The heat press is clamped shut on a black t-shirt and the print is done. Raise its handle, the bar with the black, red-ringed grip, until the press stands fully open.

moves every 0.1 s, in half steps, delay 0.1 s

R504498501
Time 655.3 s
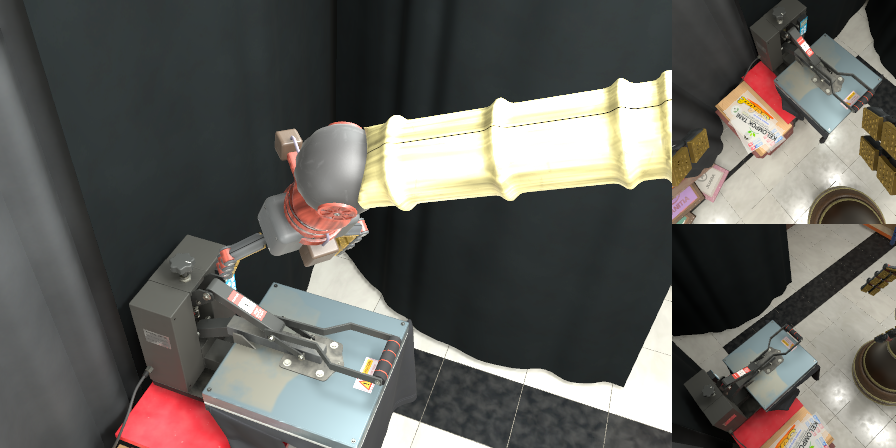C542 R481650403475584548590502543132e595564337

R504498503
R502502510500502500500
R501508522502504502500
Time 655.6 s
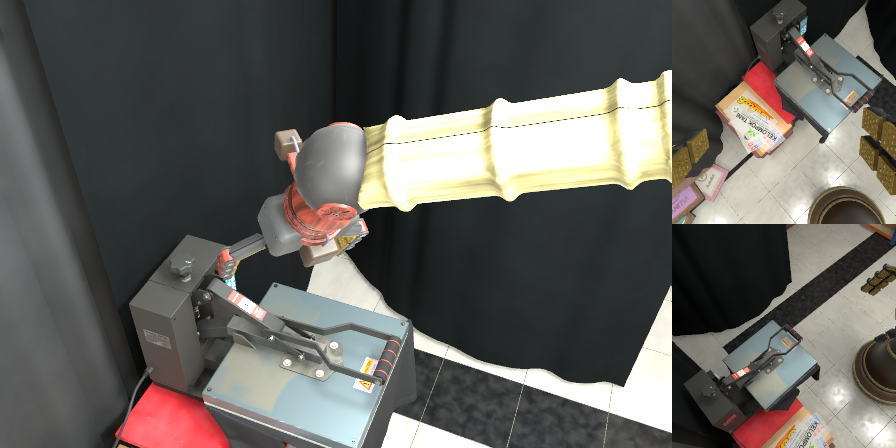C542 R481650403475584548590502543132e595564337

R498516536502506502500
R498524550503508505500
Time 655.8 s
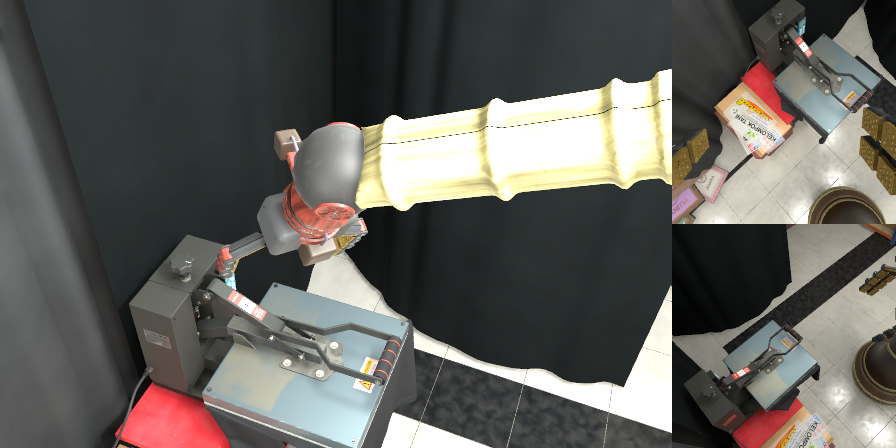C542 R481651405476584549591502541132e593564338

R498534564503510505500
R498546577505512505500
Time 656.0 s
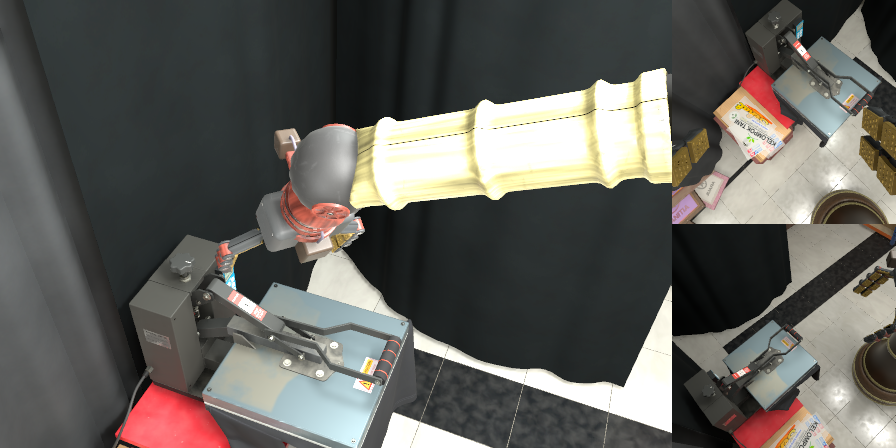C542 R480654409476583550592503539132e591565339

R500552589505514505500
R503564598505516507500e440516545
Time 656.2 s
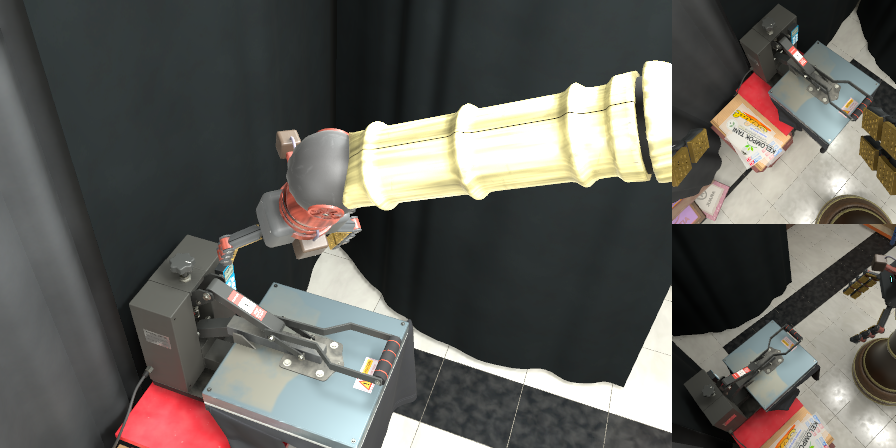C542 R479658417477582552593504535132e587566342

R510574607505516509500
R515584614503516509500
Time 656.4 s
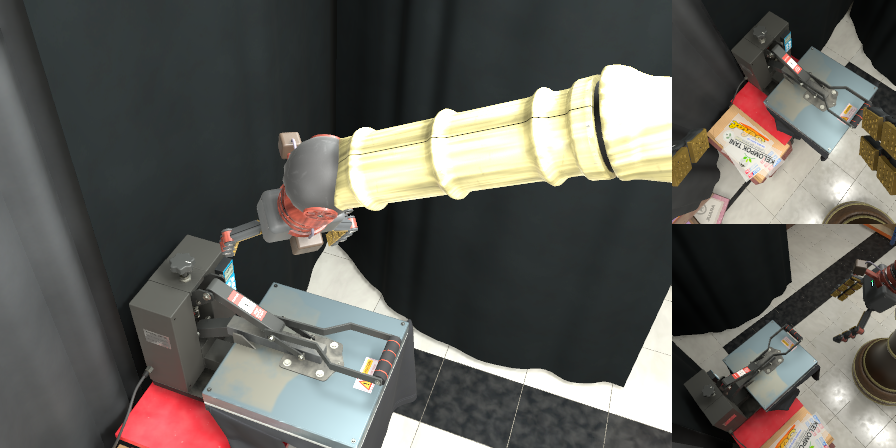C542 R479665427478581555595505530132e581567346

R525596615501516508500
R529604616500516510500
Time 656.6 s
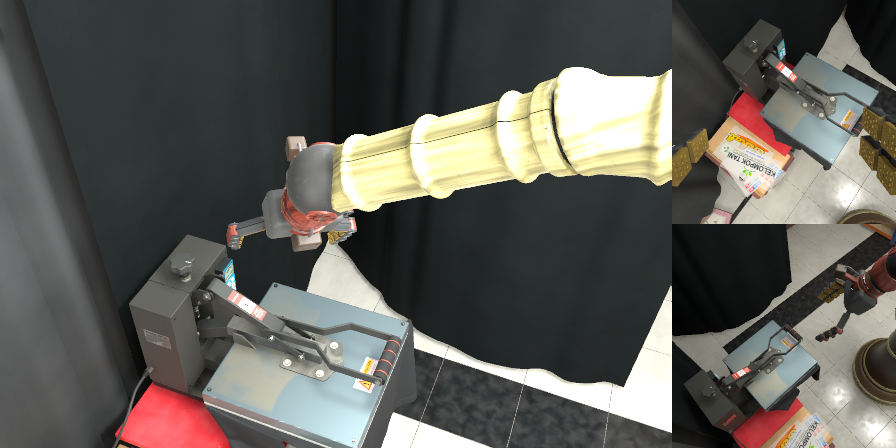C542 R480674438479580556597507525132e576570352

R537612613498514510500
R544620608496514512500
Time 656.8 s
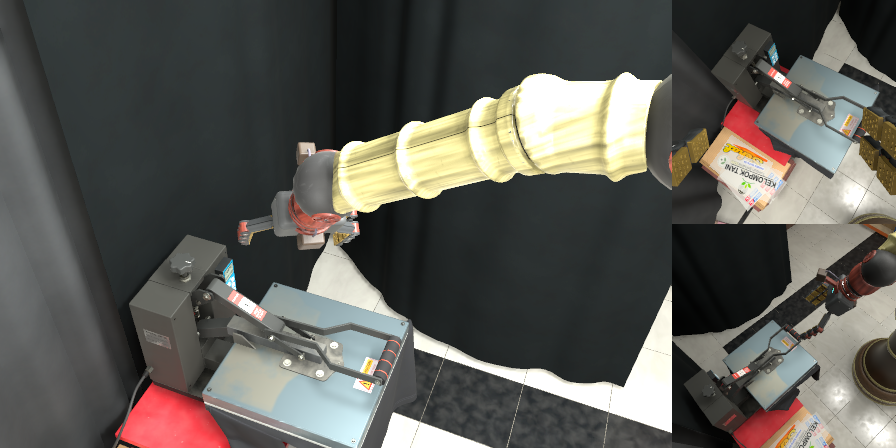C542 R482684450480580557598511519132e571574359

R551626601494514511500
R559634592490514513500
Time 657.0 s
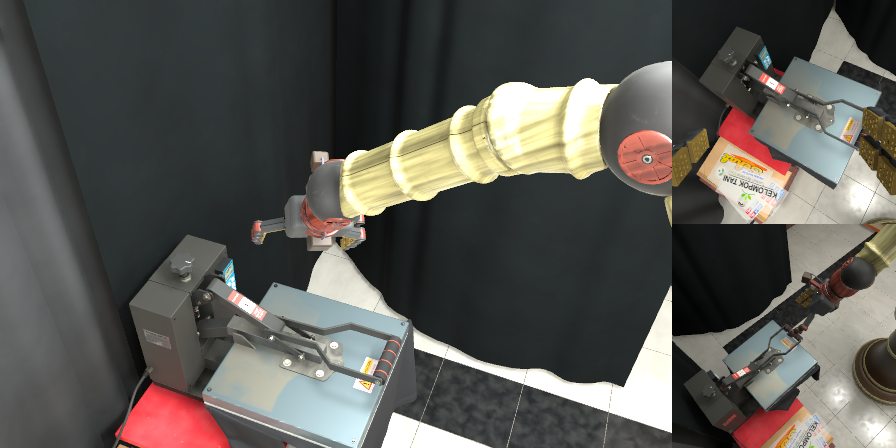C542 R486697461480580556598514514132e567579367

R566640581488514514500
R573644568484514514500
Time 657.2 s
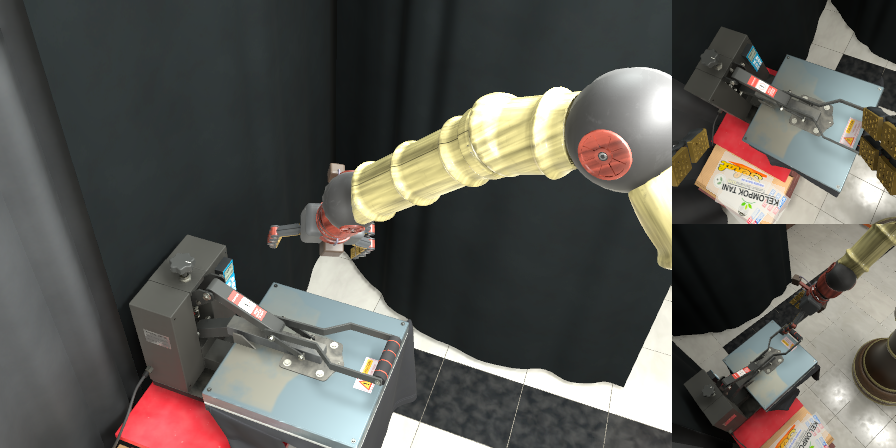C542 R492710471480581554598518509132e564586376

R577644554482514513500
R576640542479512515500
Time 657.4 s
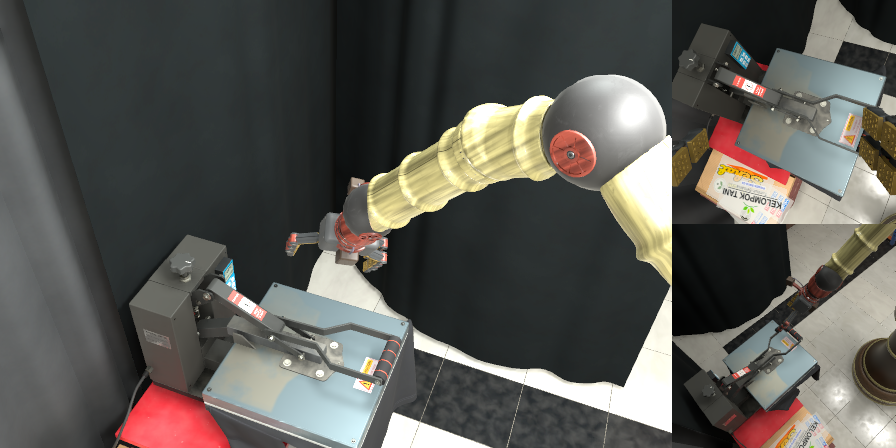C542 R499725478478584550597524503132e563593386

R572632531479512517500
R565620524481512515500e503568600
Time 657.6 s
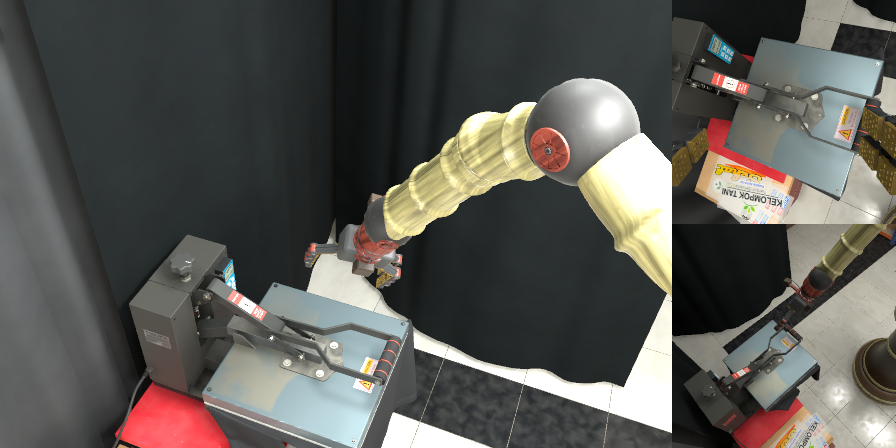C542 R506740483476586545596528497132e562599396

R558610519481510515500e513576583
R557606513479510517500
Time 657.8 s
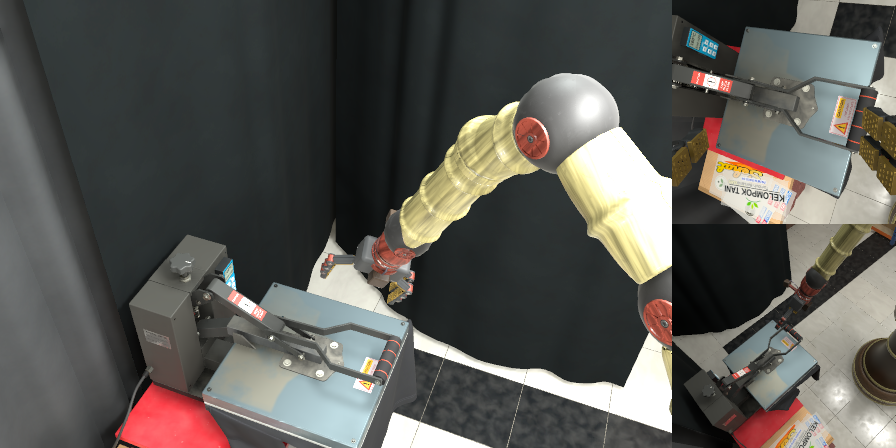C542 R512752486473588540594533491132e562604406

R562610502477510517500
R552594502481510515500
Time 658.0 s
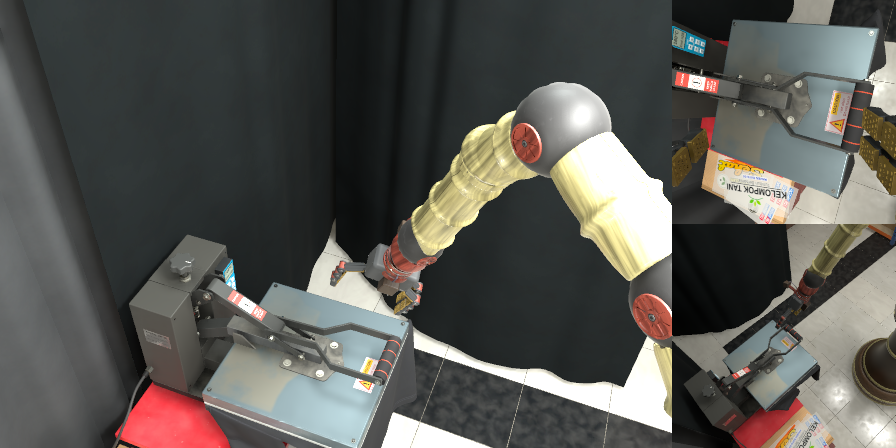C542 R517762487470589535592537486132e565611414

R545576497484508514500
R542568490484508512500
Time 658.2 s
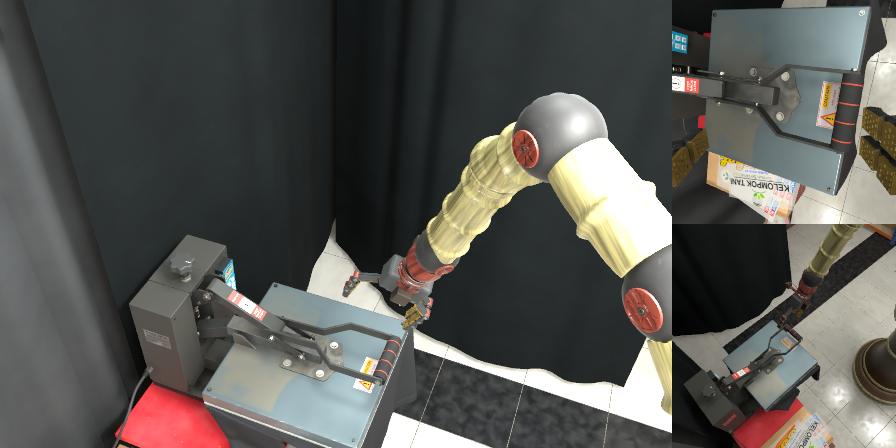C542 R523773488466589530589541480132e568619420

R536558489486508510500
R532552489488506510500
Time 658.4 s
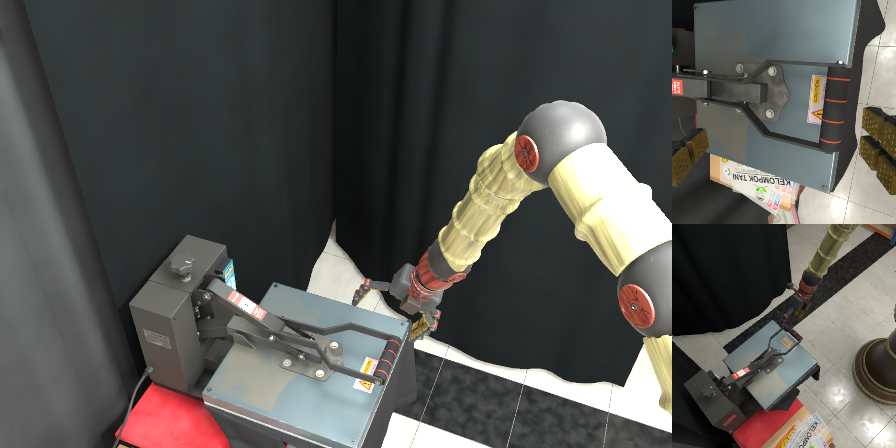C542 R527780488462589525586544475132e571624425

R528544488489506508500
R524534488491504507500
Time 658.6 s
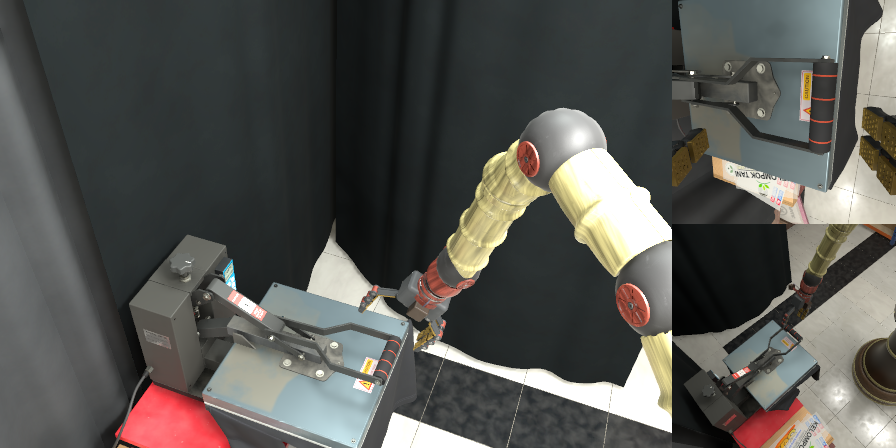C542 R530786487460589522584545470132e573629428

R518524491493504505500
R512514490
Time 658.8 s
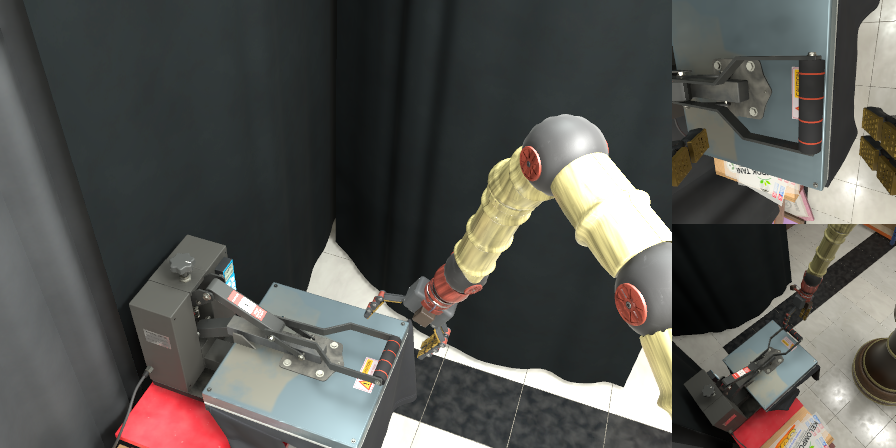C542 R532790486458589520582546467132e575633431

R507506493
R503500494500500502500
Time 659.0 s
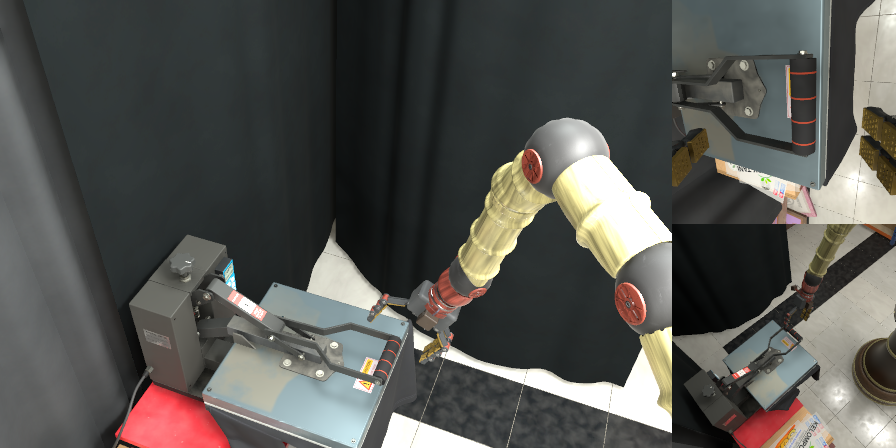C542 R534792486457588518582547466132e576634432

hold
R503496496500500500500
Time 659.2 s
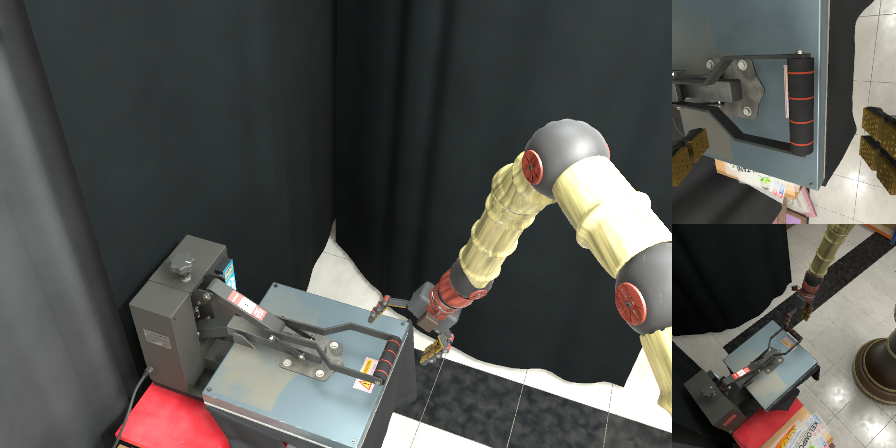C542 R534793485457588518581547466132e576635432

hold
R501502496500500500460
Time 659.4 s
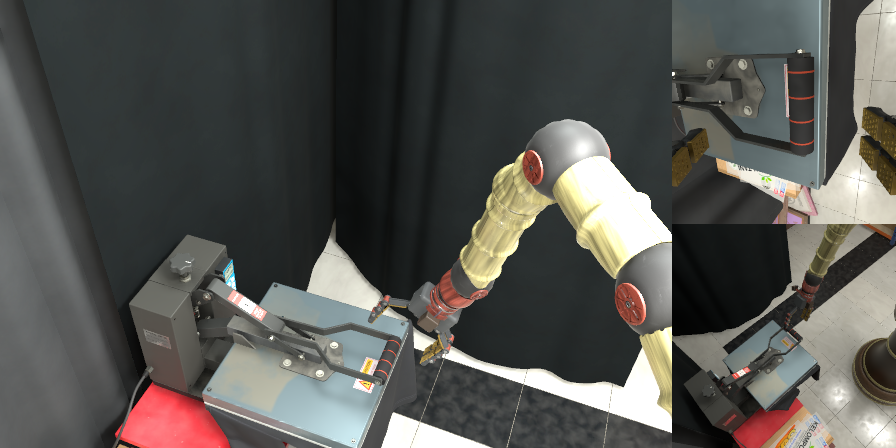C542 R534793485457588518581547466132e577635432

R501524496500500500460
R498546498500500500460
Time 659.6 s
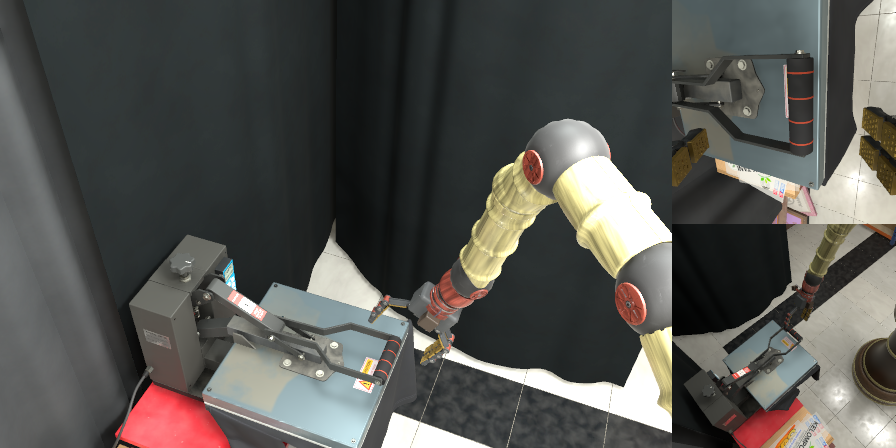C542 R534793485457588518581547466132e576635432

R492566499
R485572504
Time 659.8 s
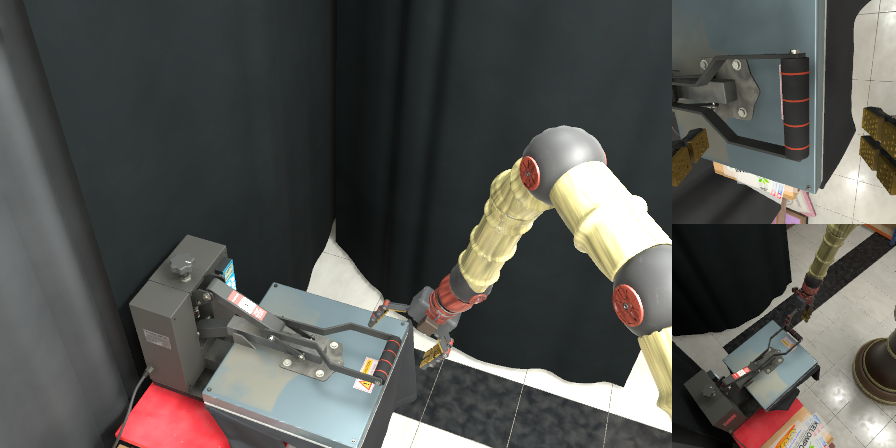C542 R534798485457588518581547466132e576639433

R483568503502500498460
R483550505502500498460
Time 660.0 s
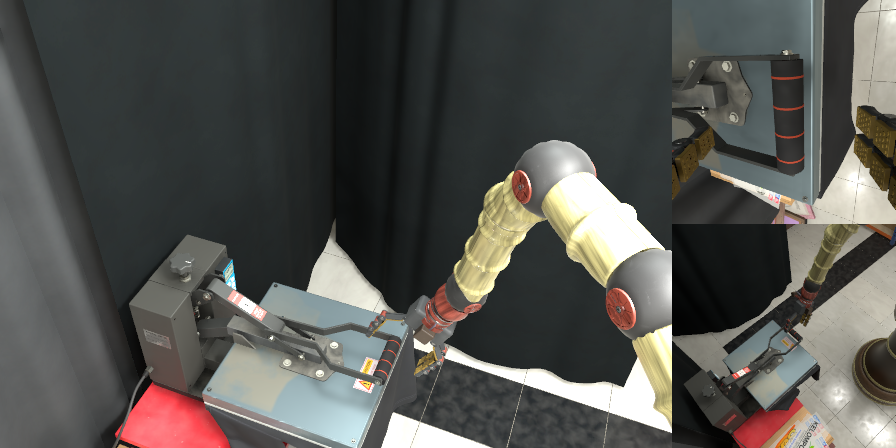C542 R532806486457588517581547466121e575647435

R488530502502502500460
R492516501502502500460
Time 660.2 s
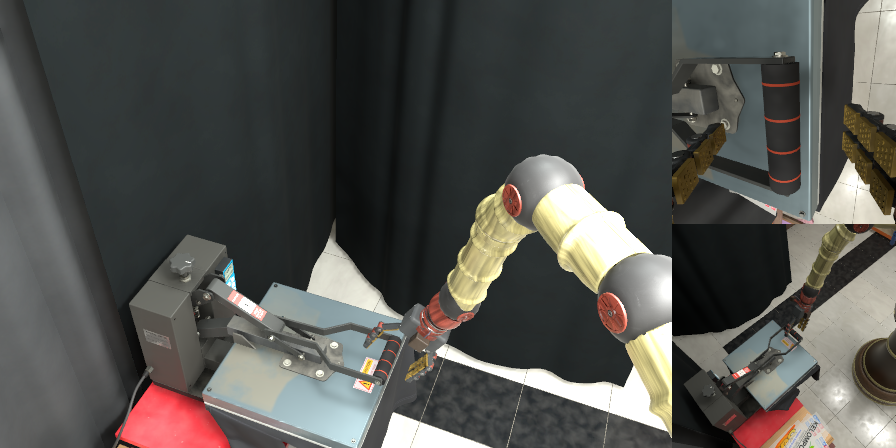C542 R530812487457589518582546466103e573653436

R496506497502500500460
R498498498500500500460
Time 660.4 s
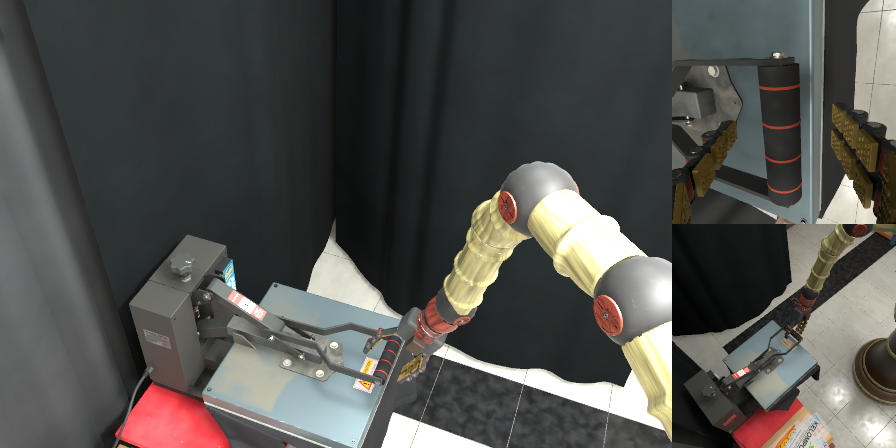C542 R529814487457589518582546465084e572655436

R503496496500500500460
R503496496500500500460
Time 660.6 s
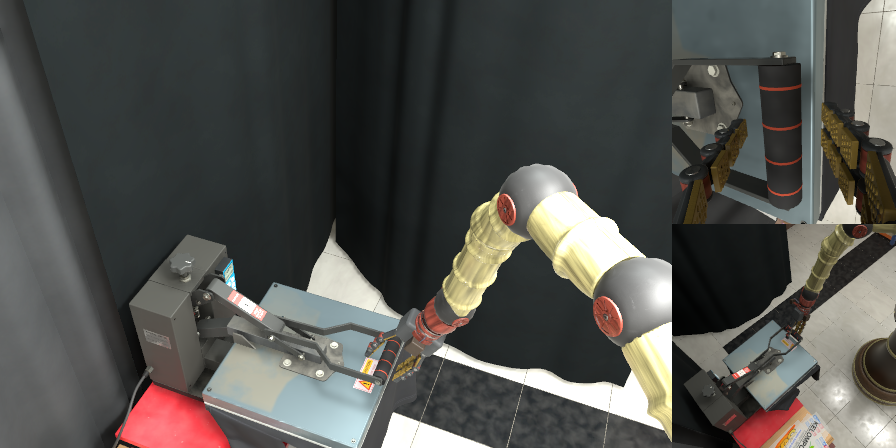C542 R529814487457589518582546466066e572656436

R503496496500500500460
R500496498500500500460
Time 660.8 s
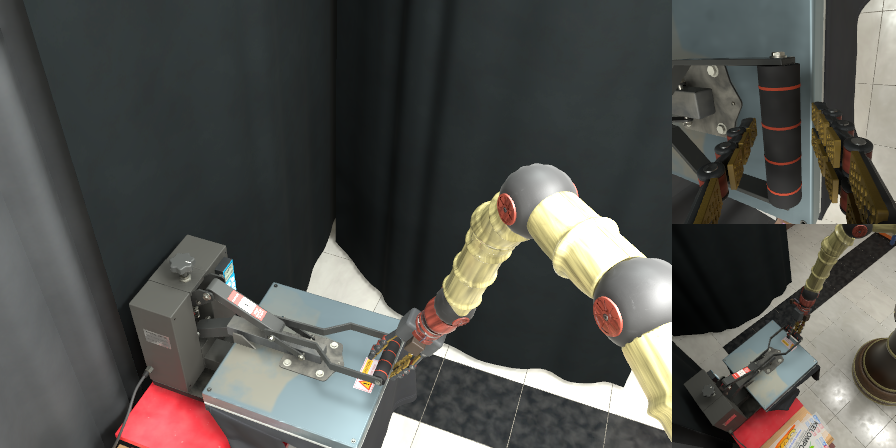C542 R529815487457589518582546466048e572656436

R501496496500500500461
hold
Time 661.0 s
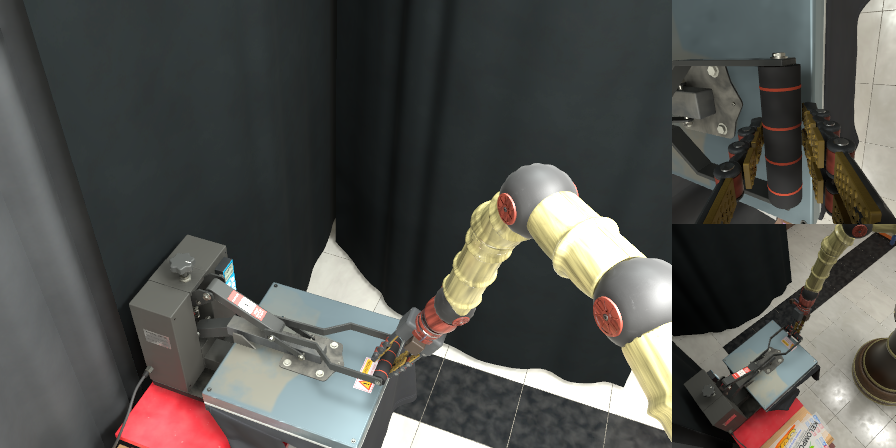C542 R529814487457589518582546466031e572656436

hold
hold
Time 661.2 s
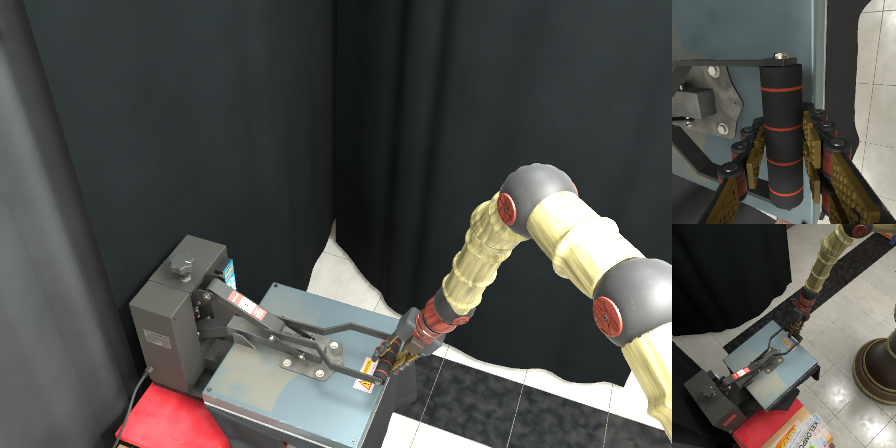C542 R529814487457589518582546466030e572656436

hold
R501478496502500500500
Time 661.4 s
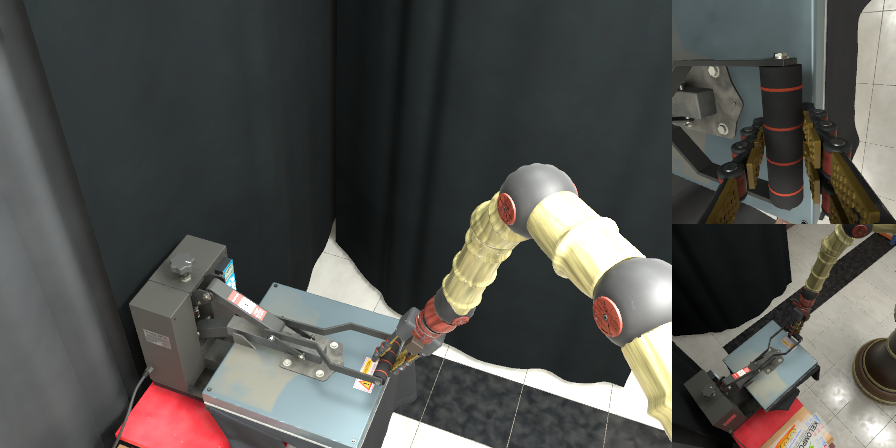C542 R529814487457589518582546466030e572656436

R499454496
R505418493502500502500
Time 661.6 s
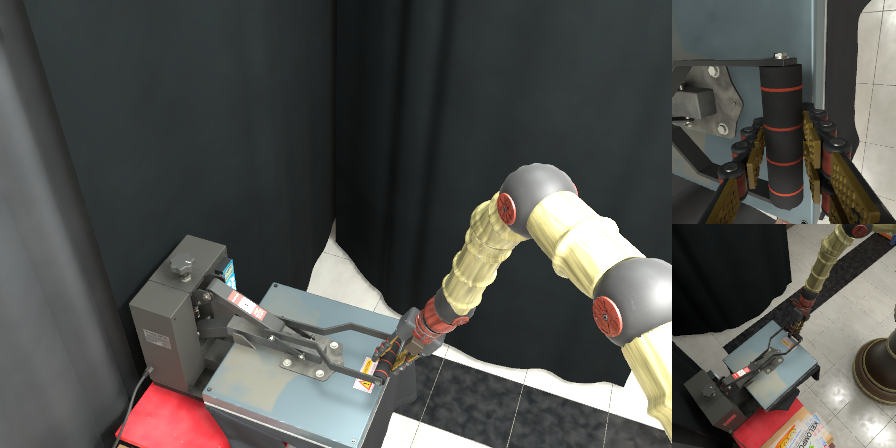C542 R529814487457589518582546466030e572655436

R514380490
R514356490
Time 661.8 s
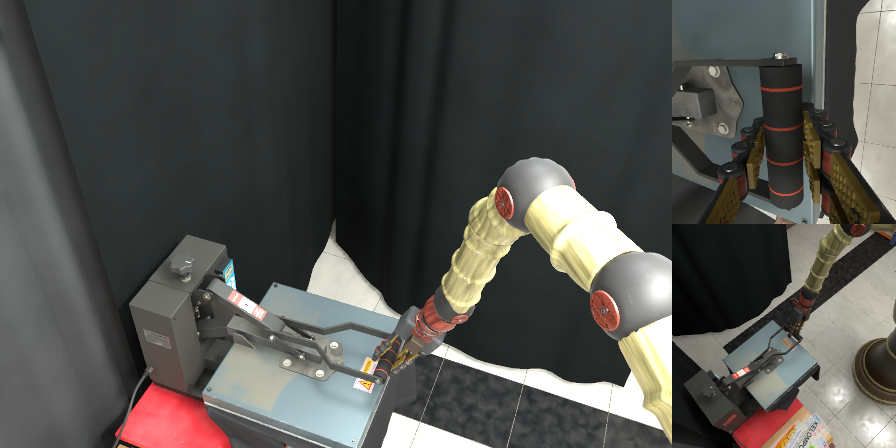C542 R529812487458589518582546465030e572651435

R507366491
R501406494500500500500
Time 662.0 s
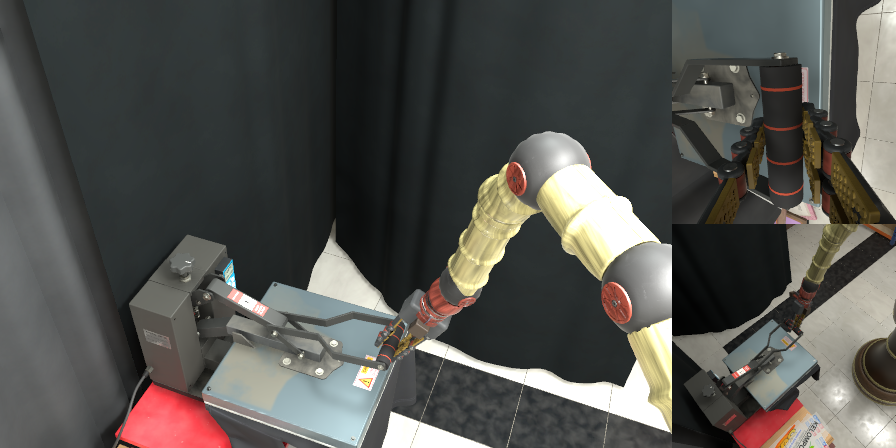C542 R530794487456588519581547466030e574637432

R502440490
R497422493
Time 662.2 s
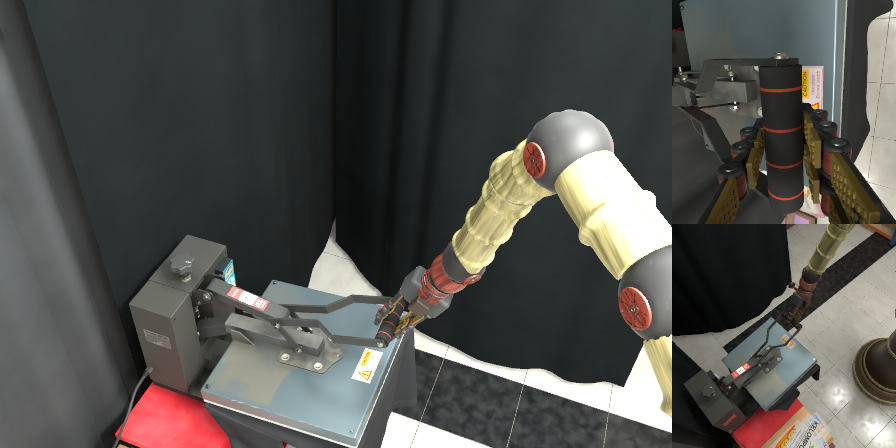C542 R528782488457588520581548466029e574628429

R486398498
R480390501
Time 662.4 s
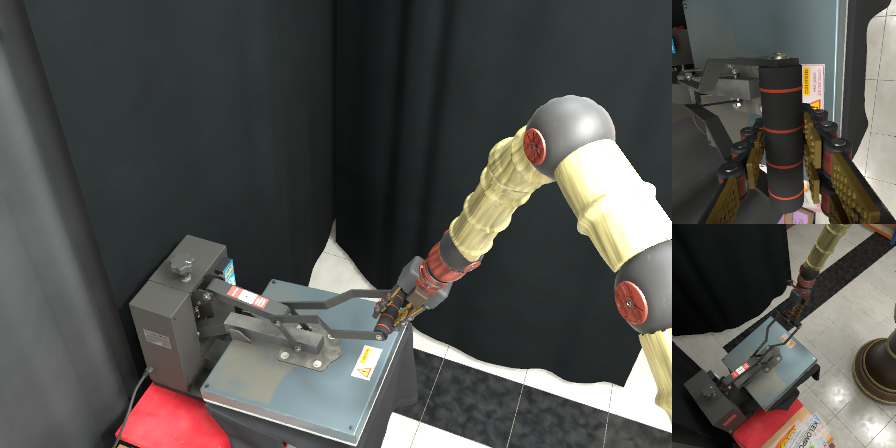C542 R527775488457589518582546465030e575621426

R475390502503500505500
R469390505503500507500
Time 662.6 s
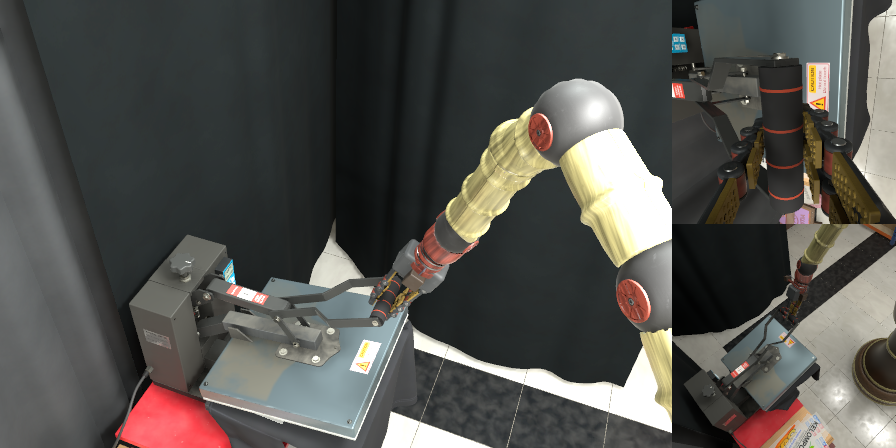C542 R525765489458589518582546465030e574614422

R462388508
R458390512
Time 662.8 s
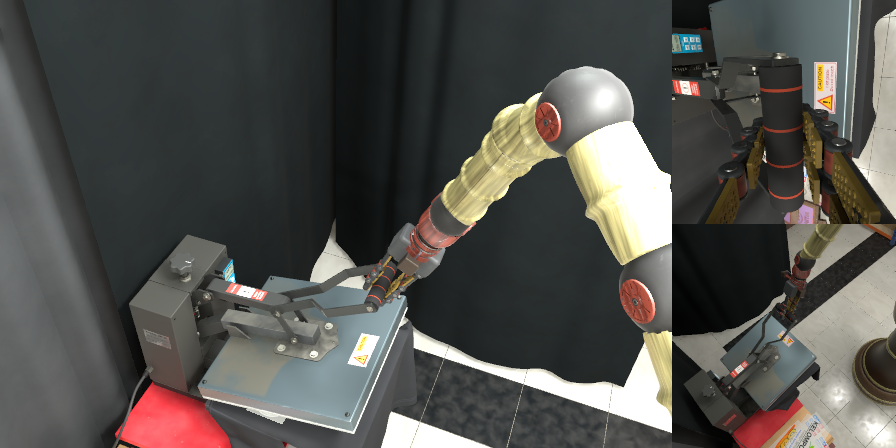C542 R521755491457589518581546465030e574608418

R453392513503500505500
R447394516
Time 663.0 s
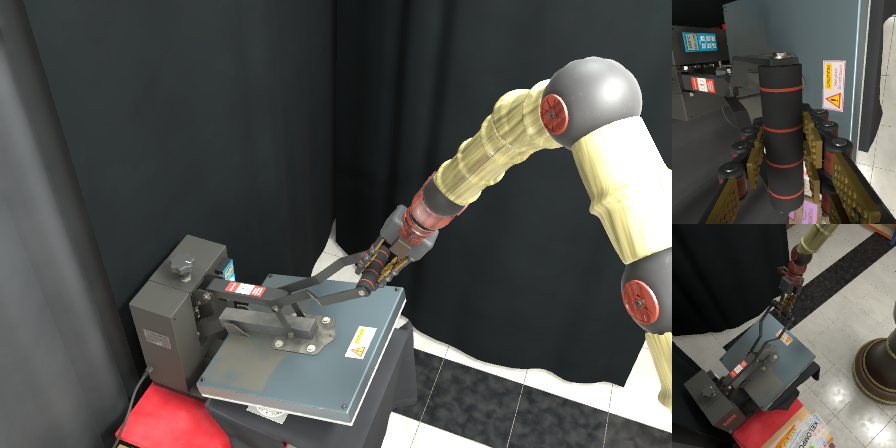C542 R517746493457589518581546465030e574603415

R443396517503500507500
R438400521
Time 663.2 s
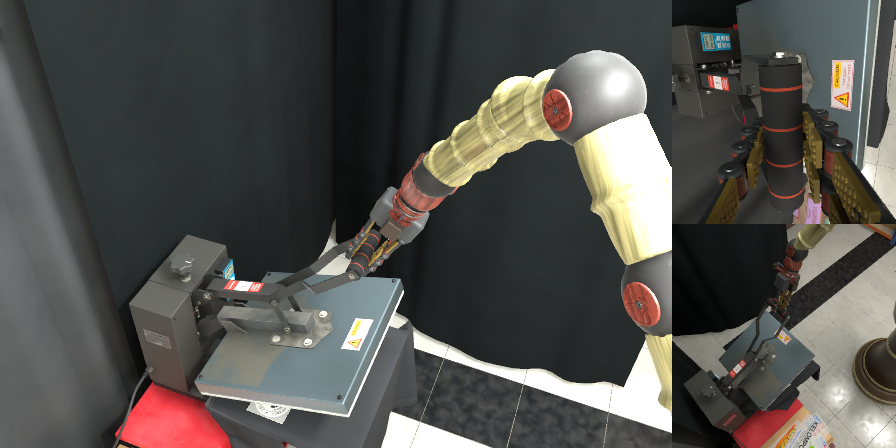C542 R512737495457588518581547465030e573600412

R434404522
R430408524
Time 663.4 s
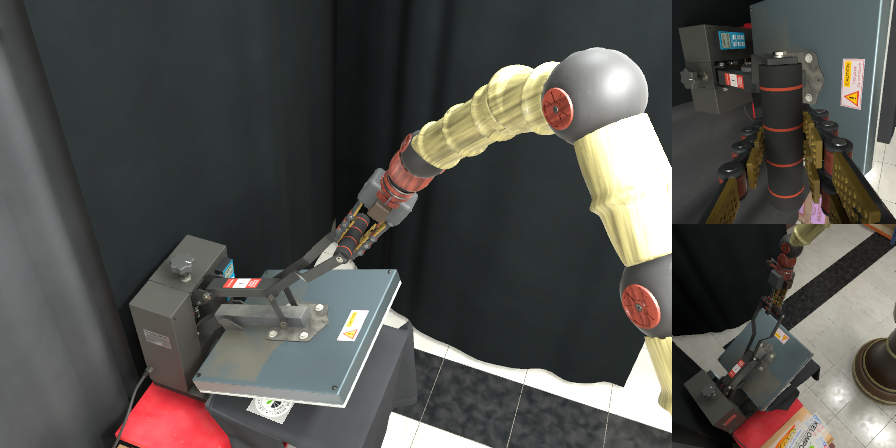C542 R506728497456588518581547466030e571598410

R425410525
R429420526
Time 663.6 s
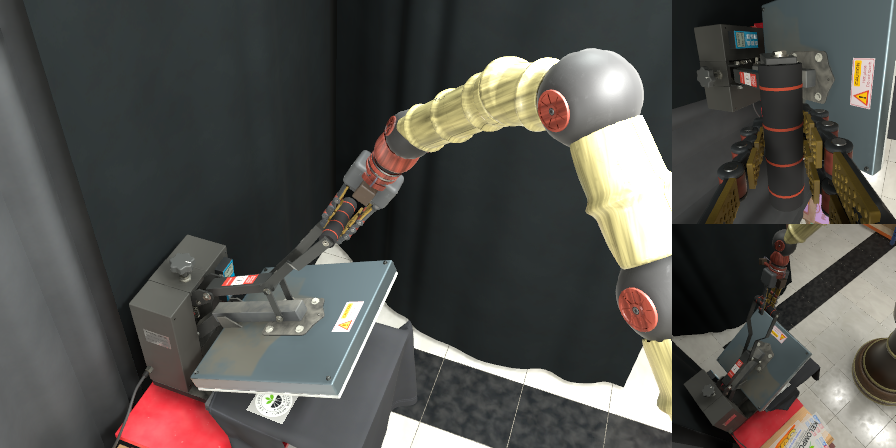C542 R499720500456588518581547465030e569598409

R434430522505500507500
R449444518
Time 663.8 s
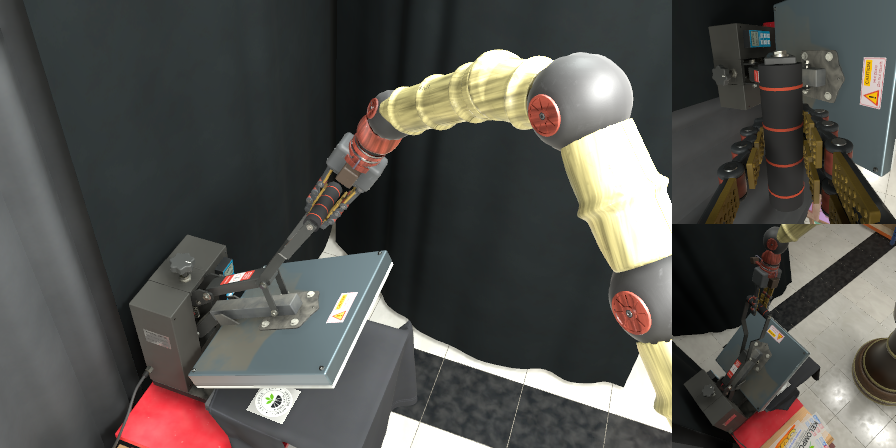C542 R491713503457588518581547466030e566599408

R462458510
R481470503
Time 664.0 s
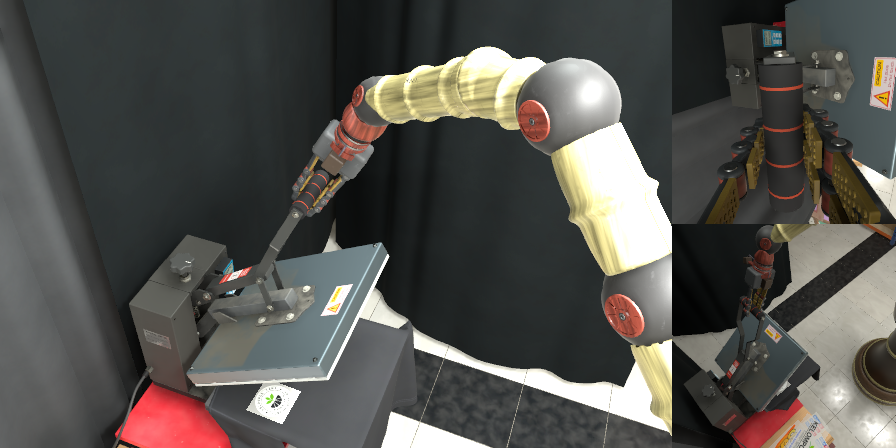C542 R485709506456588518581548466029e564601409

hold
R503486494
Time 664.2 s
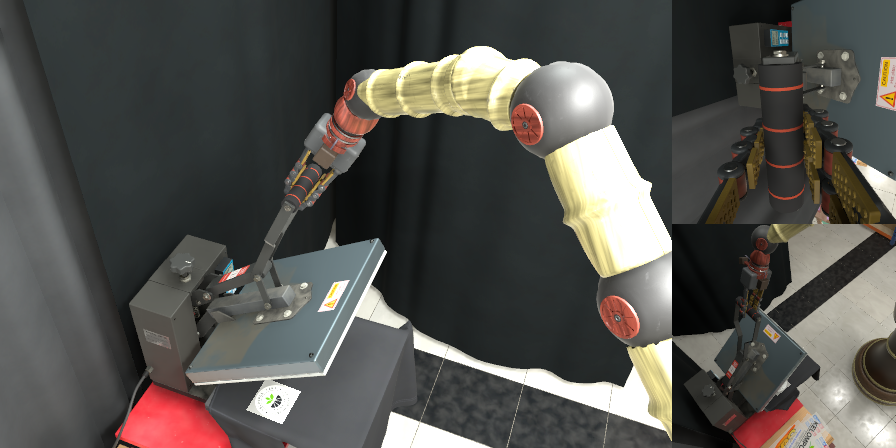C542 R482707507455588518581548466029e563602409

hold
hold
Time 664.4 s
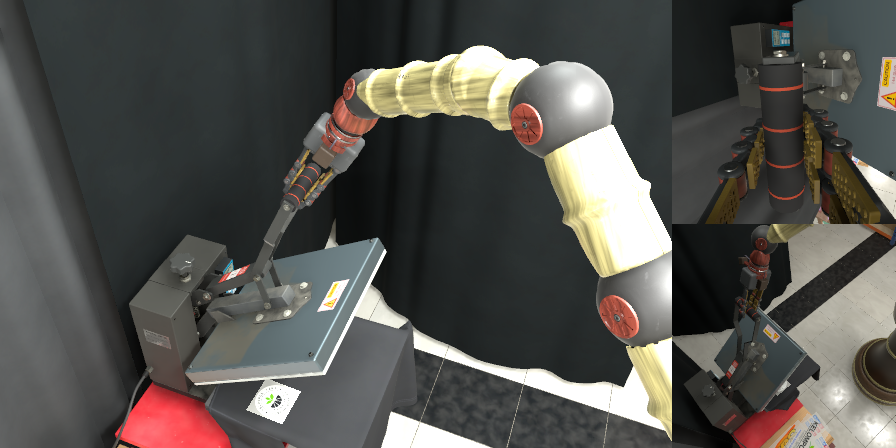C542 R482707507455587519580549466029e563602409

R501484496
R496482497
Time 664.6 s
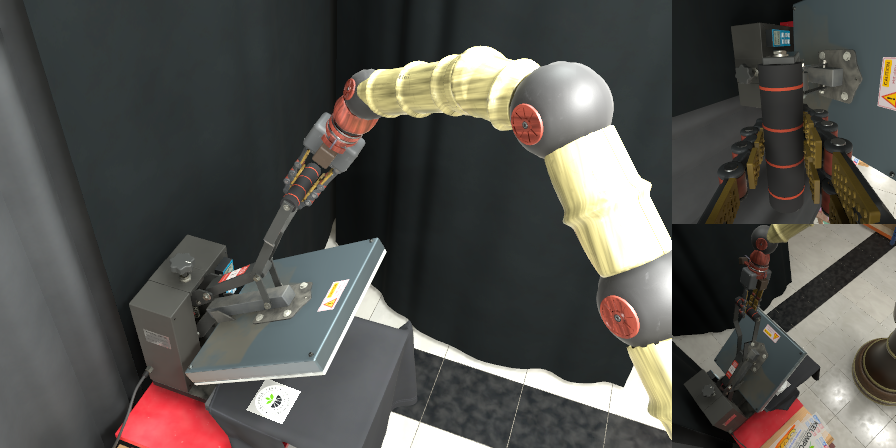C542 R482707507455587519580549466029e563602409

R494480499
R494480499
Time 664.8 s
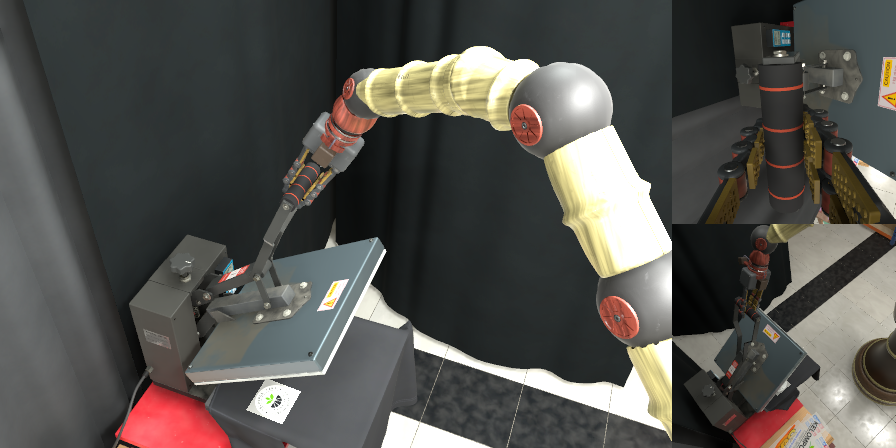C542 R482706507455587519580549466029e563602409

R494478499
R492478499
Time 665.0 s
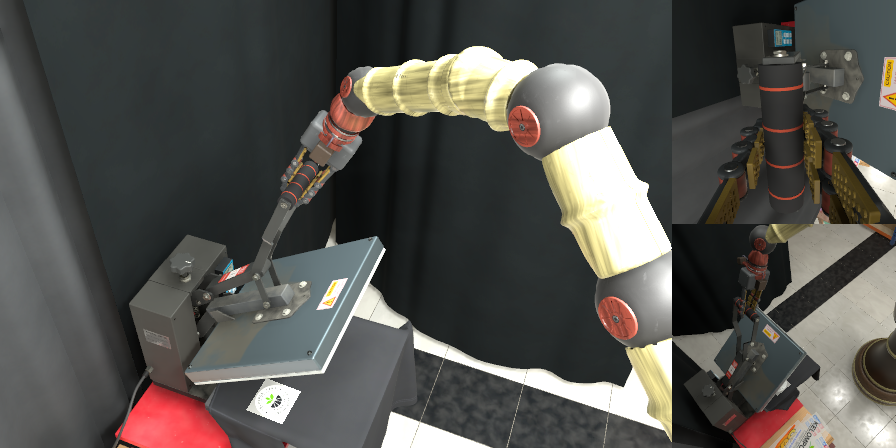C542 R481706508455587519580549466029e562603409

R492478499
R494478497
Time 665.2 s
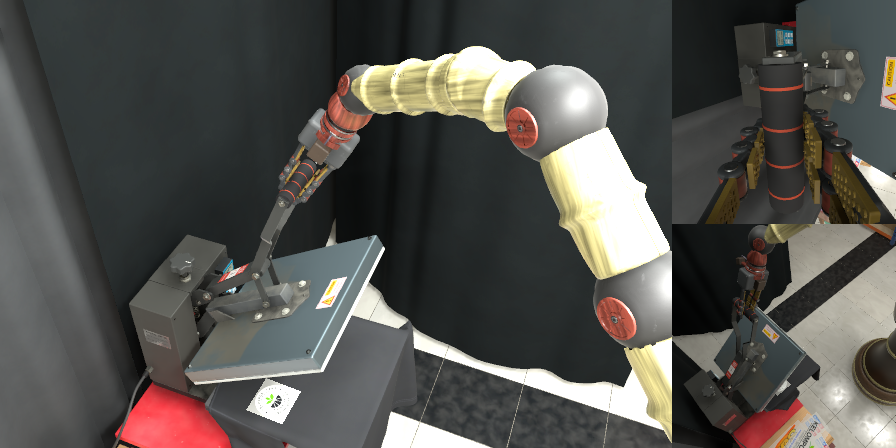C542 R479705508455587519580549466029e562603409

R494478497
R492476499
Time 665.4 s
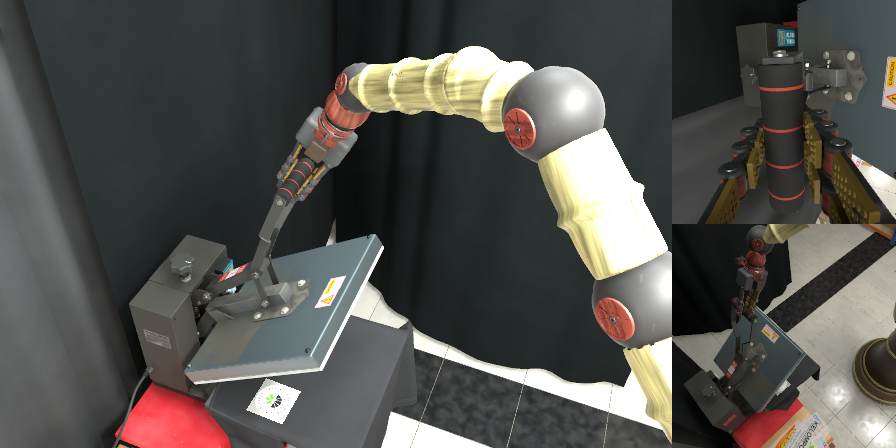C542 R479705508455587519580549466029e562604410

R501496494500500500500
hold
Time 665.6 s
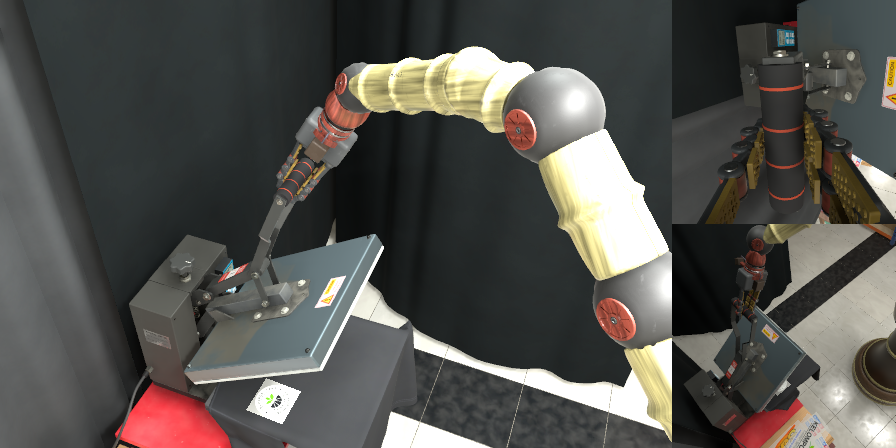C542 R479705508455587519580549466029e561604410

hold
R501496494
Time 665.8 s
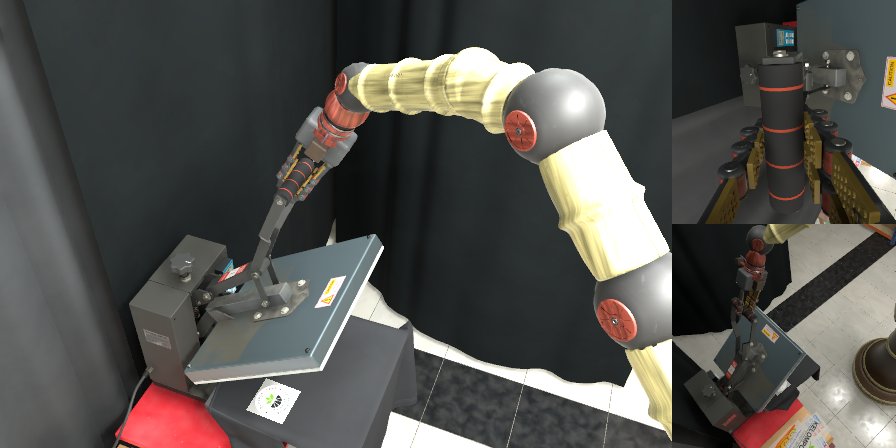C542 R479705508455587519581548466029e561604410

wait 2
R501496494500500500540
R501494494500500500540
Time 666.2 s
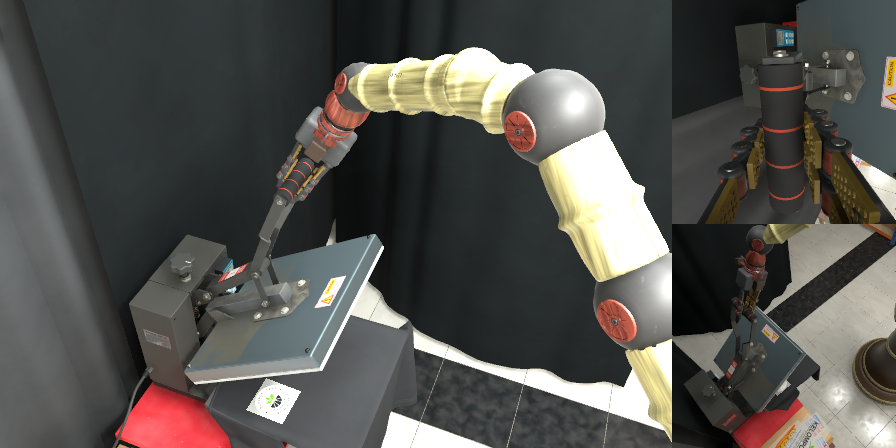C542 R479705508455588519581548466029e561605410

R503492494502500502540
R503490494502500502540
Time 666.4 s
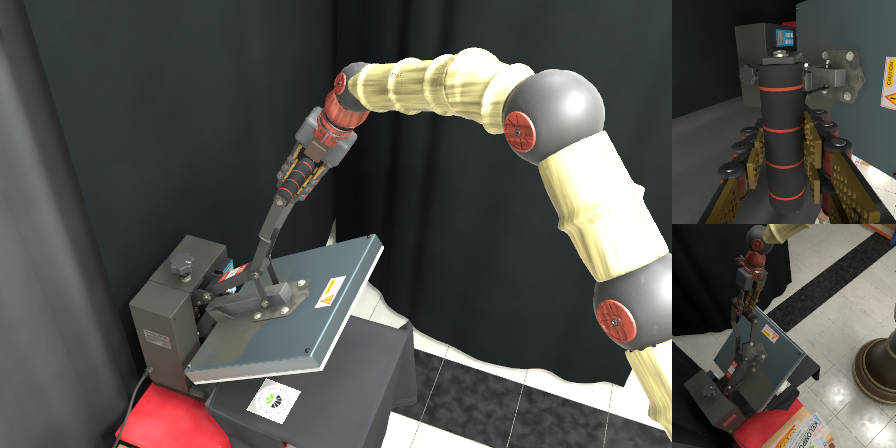C542 R479705508456588518581548466029e561605410

R505490495500500500540
R505490495500500500540
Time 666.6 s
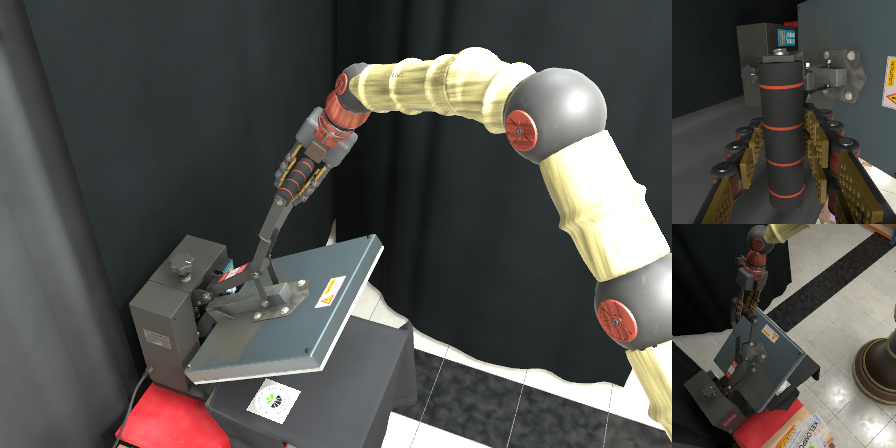C542 R479704508455587519580549466042e561604410

R507488495500500500534
R513474492
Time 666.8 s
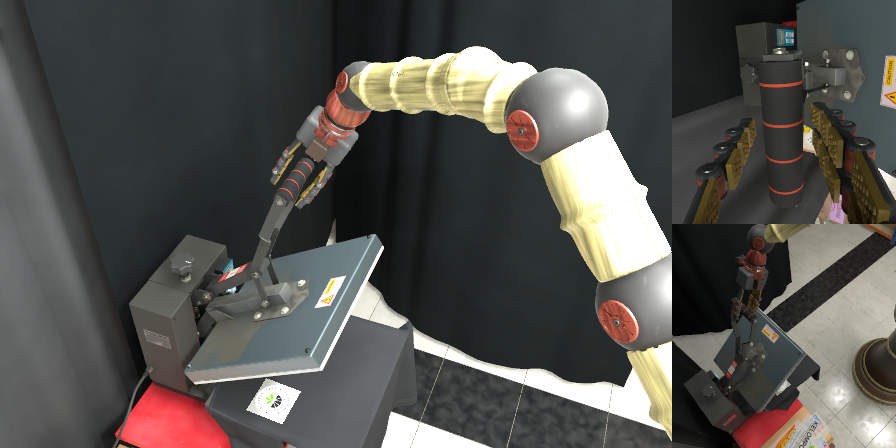C542 R479703508455587519580549466059e561604410

R522458487
R533438483
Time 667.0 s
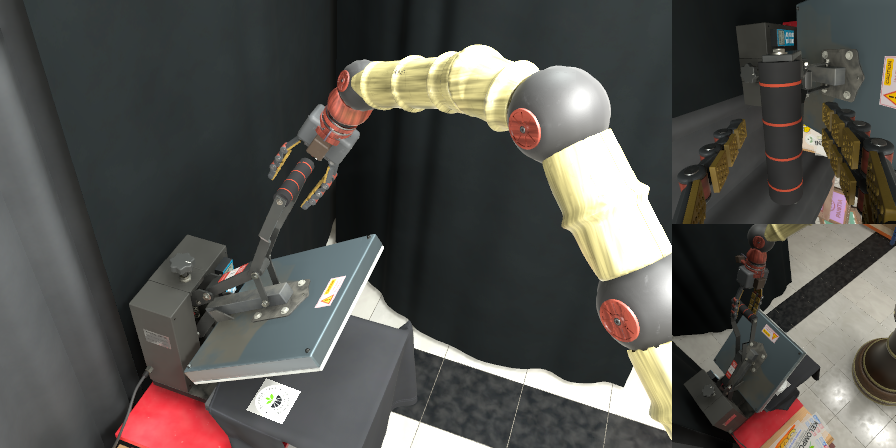C542 R480702507455587519580549466077e562603409

R544428478
R550424475
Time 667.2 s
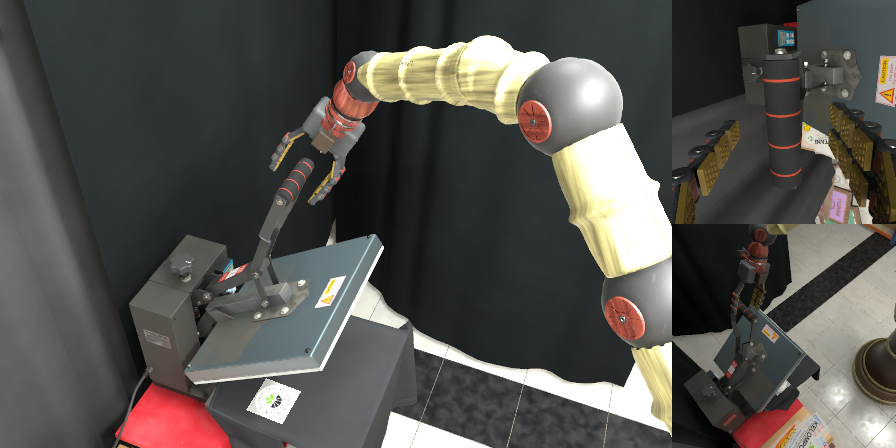C542 R483697506455587519580549466084e565598407

R555428474
R559436473
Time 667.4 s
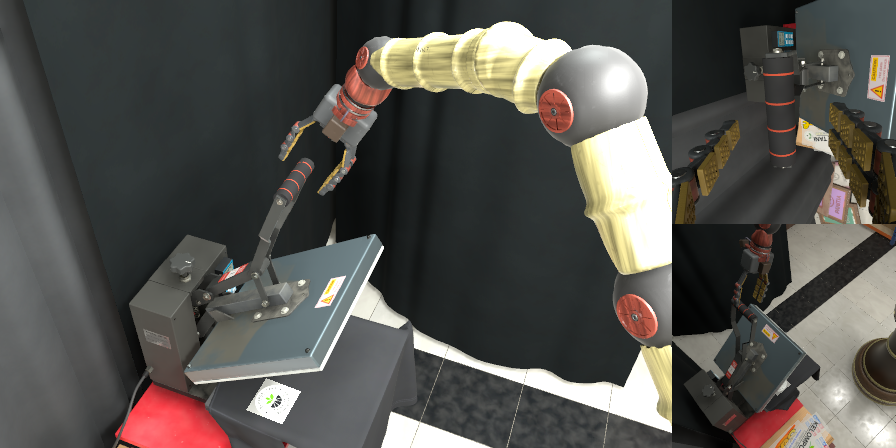C542 R488689504455587519580549466084e568593403

R561444473
R552460476
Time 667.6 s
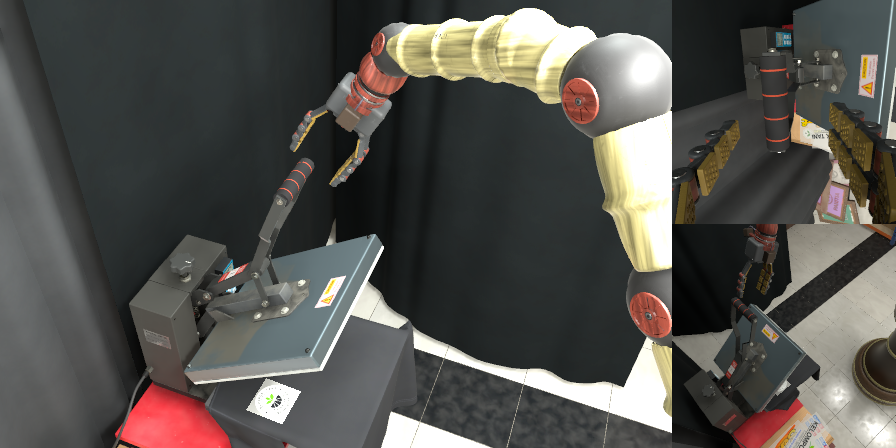C542 R494683502455587519580549466084e572588399

R540474480
R522488487
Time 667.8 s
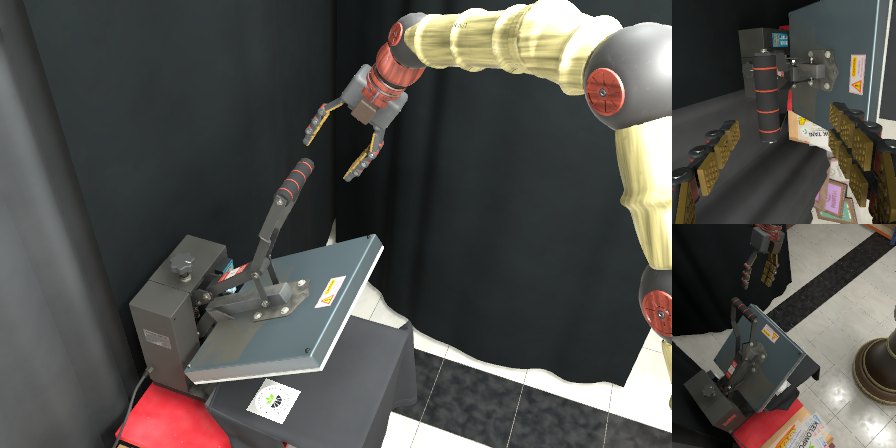C542 R499678499455587519580549466084e576584396

hold
hold
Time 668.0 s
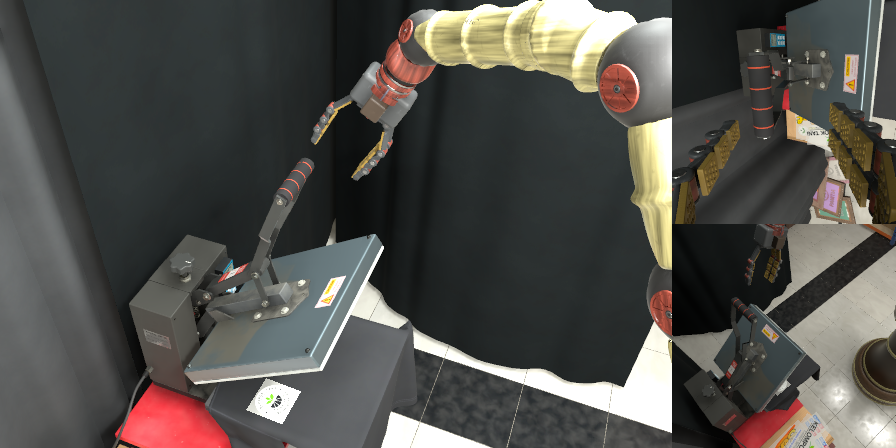C542 R502677498455587519580549466084e577583395

hold
hold
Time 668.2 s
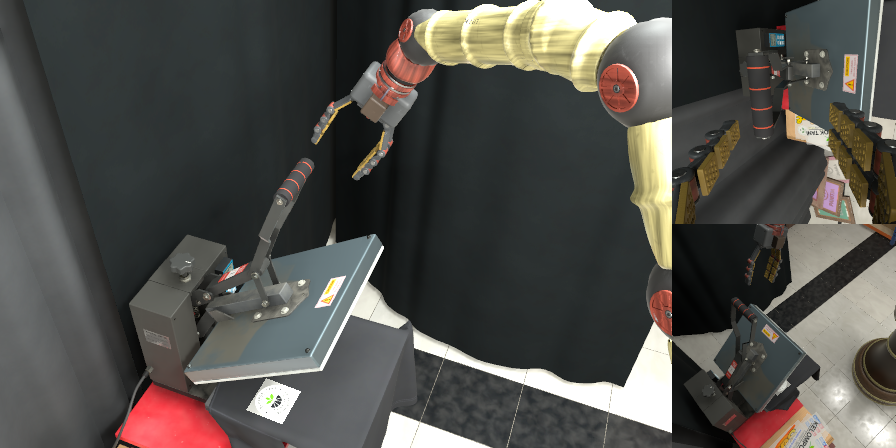C542 R502677498455587519580549466084e577583395

hold
R505494495
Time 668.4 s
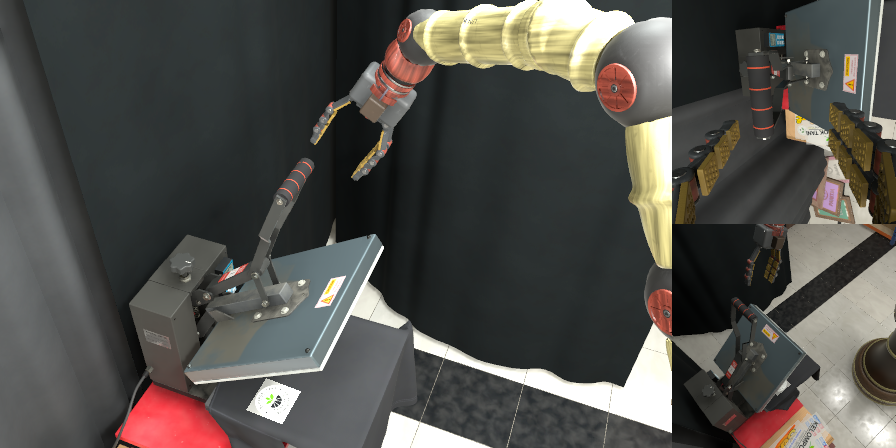C542 R502677498455587519580549466084e577583395

R505492493
R503492492
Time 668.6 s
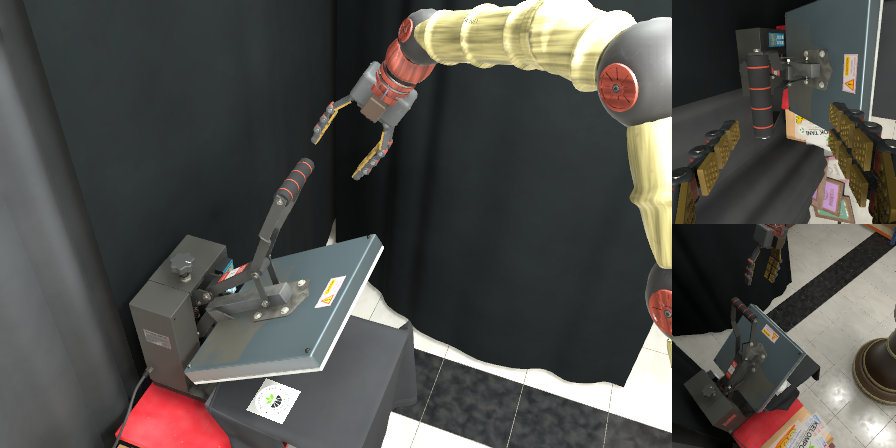C542 R502677498455587519580549466084e578583395

R503492492
hold
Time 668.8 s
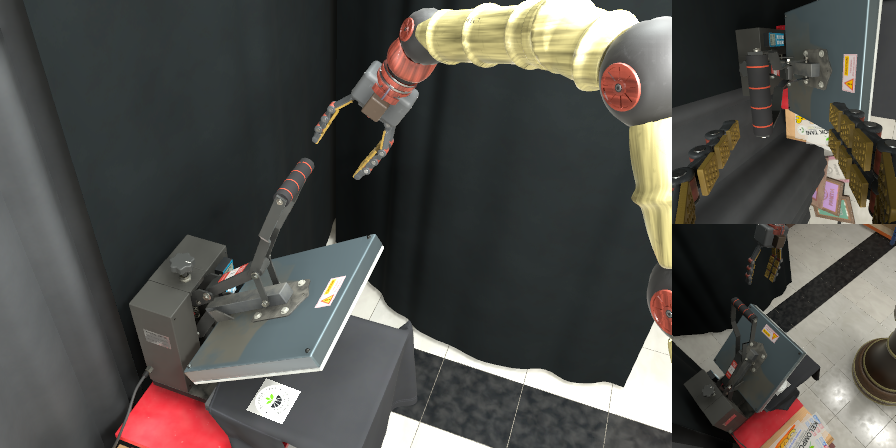C542 R502677498455587519580549466084e578582394

hold
hold
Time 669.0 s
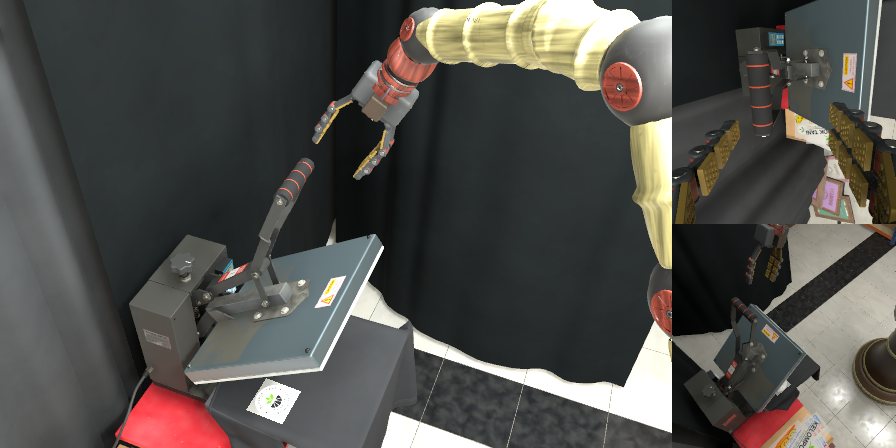C542 R503676498455587519580549466084e578582394

hold
hold
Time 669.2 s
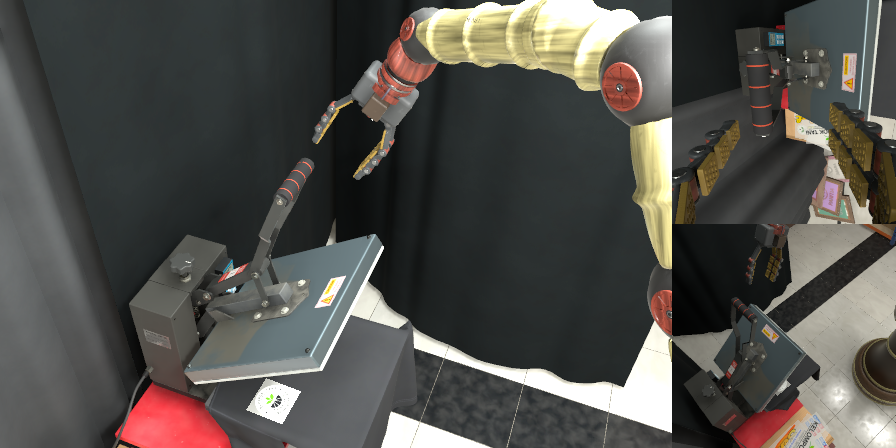C542 R503677498455587519580549466084e578582394

R501496496
hold
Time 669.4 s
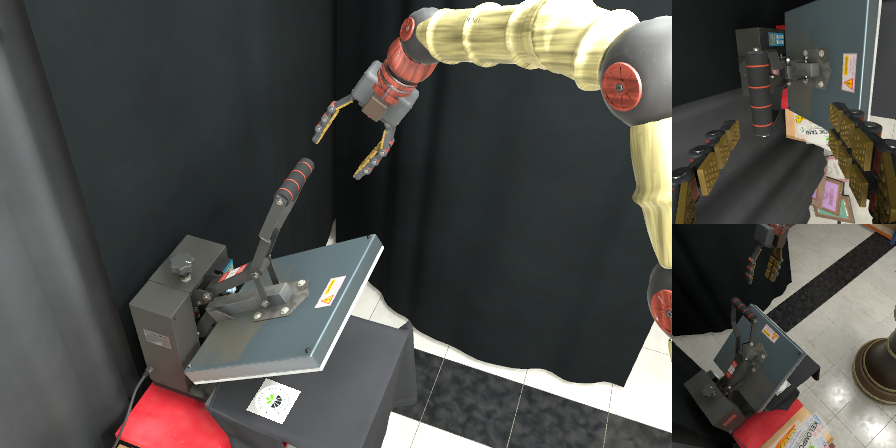C542 R503677498455587519580549466084e578582394

hold
hold
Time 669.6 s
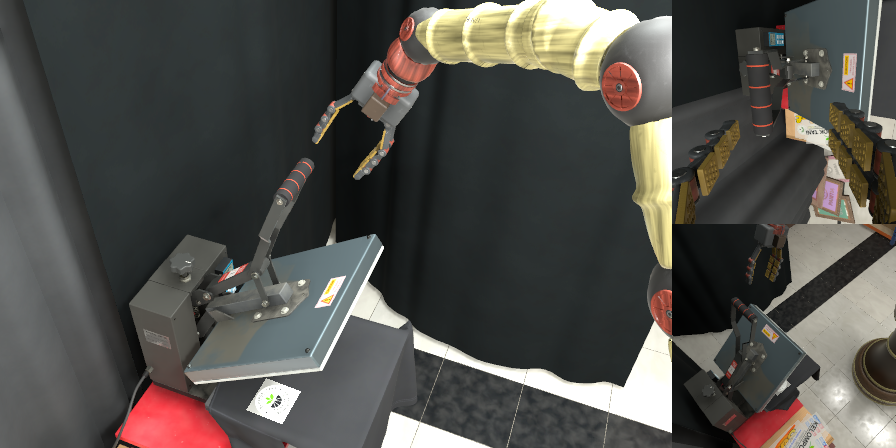C542 R502677498455587519580549466084e578582394

done
